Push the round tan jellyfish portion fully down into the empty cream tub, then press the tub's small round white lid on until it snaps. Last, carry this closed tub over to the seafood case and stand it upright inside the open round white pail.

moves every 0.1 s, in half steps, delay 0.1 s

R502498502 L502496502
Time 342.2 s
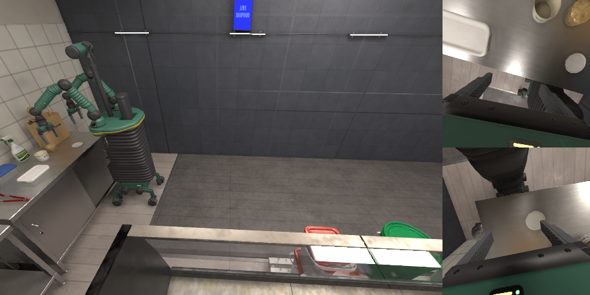C535 R124728693500600500502500400110e176617733 L129726596500600500498500600110e182615635

R513496520499502494500 L495500509500506500500
R530494549497502481500 L481508518500514500490
R544494577496504473500 L468514528500518500500
R553494596496504471500 L457520536500520500500
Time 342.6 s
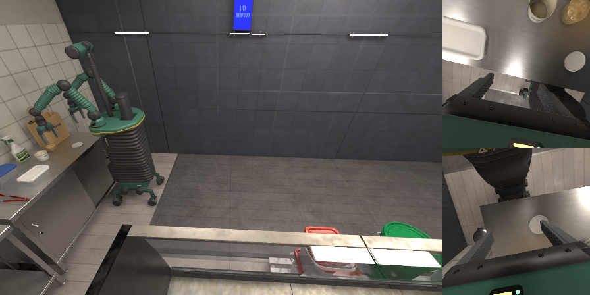C535 R128727699509600499500499400110e176616735 L126728598500600500505500600100e181616635

R556494603498504471500 L452524540500522502500
R558492605498504471500 L450524540500522502500
R560492605498504469500 L450524542500520502500
R560490603498504469500 L448524541500520500500
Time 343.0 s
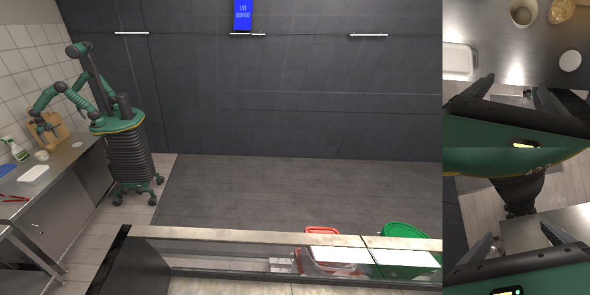C535 R139726720528596495497496400110e179614743 L115733606500600500520500598100e174619633

R558490603498504469500 L448524539500520500500
R558490605498504469500 L448524539500520502500
R558492605498502469500 L448526541500522502500
R560490605498502469500 L448524541500522502500
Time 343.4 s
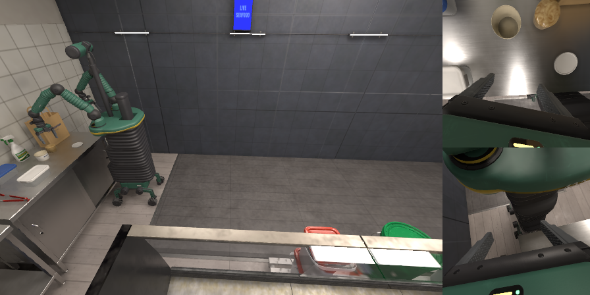C535 R151725742548587492493495400110e179614748 L103739614501600500535500594100e164624633

R558490605498504471500 L448524541500520502500
R558490605498504471500 L448524539500520502500
R558490605498502469500 L448524539500520502500
R558488605500502470500 L448526539500520502500
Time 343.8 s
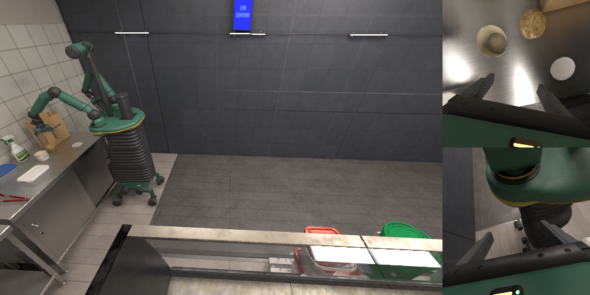C535 R163723764565575487488493401110e173616754 L092746623501600500549500587100e155630634

R556488607500502470500 L448526539500520502500
R556488605498502469500 L450524540500520502500
R556488605498502469500 L450524540500520502500
R556488605500502470500 L448526539500518500500
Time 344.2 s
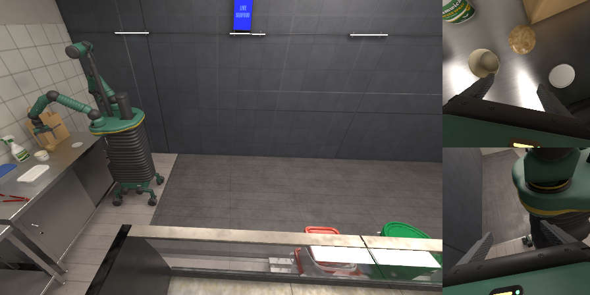C535 R174721785579559484484494401110e164622763 L080752631500600500562500579100e146639636

R556488605498502471500 L450528538500512500500
R554488604498502471500 L455530534500506502500
R556486605498502469500 L459530531
R556486603500502470500 L464530525
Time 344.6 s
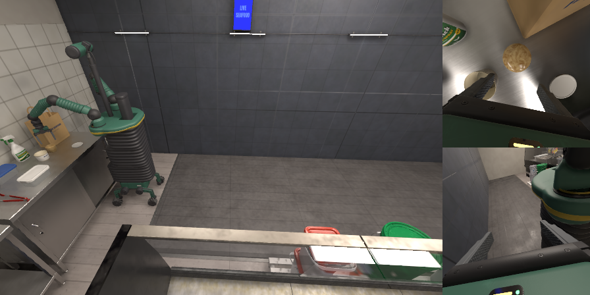C535 R185719807589541480480495402110e156632775 L069759639501600500568500573100e138650639

R553486598500500472500 L471528520
R548486591498500471500 L475524519
R542486578498502469500 L480522513
R535488565498502469500 L484520510
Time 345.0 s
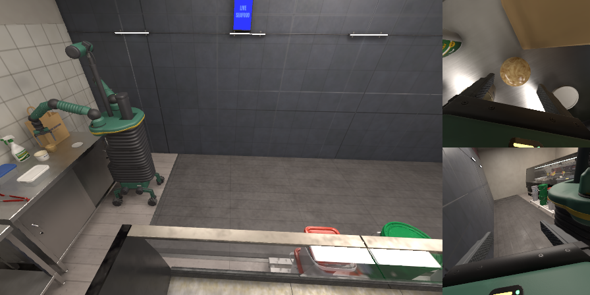C535 R195717828595521476476497403110e151646789 L062765644501600500568500574100e133660642

R524490544499500478500 L491512505
R514494518 L498504500
L503498496
hold
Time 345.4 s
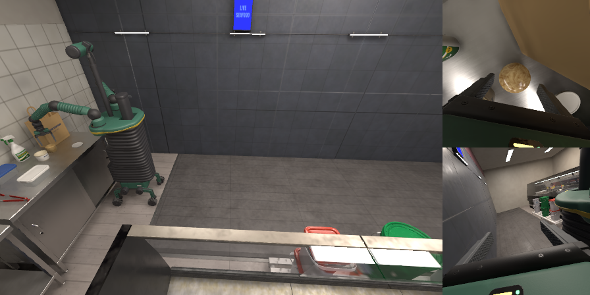C535 R199716836596509475475500403110e150657796 L060768646500600500568500574100e131664643

R503496496500498500500
hold
hold
L502494498
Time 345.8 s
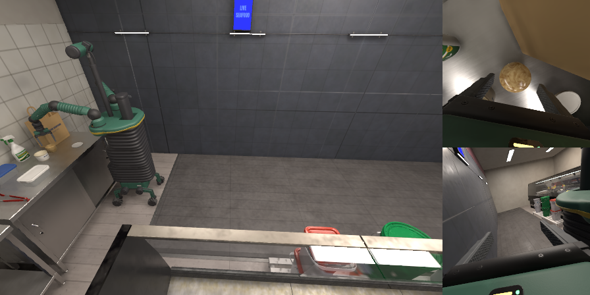C535 R199716835597509476476500403110e150657796 L061767645500600500568500574100e131664643

hold
hold
hold
hold
L502522498500500500497
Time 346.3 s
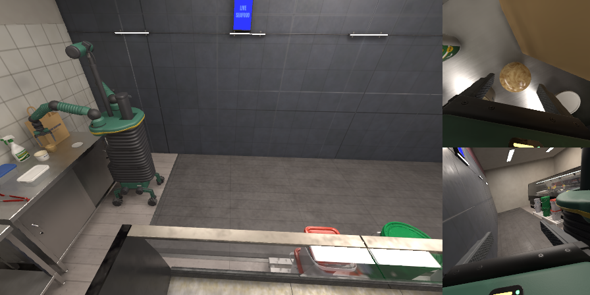C535 R199716835597509476476500403110e150657796 L060767645500600500568500574100e131664643

L503544496
L501550496500500500497
L501540496500500500497
L502522498
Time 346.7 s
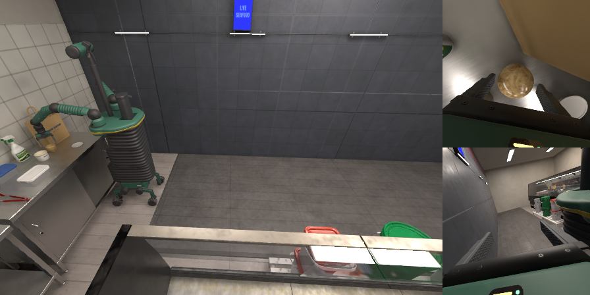C535 R199716835597509476476500403110e150657796 L060776645501600500568500574094e130669643

R502496498 L502506498
hold
L502496498500500502497
L502496498
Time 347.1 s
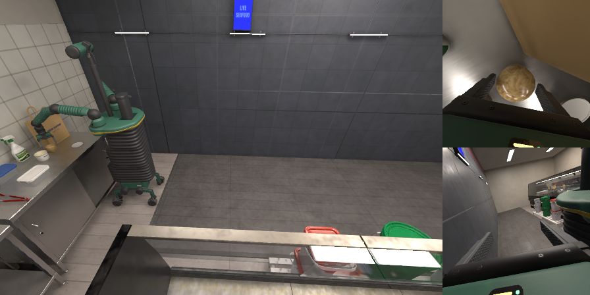C535 R199716835597509476476500403110e150657796 L060778645500600500568500574091e129672643

L502498498502500500497
hold
L503496496500500500497
L504496499
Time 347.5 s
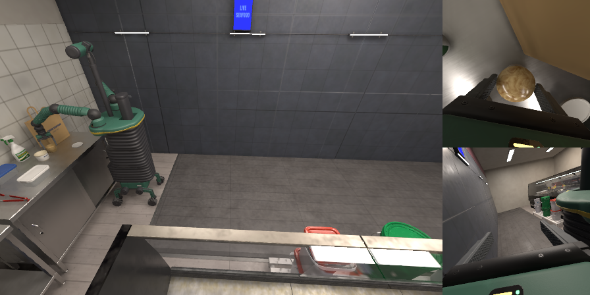C535 R199716835597509476476500403110e150657796 L060778645500600500568500574085e129672643

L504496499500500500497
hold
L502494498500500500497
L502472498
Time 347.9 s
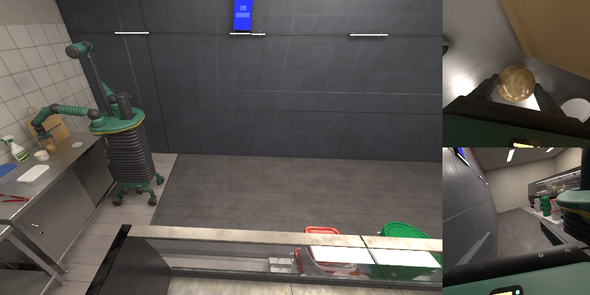C535 R199716835597509476476500403110e150657796 L060778645500600500568500574083e129671643

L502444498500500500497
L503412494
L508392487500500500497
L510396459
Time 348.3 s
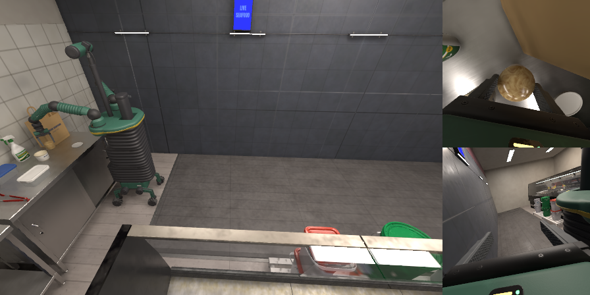C535 R199716835597509476476500403110e150657796 L060766644500600500568500574081e131665643

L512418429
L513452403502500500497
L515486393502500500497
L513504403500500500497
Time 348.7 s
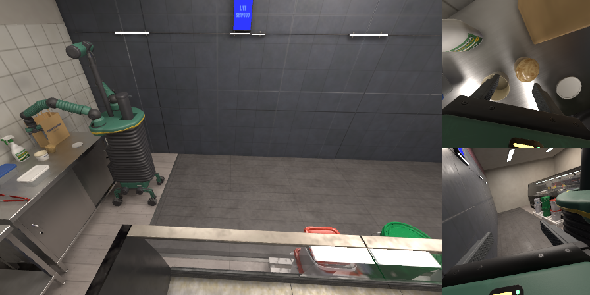C535 R199716836597509476476499403110e150657796 L062751629500600500568500573076e136655637

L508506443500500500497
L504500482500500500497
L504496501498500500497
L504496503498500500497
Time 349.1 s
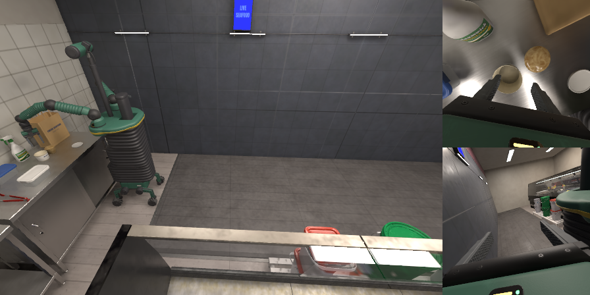C535 R199716835597509476476500403110e150657796 L063752618500600500568500573070e136657630

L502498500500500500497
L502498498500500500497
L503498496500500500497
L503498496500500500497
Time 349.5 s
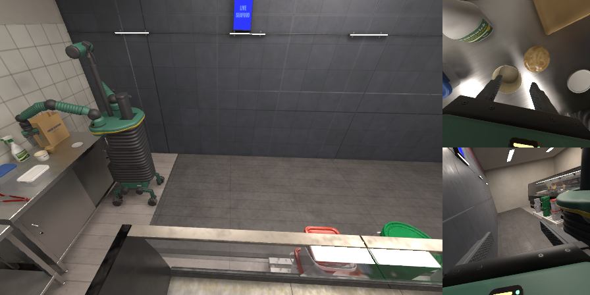C535 R199716836597509476476500403110e150657796 L063752619500600500568500573064e136657631

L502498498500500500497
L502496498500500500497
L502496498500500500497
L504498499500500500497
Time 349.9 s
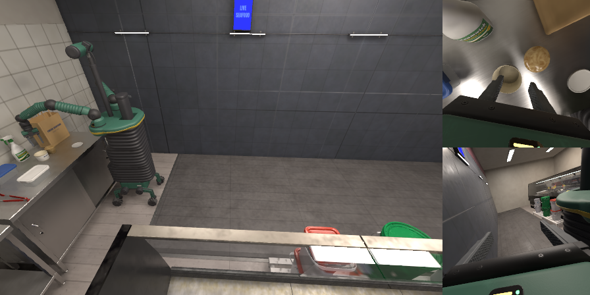C535 R199716835597509476476500403110e150657796 L063752619500600500568500573058e136657631

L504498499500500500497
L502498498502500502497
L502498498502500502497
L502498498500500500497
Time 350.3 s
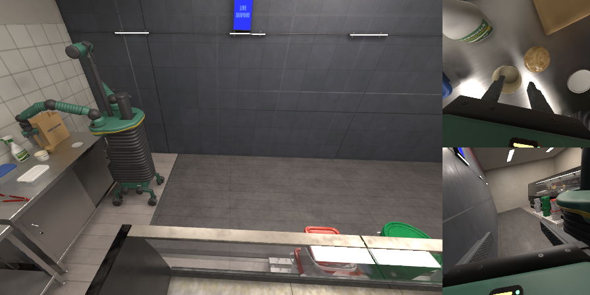C535 R199716835597509476476500403110e150657796 L063752619500600500568500573052e136657631

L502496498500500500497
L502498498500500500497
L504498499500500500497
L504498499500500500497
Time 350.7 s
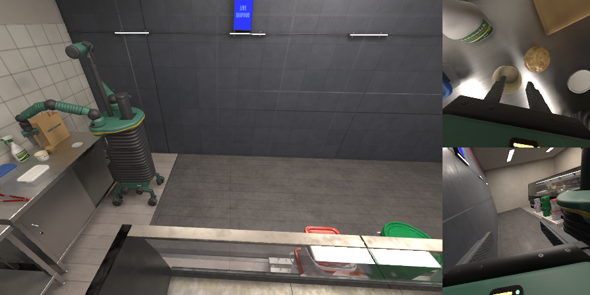C535 R199716835597509476476500403110e150657796 L063753619500600500568500573046e136657631

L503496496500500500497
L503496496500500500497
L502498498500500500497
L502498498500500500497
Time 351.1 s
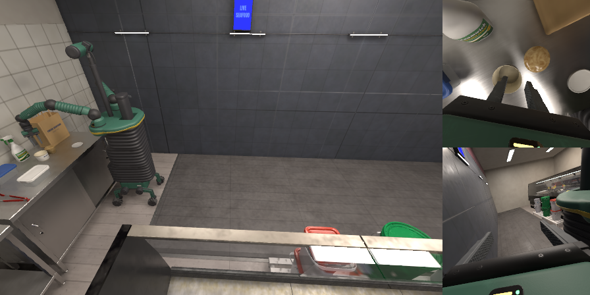C535 R199716835597509476476500403110e150657796 L063752619500600500568500573040e136657631

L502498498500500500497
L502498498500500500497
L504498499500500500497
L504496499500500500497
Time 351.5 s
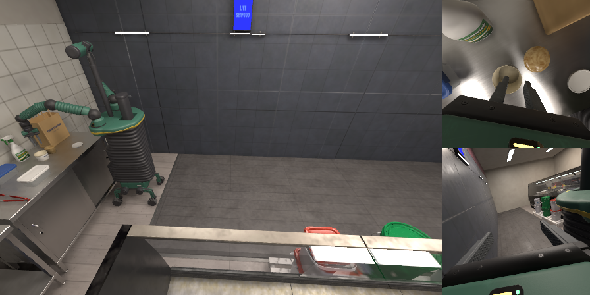C535 R199716835597509476476500403110e150657796 L063753619500600500568500573034e136657631

L503502508500500500540
L500514530502500500540
L499526548502500500540
L500534561500500500540
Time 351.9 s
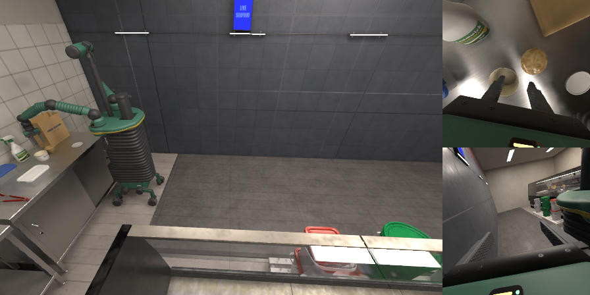C535 R199716835597509476476500403110e150657796 L063755623500600500568500573061e136657632

L500538559500500502532
L501538551
L503534537500500500500
L503530525
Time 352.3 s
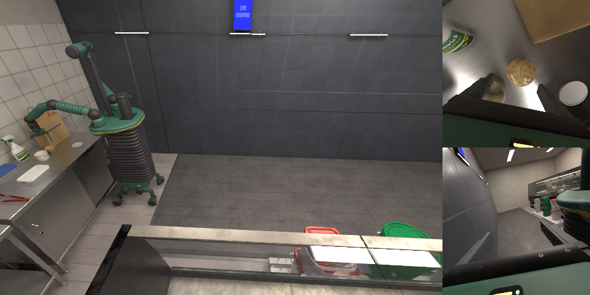C535 R199716836597509476476500403110e150657796 L063763635500600500568500573100e134659638

L502522516
hold
hold
hold
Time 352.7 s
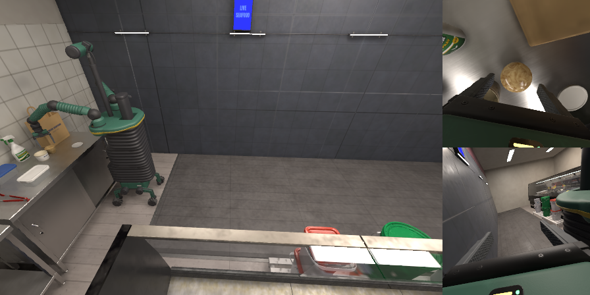C535 R199716835597509476476500403110e150657796 L063767638500600500568500573100e132662640

hold
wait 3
L503516496500500500497
L503536496
L502544498500500500497
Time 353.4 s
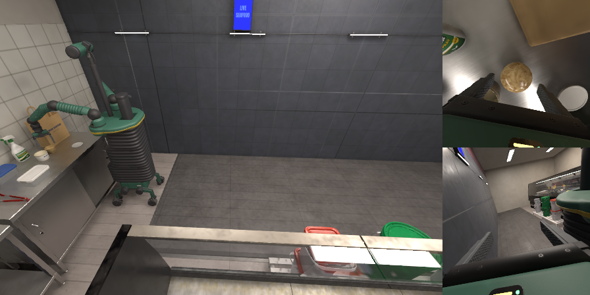C535 R199716835597509476476500403110e150657796 L063769638500600500568500573098e132663640

L502540500
L502532498
L502522498
L502510498
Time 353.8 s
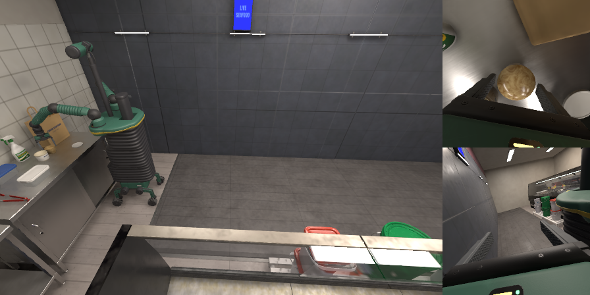C535 R199716835597509476476500403110e150657796 L063778638501600500568500573095e130669640

hold
L502498498500500502497
hold
L504496499502500500497
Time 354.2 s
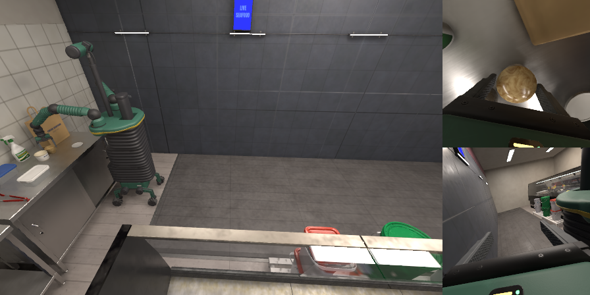C535 R199716835597509476476500403110e150657796 L063779638500600500568500573092e130670640

hold
L502498498500500500497
L502498498
L502498498500500500497
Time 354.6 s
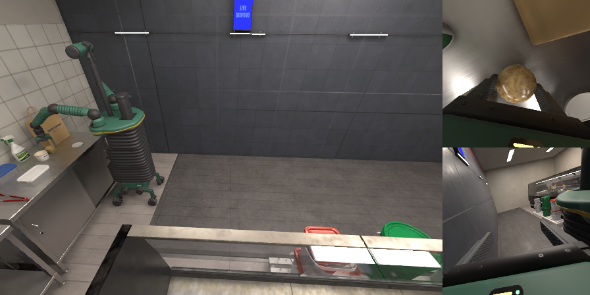C535 R199716835597509476476500403110e150657796 L063779638500600500568500573086e130670640

hold
L502496498500500500497
hold
L502496498500500500497
hold
L502496498500500500497
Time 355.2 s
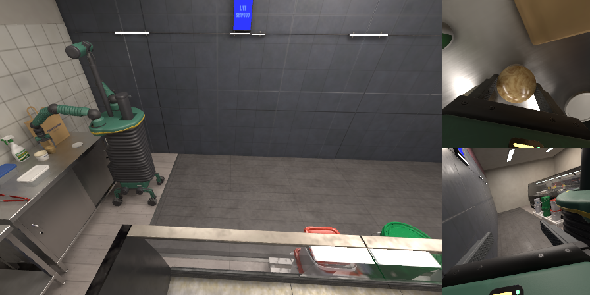C535 R199716835597509476476500403110e150657796 L063779638500600500568500573081e130670640

hold
L502498498500500502497
L502494498
L502480498
L502462498
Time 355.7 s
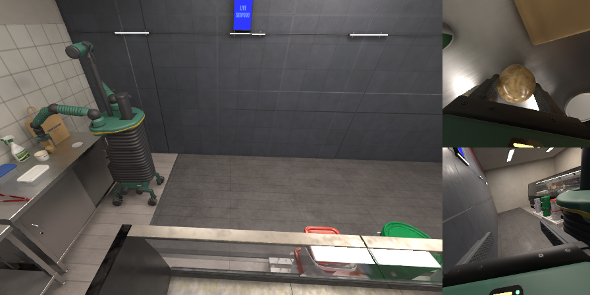C535 R199716835597509476476500403110e150657796 L063779638500600500568500573080e130670640

L502440498500500500497
L505422497
L504412488
L506416475
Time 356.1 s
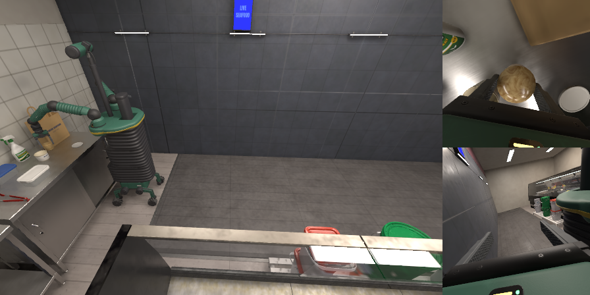C535 R199716835597509476476500403110e150657796 L063767638500600499568500573080e132663640

L507434452
L507452434
L506474424
L507490422
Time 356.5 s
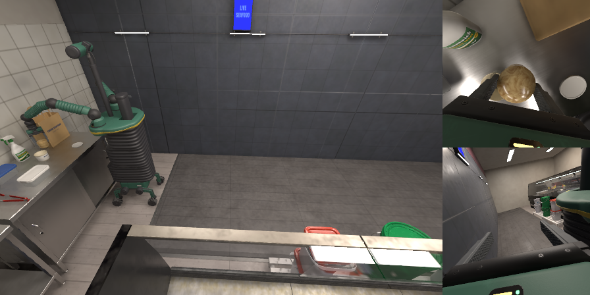C535 R199716836597509476476500403110e150657796 L063755627500600499568500573080e136656636

L508498430
L508500441
L507502450
L505504460
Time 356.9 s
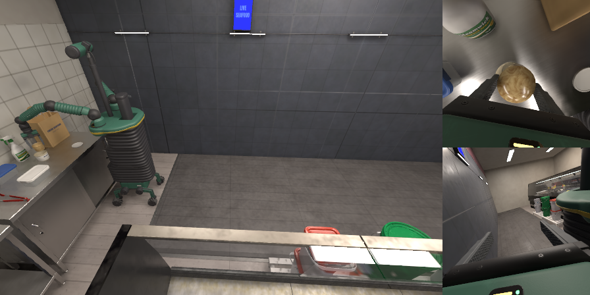C535 R199716835597509476476500403110e150657796 L064755613500600500568500573080e136658629

L505500477
L505496493
hold
hold
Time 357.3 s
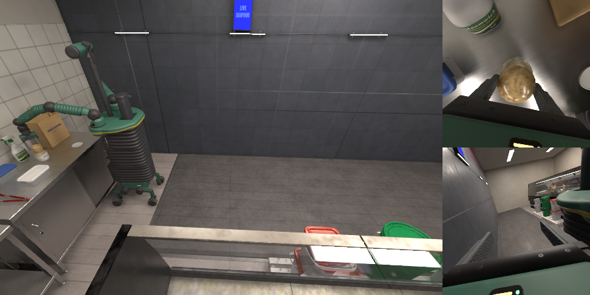C535 R199716835597509476476500403110e150657796 L065757609500600500568500573080e136660626

hold
hold
hold
L504494501
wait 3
L504516499
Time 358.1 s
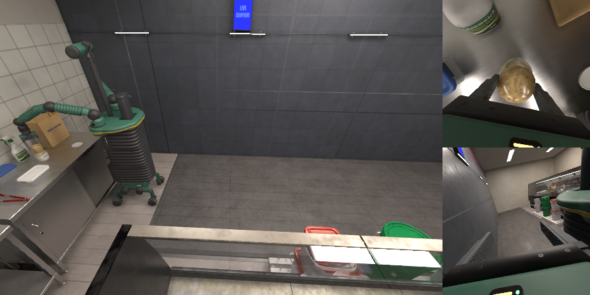C535 R199716835597509476476500403110e150657796 L065756610500600499568500573080e136660626

L504538499
L505548497
L503542496
L504534499
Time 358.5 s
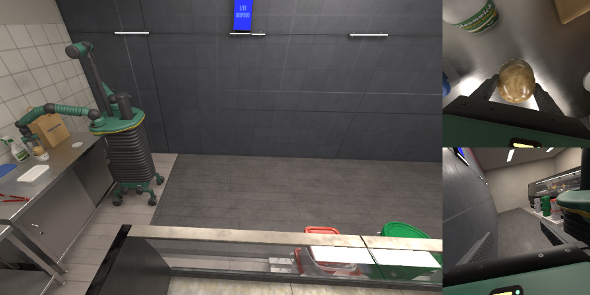C535 R199716835597509476476500403110e150657796 L065764609500600500568500573080e135664626

L504524499
L504512499
L504508501502500500510
hold
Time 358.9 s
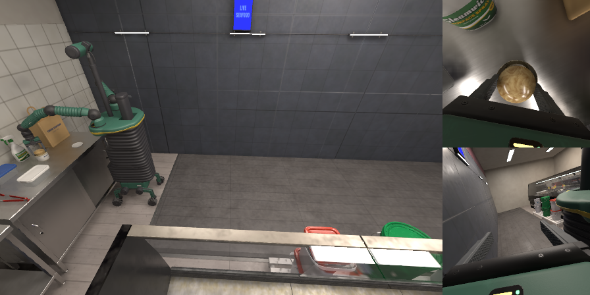C535 R199716835597509476476500403110e150657796 L065771609500600500568500573080e134668625

L504496499500500500500
hold
L502496498
L502488500
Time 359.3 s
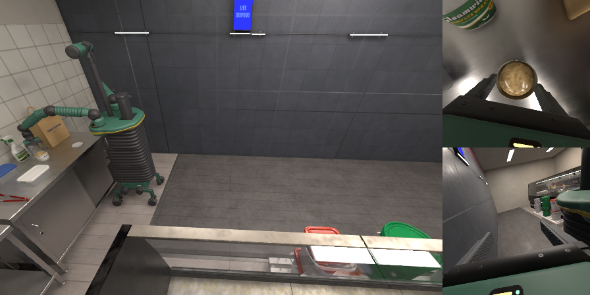C535 R199716835597509476476500403110e150657796 L065771609500600500568500574090e134668625

L502480500
L502482500
hold
hold
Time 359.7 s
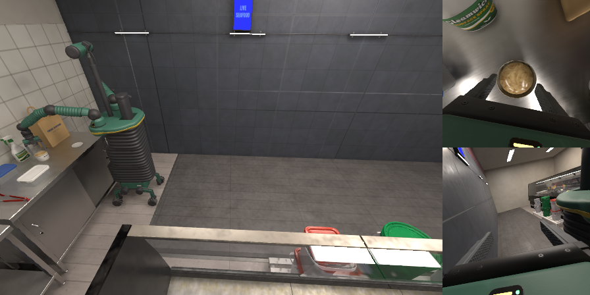C535 R199716835597509476476500403110e150657796 L065769609500600500568500573090e134667625

hold
hold
L502498498
hold
L502498498
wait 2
L502498498500500500460
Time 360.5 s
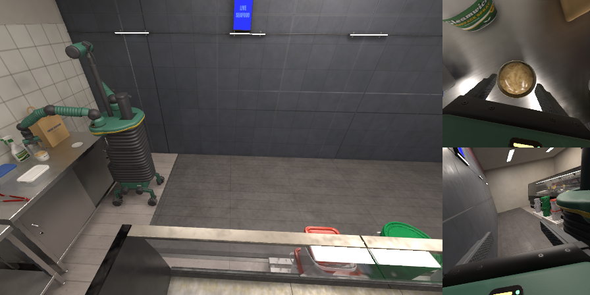C535 R199716835597509476476500403110e150657796 L065769609500600500568500573090e134667625

L502498498500500500460
L502498498500500500460
L502496498500500500467
hold
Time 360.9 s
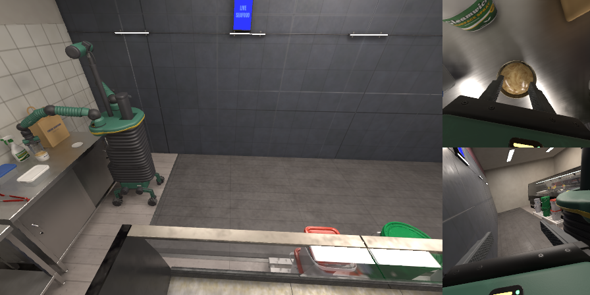C535 R199716835597509476476500403110e150657796 L065769609500600500568500574051e134667625

hold
L502502498
L502508498
L502512498
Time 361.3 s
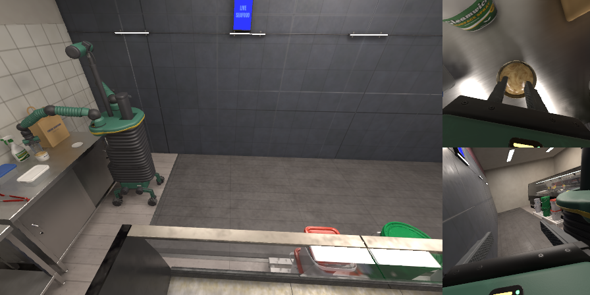C535 R199716835597509476476500403110e150657796 L065769609501600500568500574040e134668626

L502512498
L502510498
L504508499
L504508499
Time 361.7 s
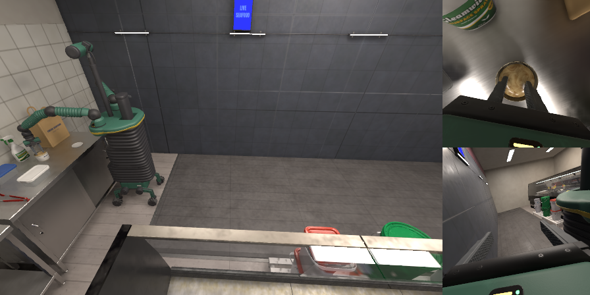C535 R199716835597509476476500403110e150657796 L064772609501600500568500574040e133670625

L502508498
L502506498
L502506498
L502504498
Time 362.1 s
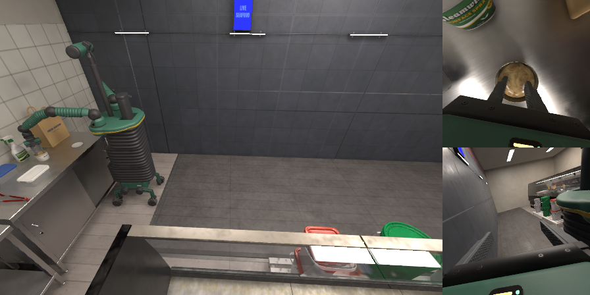C535 R199716836597509476476499403110e150657796 L065773609500600500568500574040e133671625

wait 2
L507476505
L516450518500500500540
L534444543500500502540
L553458566500500500540
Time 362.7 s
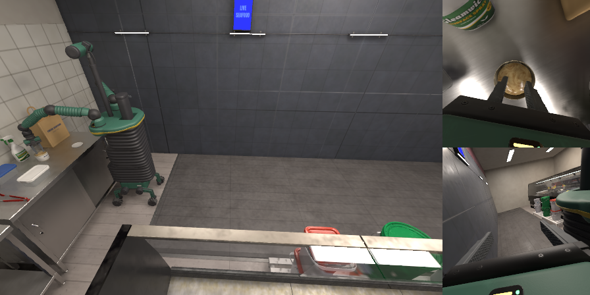C535 R199716835597509476476500403110e150657796 L066769611500600500568500573040e135665626

L564476579500500500540
L565492584502500500540
L565500586502500498540
L565502586500500498537
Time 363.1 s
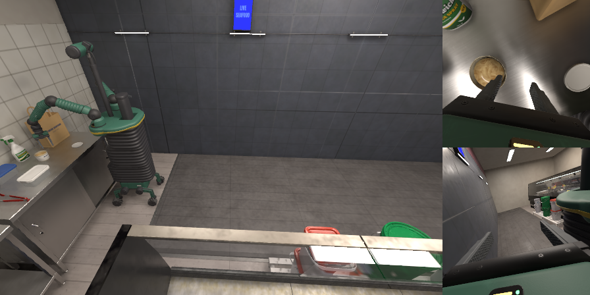C535 R199716836597509476476500403110e150657796 L078764627499600499568501573073e141648633

L565502584
L565502584
L565504582
L565508582
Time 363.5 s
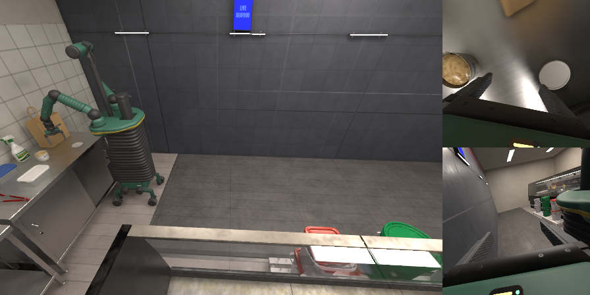C535 R199716836597509476476500403110e150657796 L091765646499600499568501574110e145639643

L560522575
L553538568
L543550552
L531554539
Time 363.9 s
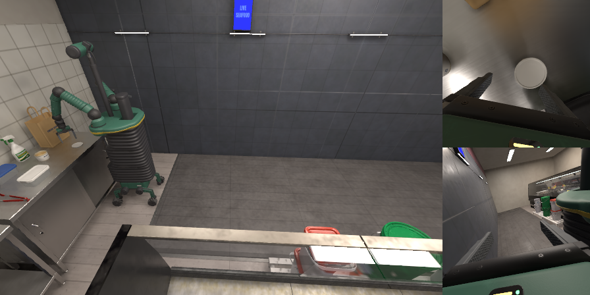C535 R199716836597509476476500403110e150657796 L104770663500600499568501574110e147636653

L523548525
L516538514
L509520505
hold
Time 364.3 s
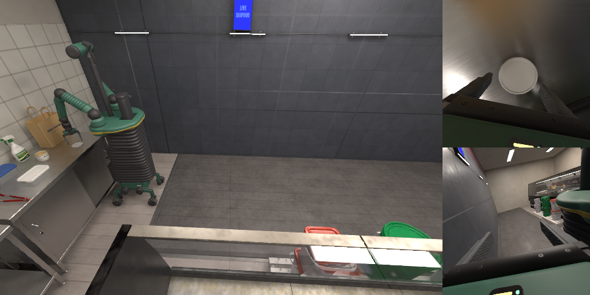C535 R199716836597509476476500403110e150657796 L109780669500600499568500574110e143642659

hold
hold
hold
L500514502
L497530504
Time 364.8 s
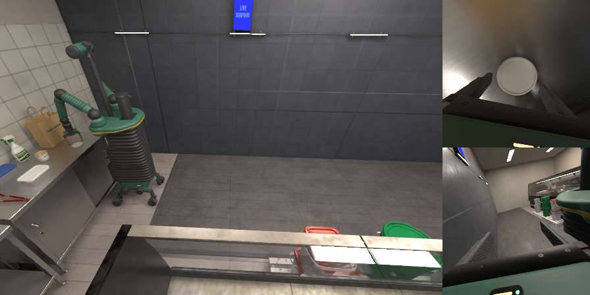C535 R199716835597509476476500403110e150657796 L109782670500600500568500574110e142643659

L498528502
L500520500
L502516498
L502512498
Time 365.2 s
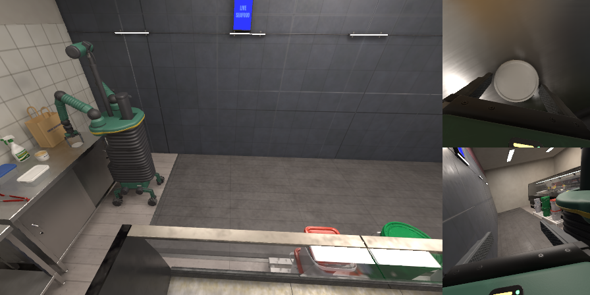C535 R199716835597509476476500403110e150657796 L108788670500600500568500573110e139648661

L502508498
L502504498
hold
hold
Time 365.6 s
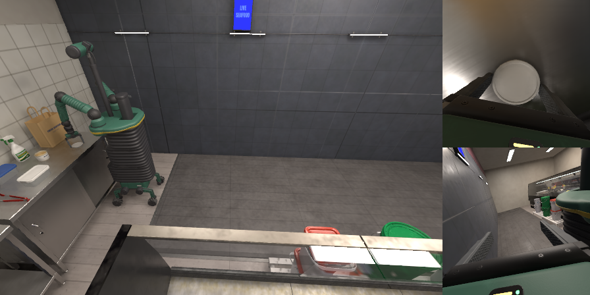C535 R199716835597509476476500403110e150657796 L108790670500600500568500573110e138650661

L502498498502500500496
hold
L503498496500500500496
hold
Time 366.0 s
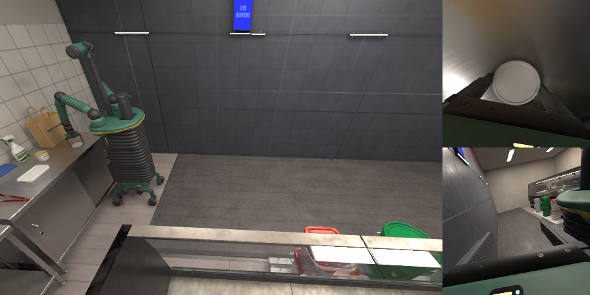C535 R199716835597509476476500403110e150657796 L108790670500600500568500573106e138650660

L502486498500500500496
L502464498
L500440498
L501416496
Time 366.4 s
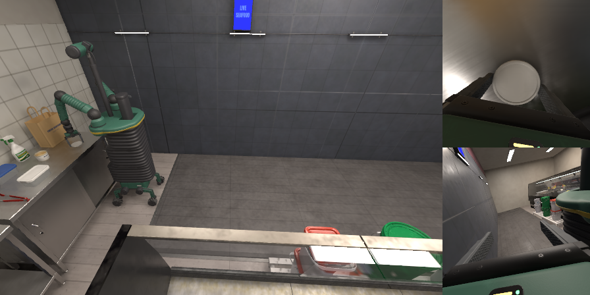C535 R199716835597509476476500403110e150657796 L108785670500600500568500573106e140647660

L494408485
L481412465
L466432443
L452460427
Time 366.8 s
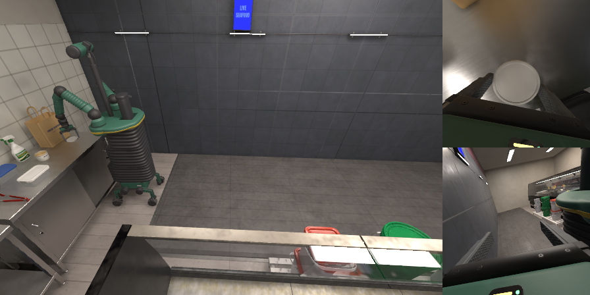C535 R199716836597509476476499403110e150657796 L105767666500600500568500573106e148635655

L443484415
L442496411
L444500411
L443500413
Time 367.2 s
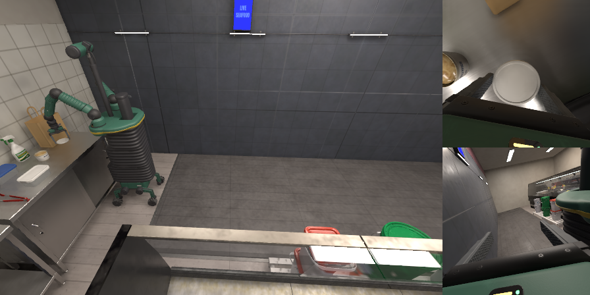C535 R199716835597509476476500403110e150657796 L093764648501600500568499573106e146637644

L445500416
L447500418
L450500422
L457500431
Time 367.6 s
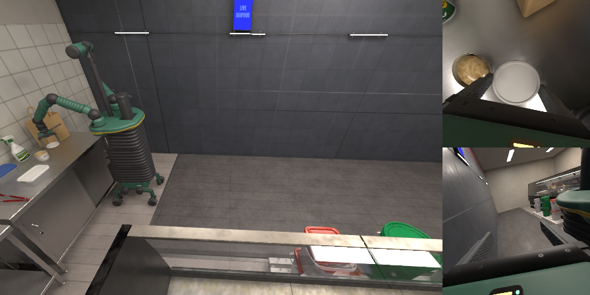C535 R199716835597509476476500403110e150657796 L081764631501600500568499573106e142645635

L465498445
L474498456
L484498470
L492498485
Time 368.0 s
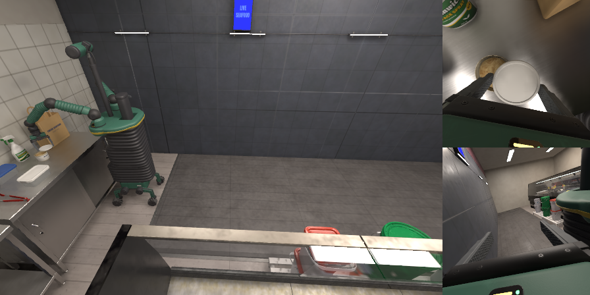C535 R199716835597509476476500403110e150657796 L074765620500600500568500573106e139653629

hold
hold
hold
hold
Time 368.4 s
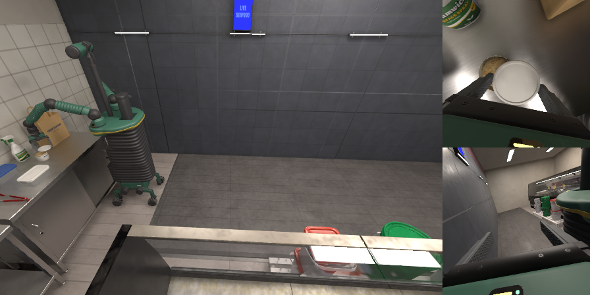C535 R199716835597509476476500403110e150657796 L073765619500600500568500573106e138654629

L492504485498500502490
L480510473495500505500
L474514468495500507500
L476514468493500505500
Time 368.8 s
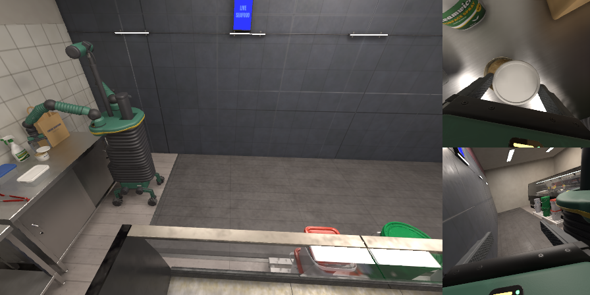C535 R199716836597509476476500403110e150657796 L070767615498600498568503573105e137656628

L482510473493500505500
L486508482495500505500
L493512489497500506500
L497516492
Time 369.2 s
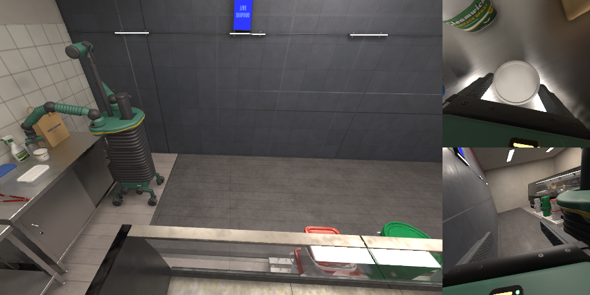C535 R199716835597509476476500403110e150657796 L066769611495600494568508573105e136661628

L497510492500500500500
L495502491502500498500
L499502494507500493500
L501506496512500489500
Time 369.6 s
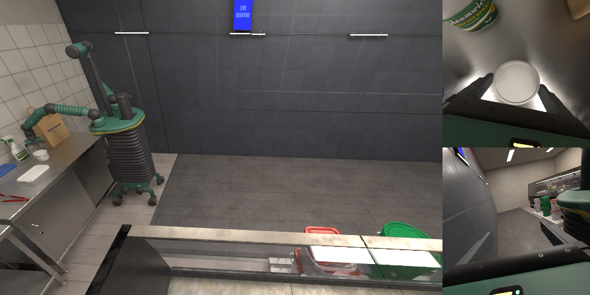C535 R199716835597509476476500403110e150657796 L064772609495600495568507573105e135664627

L502510498509500493500
L502510498
L502508498
L502514498
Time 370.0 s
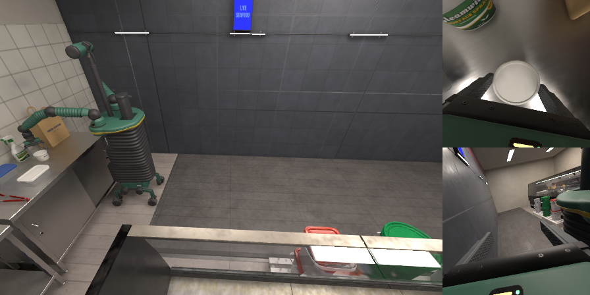C535 R199716835597509476476500403110e150657796 L064773609500600500568500573105e133670625

L502518498
L502522498
hold
hold
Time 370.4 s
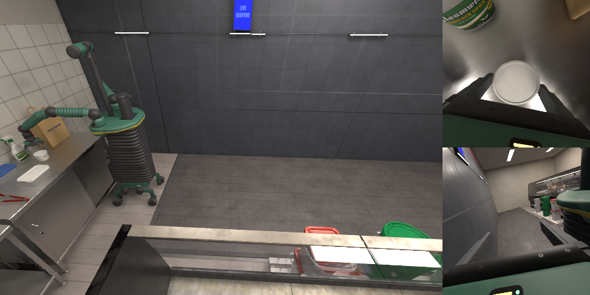C535 R200716836597509476476499403110e150657796 L065773609500600500568500573105e133672625

L502508498500500500504
L502492498
L502470498
L502444498
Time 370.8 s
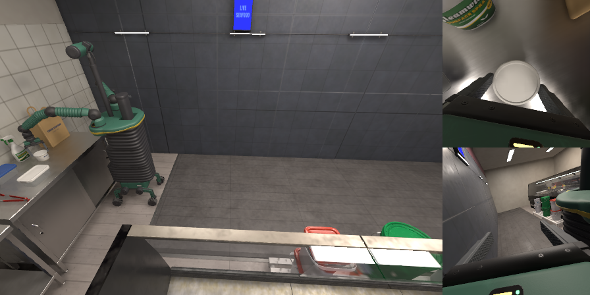C535 R199716835597509476476500403110e150657796 L064773609500600500568500573105e133671625

L508414499
L516394498
L535396493
L558410486
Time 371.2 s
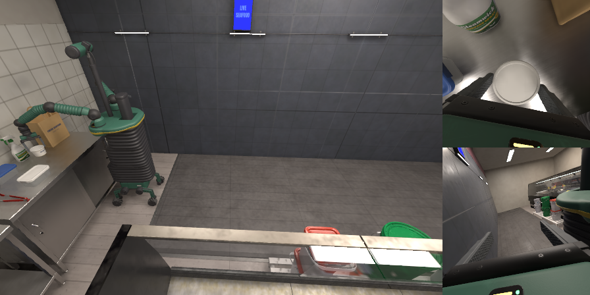C535 R199716835597509476476500403110e150657796 L066756609500600500568500573105e137660625

L582438479
L597464473
L607484472500492498500
L607492470500486498500
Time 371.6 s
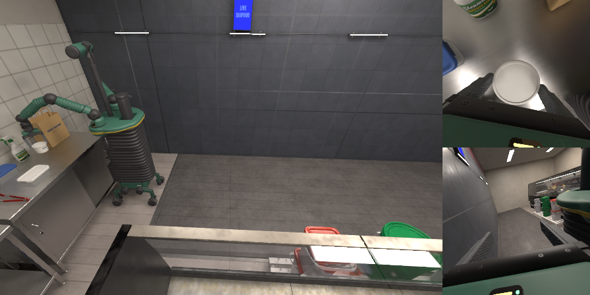C535 R199716835597509476476500403110e150657796 L083745604499600500568501574105e149641624

L607494470500482498500
L607494470500480498500
L607494472500480498500
L607494472502480500500
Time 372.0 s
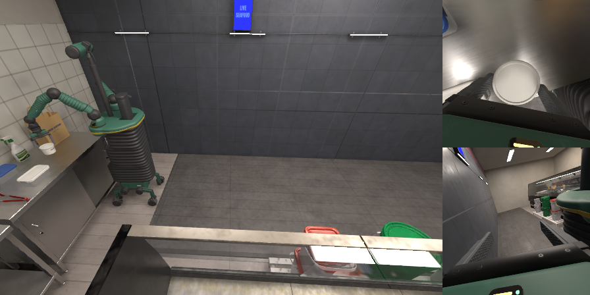C535 R199716835597509476476500403110e150657796 L106745598500600499557501582105e162629623

L607494472502480500500
L607494472500478498500
L607494470500478498500
L607496472500480498500
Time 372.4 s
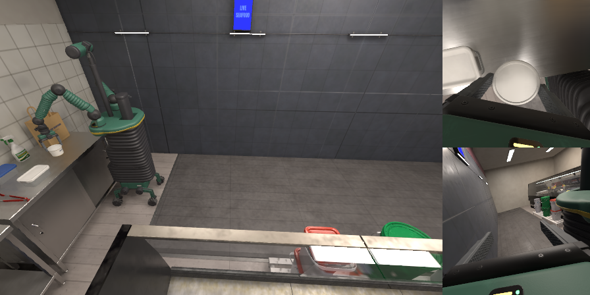C535 R199716835597509476476500403110e150657796 L128745593499600500543500590105e173622624

L607496472500480498500
L605494472500480498500
L605494472500480500500
L607496472500480500500
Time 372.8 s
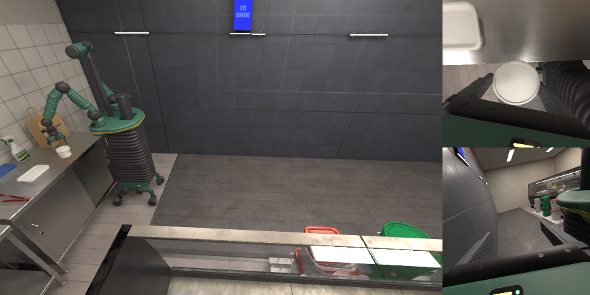C535 R199716835597509476476500403110e150657796 L150745587499600500529500596105e184618625

L607496472500478498500
L605494474500478498500
L596494475500480498500
L588494476500480500500
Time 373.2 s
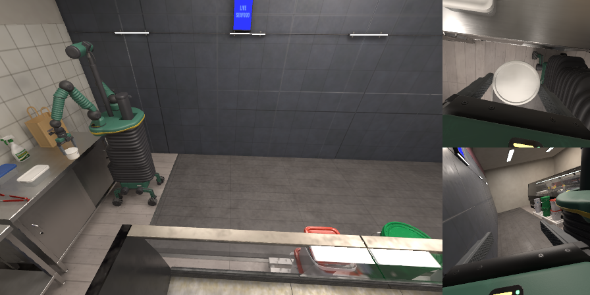C535 R199716835597509476476500403110e150657796 L173745581499600500513500599105e192615625

L575496480500480500500
L559496484500480498500
L534496491500488498500
L513494496
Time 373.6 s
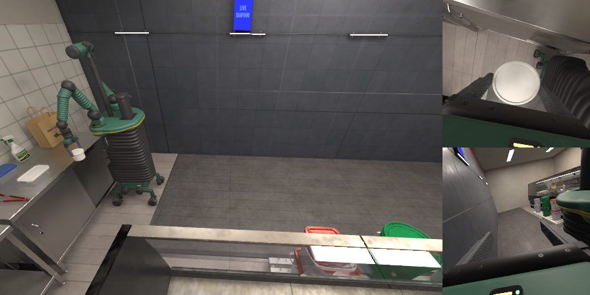C535 R199716835597509476476500403110e150657796 L187745577500600500499500600105e197615624

hold
hold
hold
hold
hold
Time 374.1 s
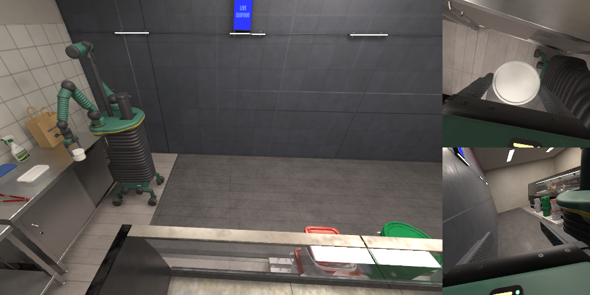C535 R199716835597509476476500403110e149657796 L188745577500600500499500600105e197615624

L502496502
hold
hold
L502494500
hold
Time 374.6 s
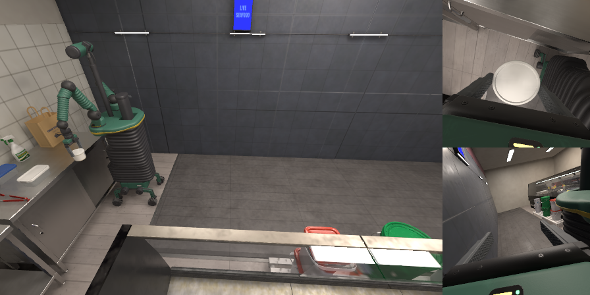C535 R199716835597509476476500403110e150657796 L187745577500600500499500600105e197615624

B499500500
B495500499
B490500498
B485501497
B480501496
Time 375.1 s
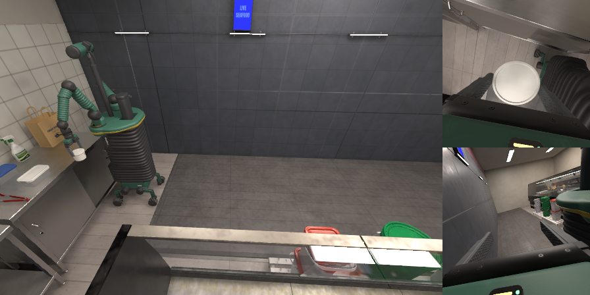C535 R201716835597509476476500403110e152657796 L189745577500600500499500600105e199615624

B475501495
B470502494
B465502493
B460502493
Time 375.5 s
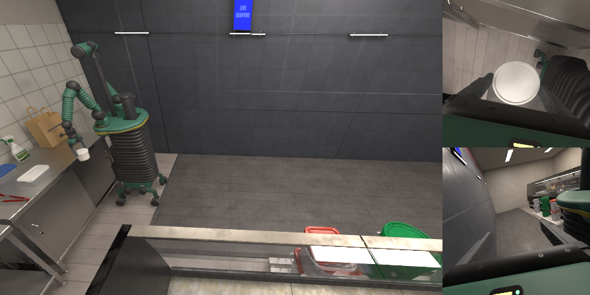C535 R214716836596509474474500403110e164657797 L197745578500600500501500600105e208615624

B456503490
B452503489
B449503489
B446503489
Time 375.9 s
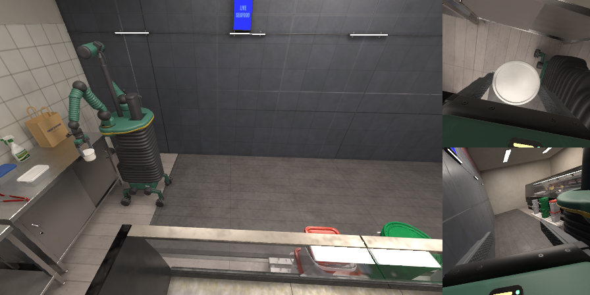C535 R237715834595509471471500404110e187656798 L214745577500600500504500600105e226615624

B443503488
B440503488
B437504487
B435504486
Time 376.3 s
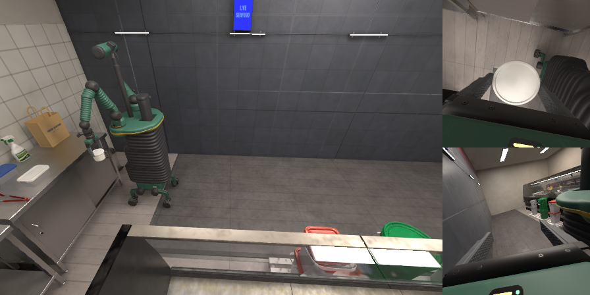C535 R267716833594508468468500405110e215657797 L234745577500600500507500600105e248615622

B432504486
B430504486
B429504485
B428504485
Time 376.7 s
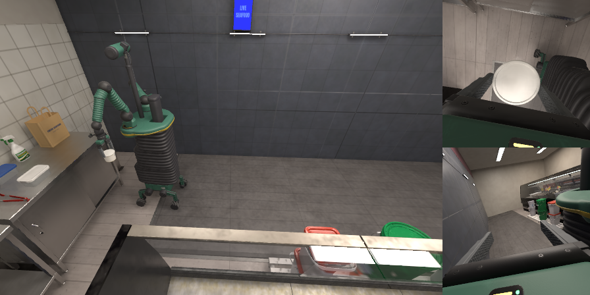C535 R304716829593509464464500407110e250657796 L260745574500600500512500599105e275615620

B427505485
B427505485
B428505485
B428504485
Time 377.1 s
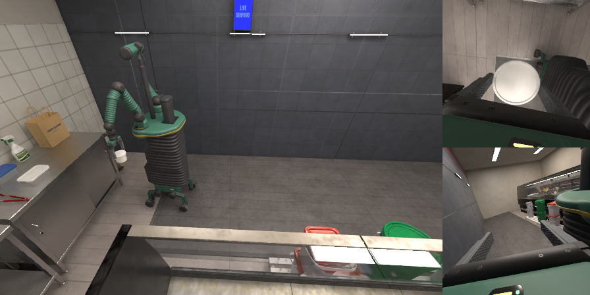C535 R342716823591509460459500409110e287657793 L286745571500600500516500599105e304615615

B428504485
B429503485
B431504486
B434504487
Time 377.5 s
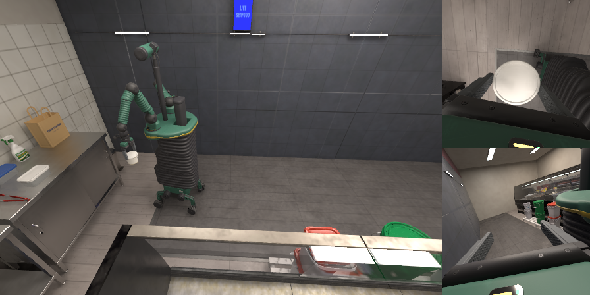C535 R381716816589509455455499411110e323657788 L313745567500600500521500598105e331615610

B437504487
B439504487
B441504488
B444504489
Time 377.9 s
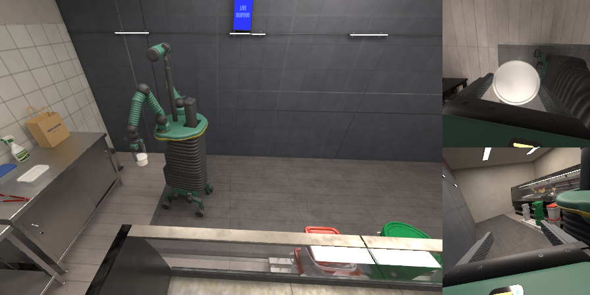C535 R414715807587509452452500413110e355657782 L336745561500600500525500597105e356615604

B448503489
B452502490
B456502491
B460503491
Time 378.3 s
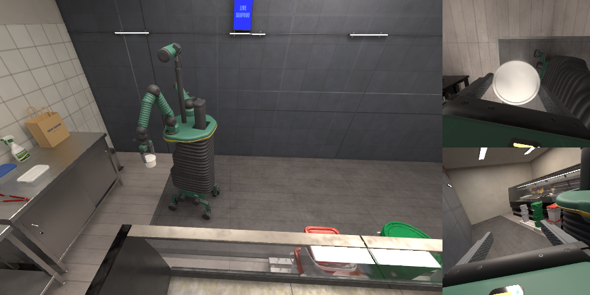C535 R441716799585509449449500414110e382657776 L355745556500600500528500596105e377615598

B464502492
B468502494
B473501495
B479501495
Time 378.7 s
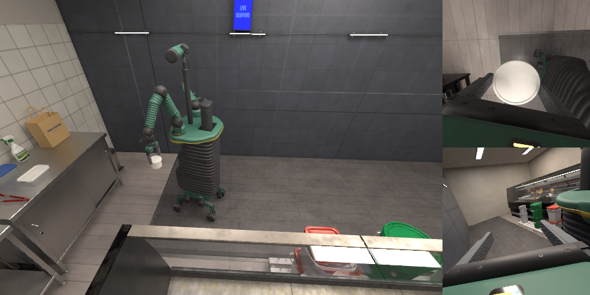C535 R460716793584509447447500415110e400657772 L368745552500600500531500595105e391615594

B484501496
B488501498
B493500499
hold
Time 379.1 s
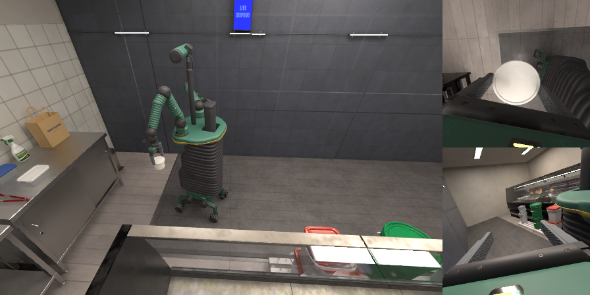C535 R469716790584509446446500416110e409657769 L374745550500600500532500595105e397615591

B498500500
B494500500
B490500500
B487500501
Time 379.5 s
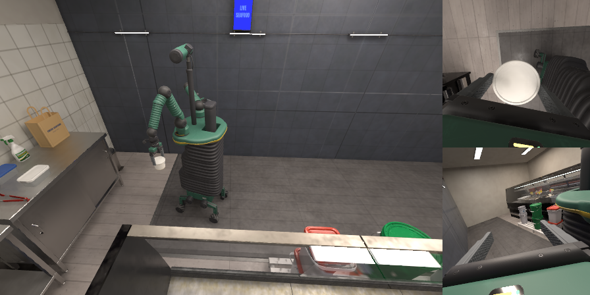C535 R469716790584509446446500416110e410657769 L374745550500600500532500595105e399615591

B484500501
B480500501
B477499501
B473499501
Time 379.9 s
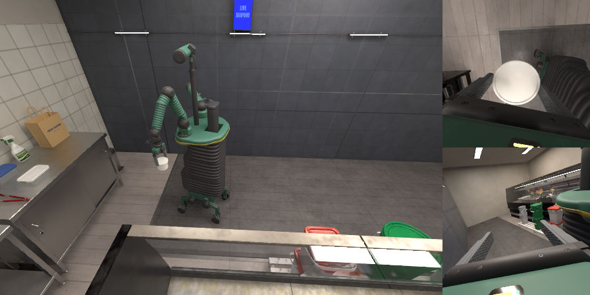C535 R476716788584509446446500416110e417657767 L382745547500600500531500595105e406615589

B470500501
B467500501
B464499501
B461499501
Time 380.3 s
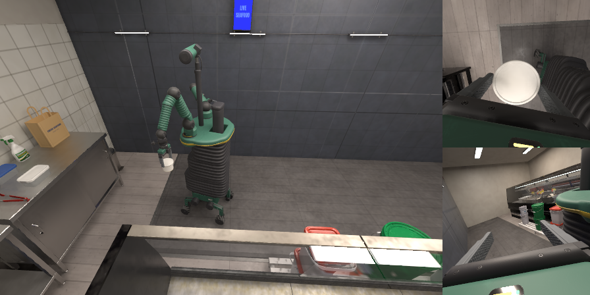C535 R488716784584509446446500416110e429657763 L395745543500600500531500595105e419615585

B458499502
B455499502
B452499502
L504494499 B450500501
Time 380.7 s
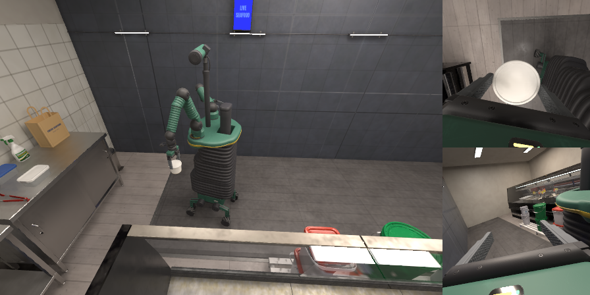C535 R505716779584509447446500416110e446657757 L413745538500600500531500595105e437615579

B448500501
B445499502
B442499503
B440499502
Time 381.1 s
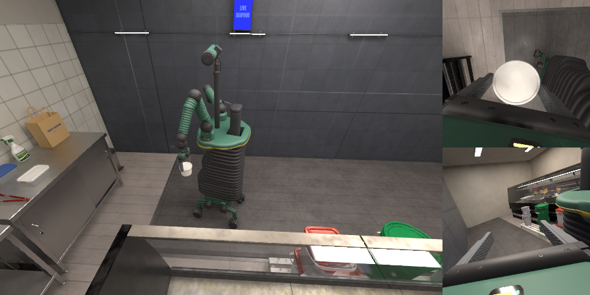C535 R527716772584509447447500415110e468657750 L436745531500600500530500595105e460615572

B438499502
B437499502
B435499503
B433499503
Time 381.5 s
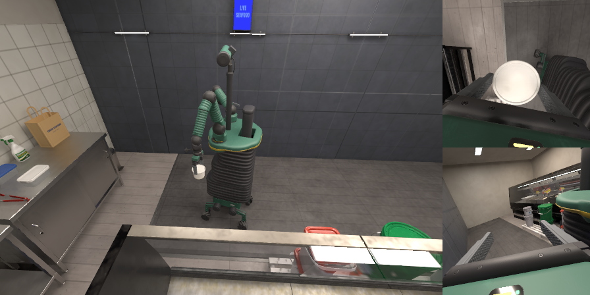C535 R553716765585509448447500415110e494657743 L463745523500600500530500596105e487615564

B431499502
B430498502
B429498503
B428499503
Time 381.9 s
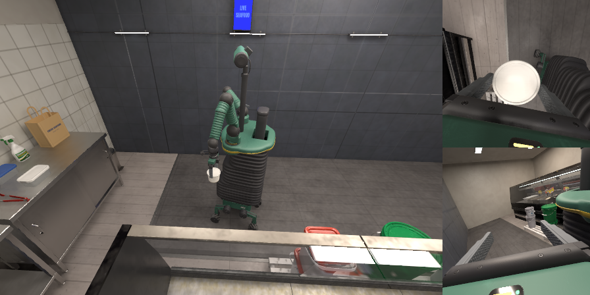C535 R581715757585509448448500414110e522657734 L494745514500600500529500596105e517615556

B428499502
B427499502
B426499503
B425499503
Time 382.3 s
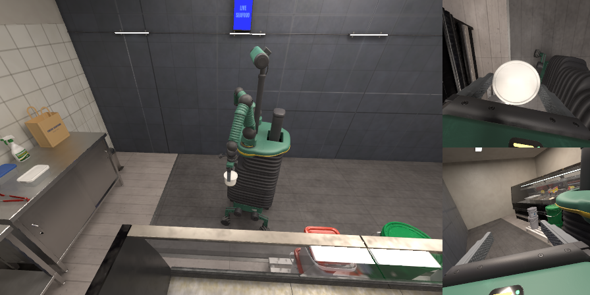C535 R612716749586509449449500414110e553657725 L526745505500600500528500596105e548615547

B426498503
B426498503
B426499503
B426499502
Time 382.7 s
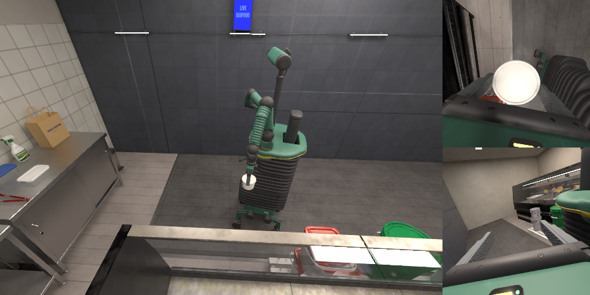C535 R643715740586509450450500414110e584657717 L559745496500600500527500596105e581615538

B426499502
B427499503
B428499503
B429499502
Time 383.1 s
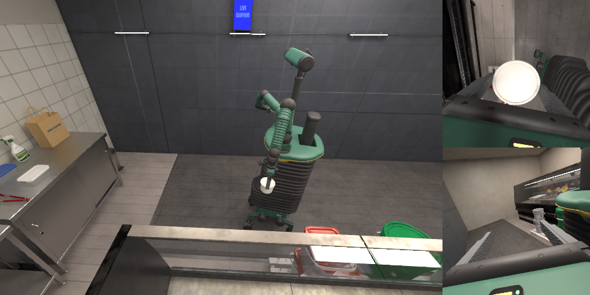C535 R674716732586509451450500413110e615657708 L592745487500600500526500596105e614615530

B429499502
B431498503
B433498503
B434499502
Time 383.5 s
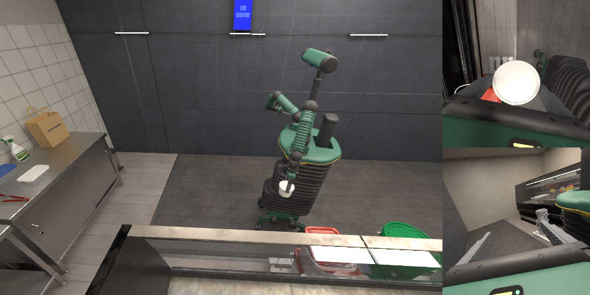C535 R703715725587509451451500413110e645657700 L624745479500600500526500597105e645615522

B436499502
B438499502
B440499502
B441499502
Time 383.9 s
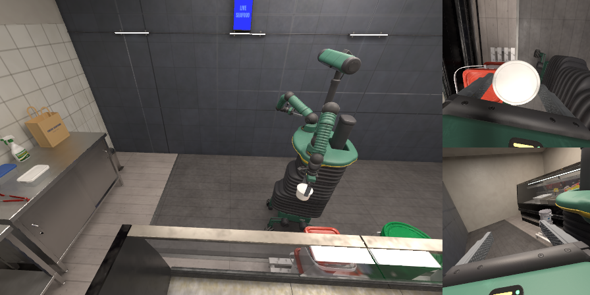C535 R730716719587509452452500413110e672657694 L652745472500600500525500597105e673615515

B444499502
B447499502
B449499502
B451499502
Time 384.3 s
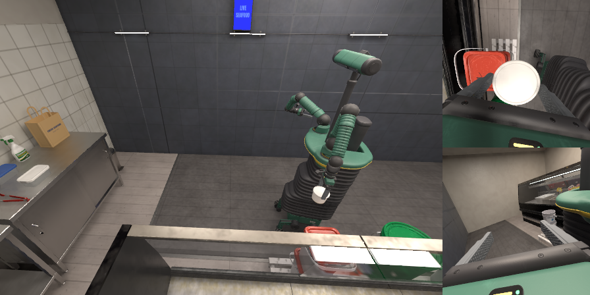C535 R754716713587509452452500412110e696657688 L678745466500600500524500597105e698615509

B454500502
B457500502
B460499501
B463499501
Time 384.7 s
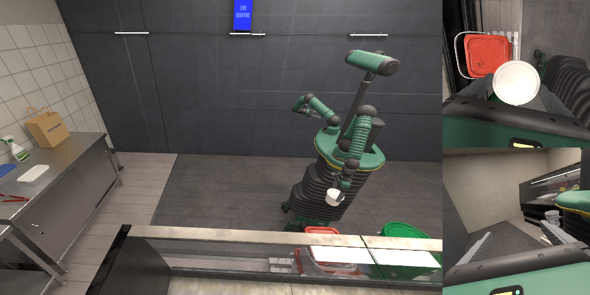C535 R774716708588509453453500412110e716657683 L699745461500600500524500597105e719615505

B466500501
B469500501
B473499501
B476499501
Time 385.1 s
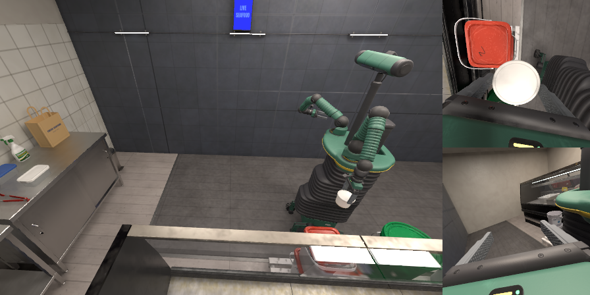C535 R788716705588509453453500412110e731657679 L714745458500600500523500597105e735615501

B479500501
B482500501
B486500501
B489500500
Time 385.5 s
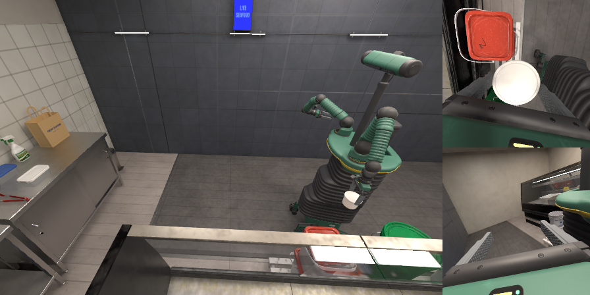C535 R797716703588509453453500412110e740657677 L724745456500600500523500597105e744615499

B493500500
B497500500
B498500500
B496500500
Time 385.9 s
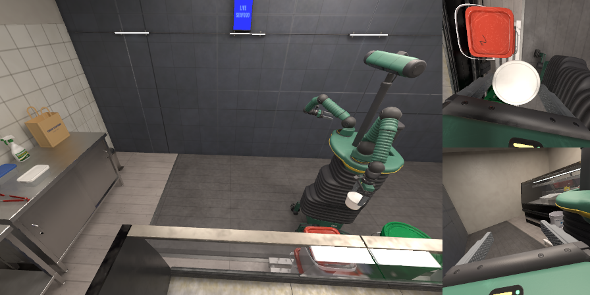C535 R801716702588509453453500412110e743657676 L728745455500600500523500597105e747615498

B491499501
B486499501
B481500501
B477500502
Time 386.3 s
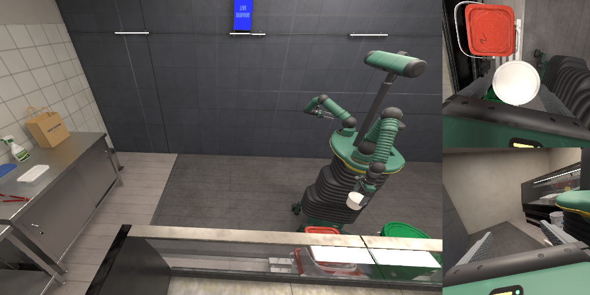C535 R803716702588509454453500411110e746657676 L730745454500600500523500597105e751615498

B473499503
B468499503
B464500502
B460500503
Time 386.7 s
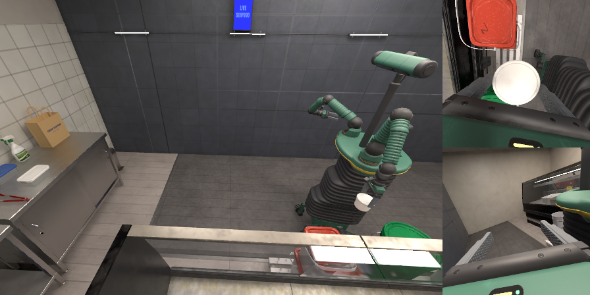C535 R814716700588509454454500411110e757657673 L743745451500600500522500598105e764615495

B456499503
B452499504
B449499504
B445499504
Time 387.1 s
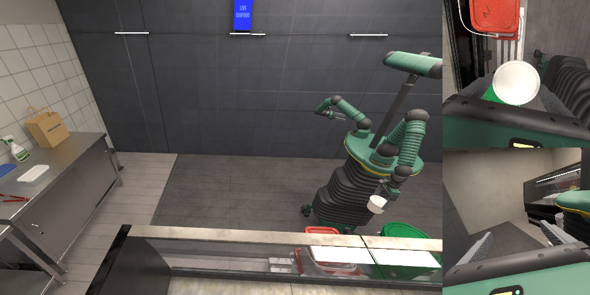C535 R832716696589509455455500411110e775657669 L764745447500600500521500598105e783615491

B442498504
B440498505
B437499505
B434499505
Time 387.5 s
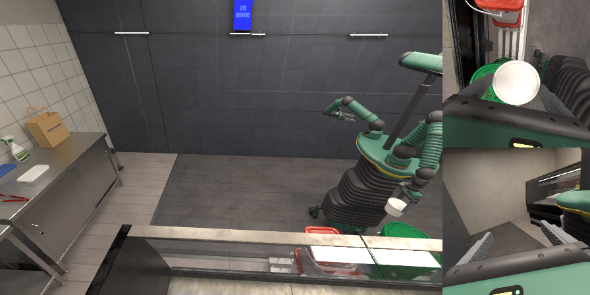C535 R855715691590509456456500410110e799657664 L790745442500600500520500598105e809615486

B433499505
B431499505
B430499505
B428498505
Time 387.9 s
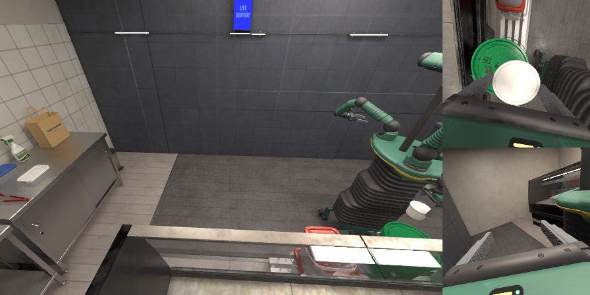C535 R883716686590509458458500409110e827657658 L822745436500600500518500598105e840615480

B428498506
B427498506
B427498505
B427498505
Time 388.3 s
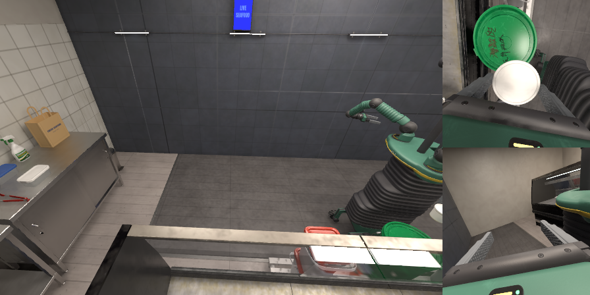C535 R913716682591509459459500409110e857657652 L856745430500600500517500599105e873615475

B427499506
B428499506
B429498505
B430498505
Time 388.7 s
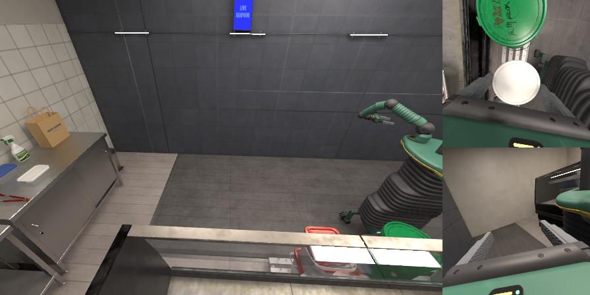C535 R943716677592509461461500408110e887657647 L890745425500600500515500599105e907615470

B432499505
B434499505
B436499505
B438499505
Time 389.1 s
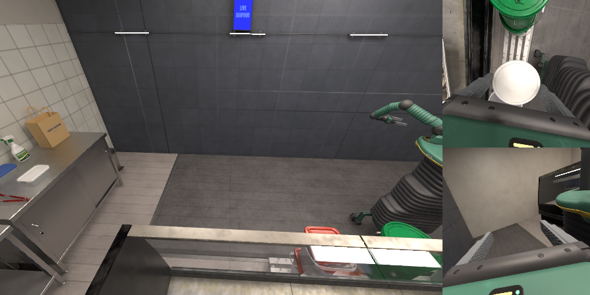C535 R971716674592509462462500407110e916657642 L922745420500600500513500599105e938615465

B441499504
B444498504
B447498504
B450499504
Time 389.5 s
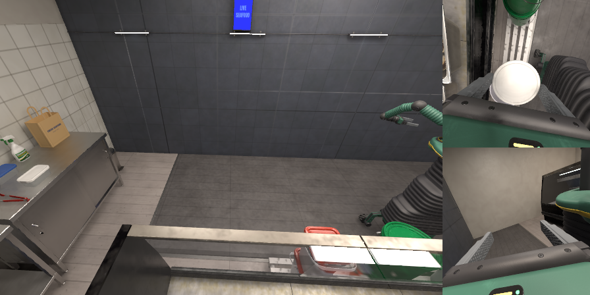C535 R996715671593509464463500407110e941657639 L951745417500600500512500599105e966615462

B454499504
B458499503
B462500503
B466500503
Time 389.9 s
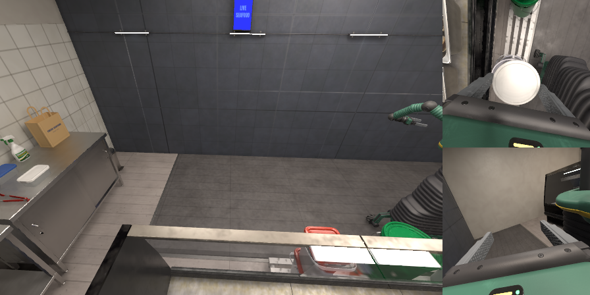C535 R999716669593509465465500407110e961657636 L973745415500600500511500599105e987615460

B470499502
B474499501
B479500501
B484500502
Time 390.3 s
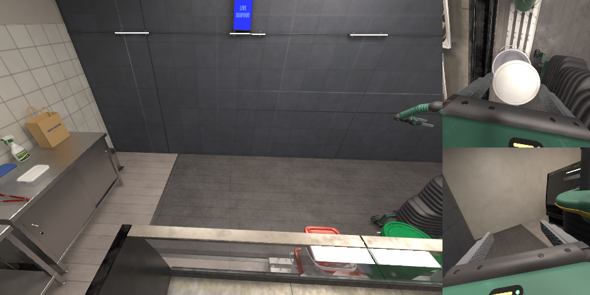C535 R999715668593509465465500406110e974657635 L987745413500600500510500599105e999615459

B489500501
B493500500
hold
hold
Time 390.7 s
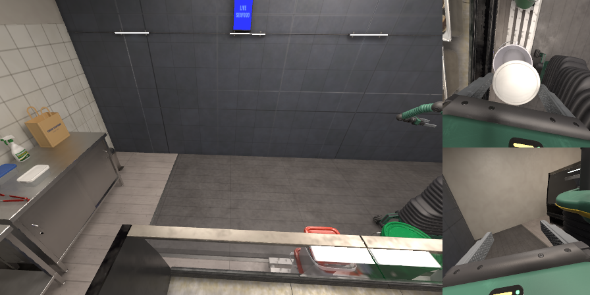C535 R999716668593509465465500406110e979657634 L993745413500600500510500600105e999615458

hold
hold
hold
L506526497
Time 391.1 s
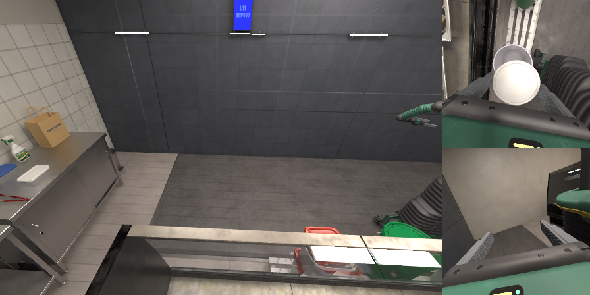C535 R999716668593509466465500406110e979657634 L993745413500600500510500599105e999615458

L509560495
L509586493
L508600489
L510606489
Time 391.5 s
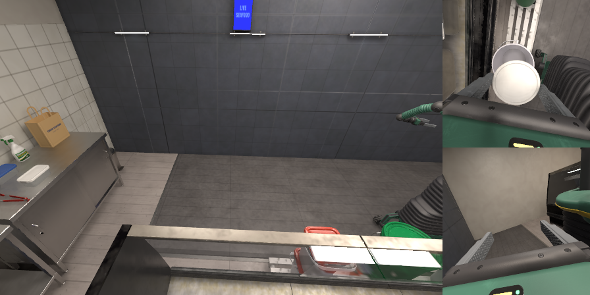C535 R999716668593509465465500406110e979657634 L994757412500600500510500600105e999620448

L511606491
L511604493
L507604493
L507604495
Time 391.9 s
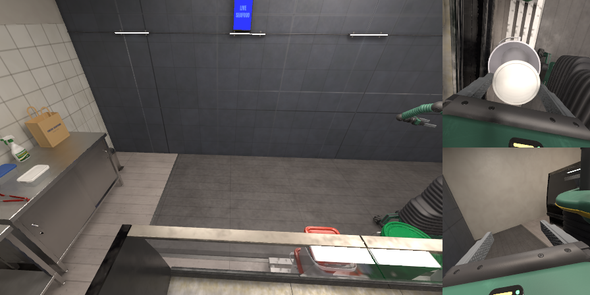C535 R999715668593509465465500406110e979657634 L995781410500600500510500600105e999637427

L505604497
L504604499
L504604501
L502604502
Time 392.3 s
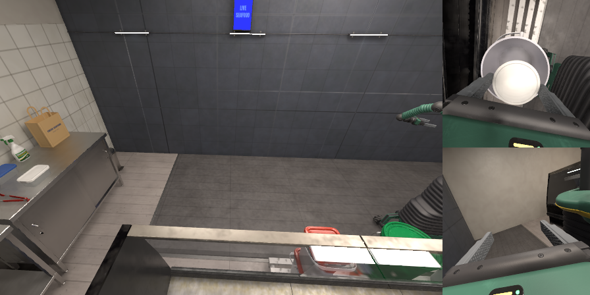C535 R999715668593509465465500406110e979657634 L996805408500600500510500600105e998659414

L502604502
L502604502
L502604502
L502602502
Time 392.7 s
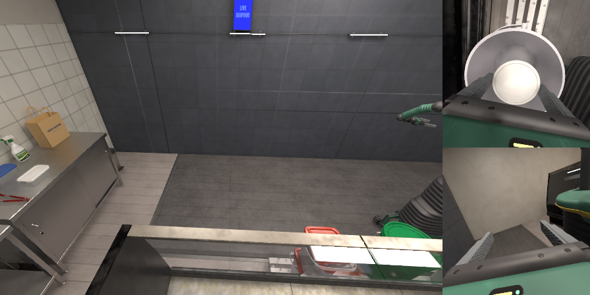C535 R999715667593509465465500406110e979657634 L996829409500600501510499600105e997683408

L502600502
L502598500
L502592500
L500578500
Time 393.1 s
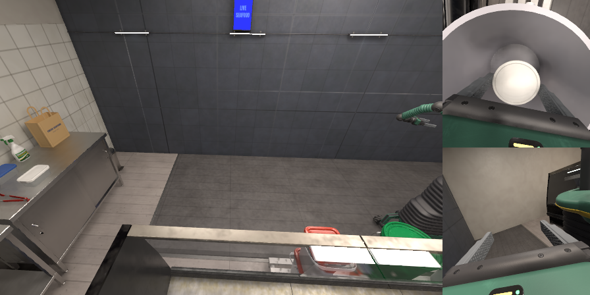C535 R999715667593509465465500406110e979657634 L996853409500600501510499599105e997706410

L500564502
L502548500
L502536500
L502522500
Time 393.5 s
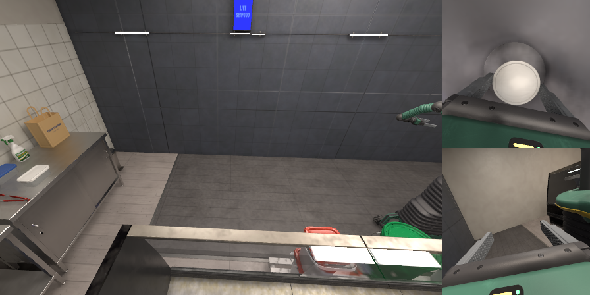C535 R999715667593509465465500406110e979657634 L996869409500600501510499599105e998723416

L502514502
L502510498
L502510500
hold
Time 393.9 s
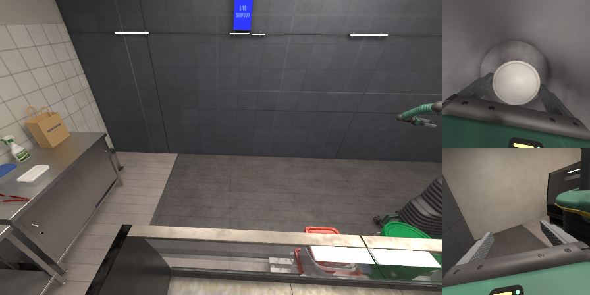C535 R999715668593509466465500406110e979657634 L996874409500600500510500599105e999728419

hold
L500496500
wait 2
L502500500
L502506500
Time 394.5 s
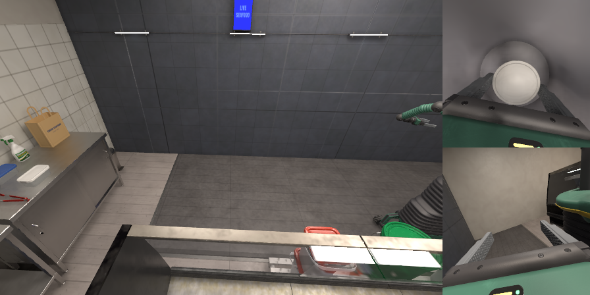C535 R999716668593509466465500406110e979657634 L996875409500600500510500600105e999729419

L502494500
hold
hold
hold
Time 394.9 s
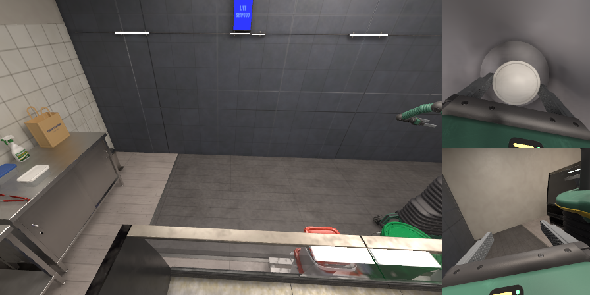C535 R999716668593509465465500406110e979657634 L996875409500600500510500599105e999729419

hold
hold
L502498500500500500510
hold
hold
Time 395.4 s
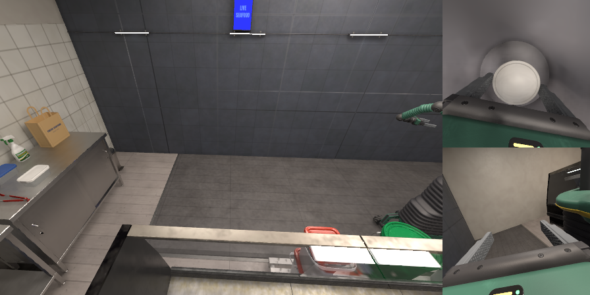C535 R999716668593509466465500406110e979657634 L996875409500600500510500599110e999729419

hold
L500490500
L502470500
L502444500
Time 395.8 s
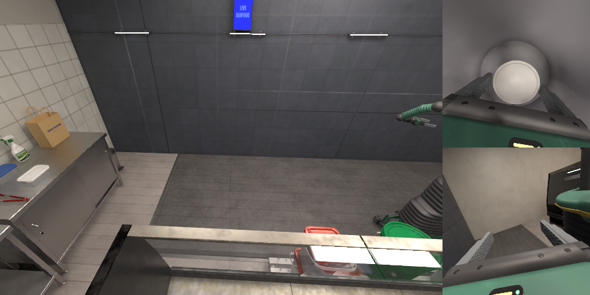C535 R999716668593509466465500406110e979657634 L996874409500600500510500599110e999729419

L500418498
L500402500
L502394500
L502390500
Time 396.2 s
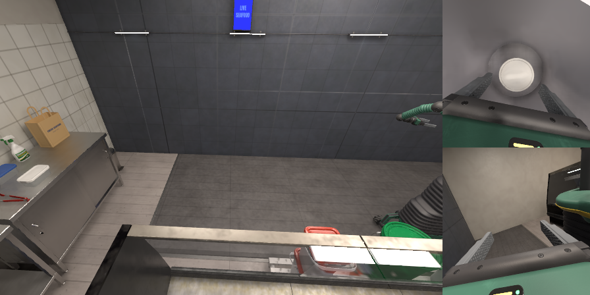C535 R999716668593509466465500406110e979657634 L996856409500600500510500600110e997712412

L502390500
L502390500
L502390500
L502392500
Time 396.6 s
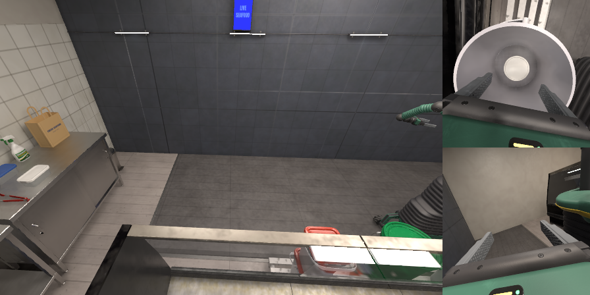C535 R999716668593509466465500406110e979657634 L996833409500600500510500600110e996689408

L502400500
L502410500
L502424500
L502444500
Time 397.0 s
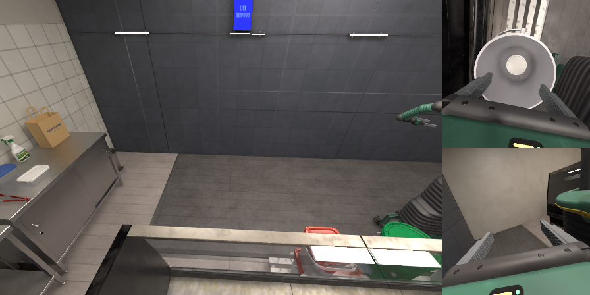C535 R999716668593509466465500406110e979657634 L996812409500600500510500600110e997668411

L502470498
hold
hold
hold
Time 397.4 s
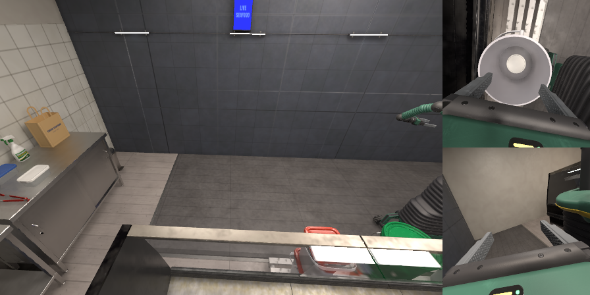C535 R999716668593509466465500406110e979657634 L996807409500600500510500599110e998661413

hold
hold
hold
hold
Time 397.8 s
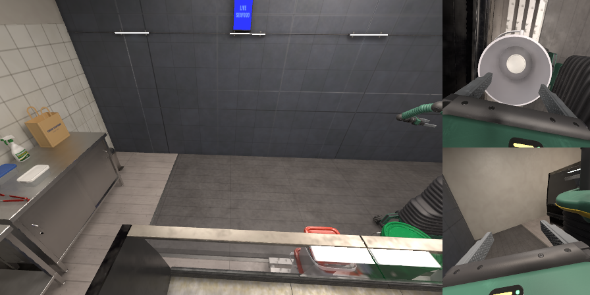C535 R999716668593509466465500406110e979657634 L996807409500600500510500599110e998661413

hold
hold
hold
hold
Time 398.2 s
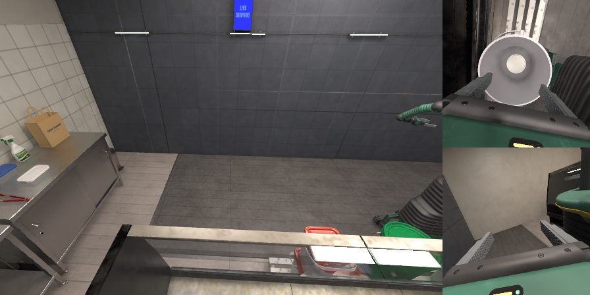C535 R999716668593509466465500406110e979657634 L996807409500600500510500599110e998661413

done
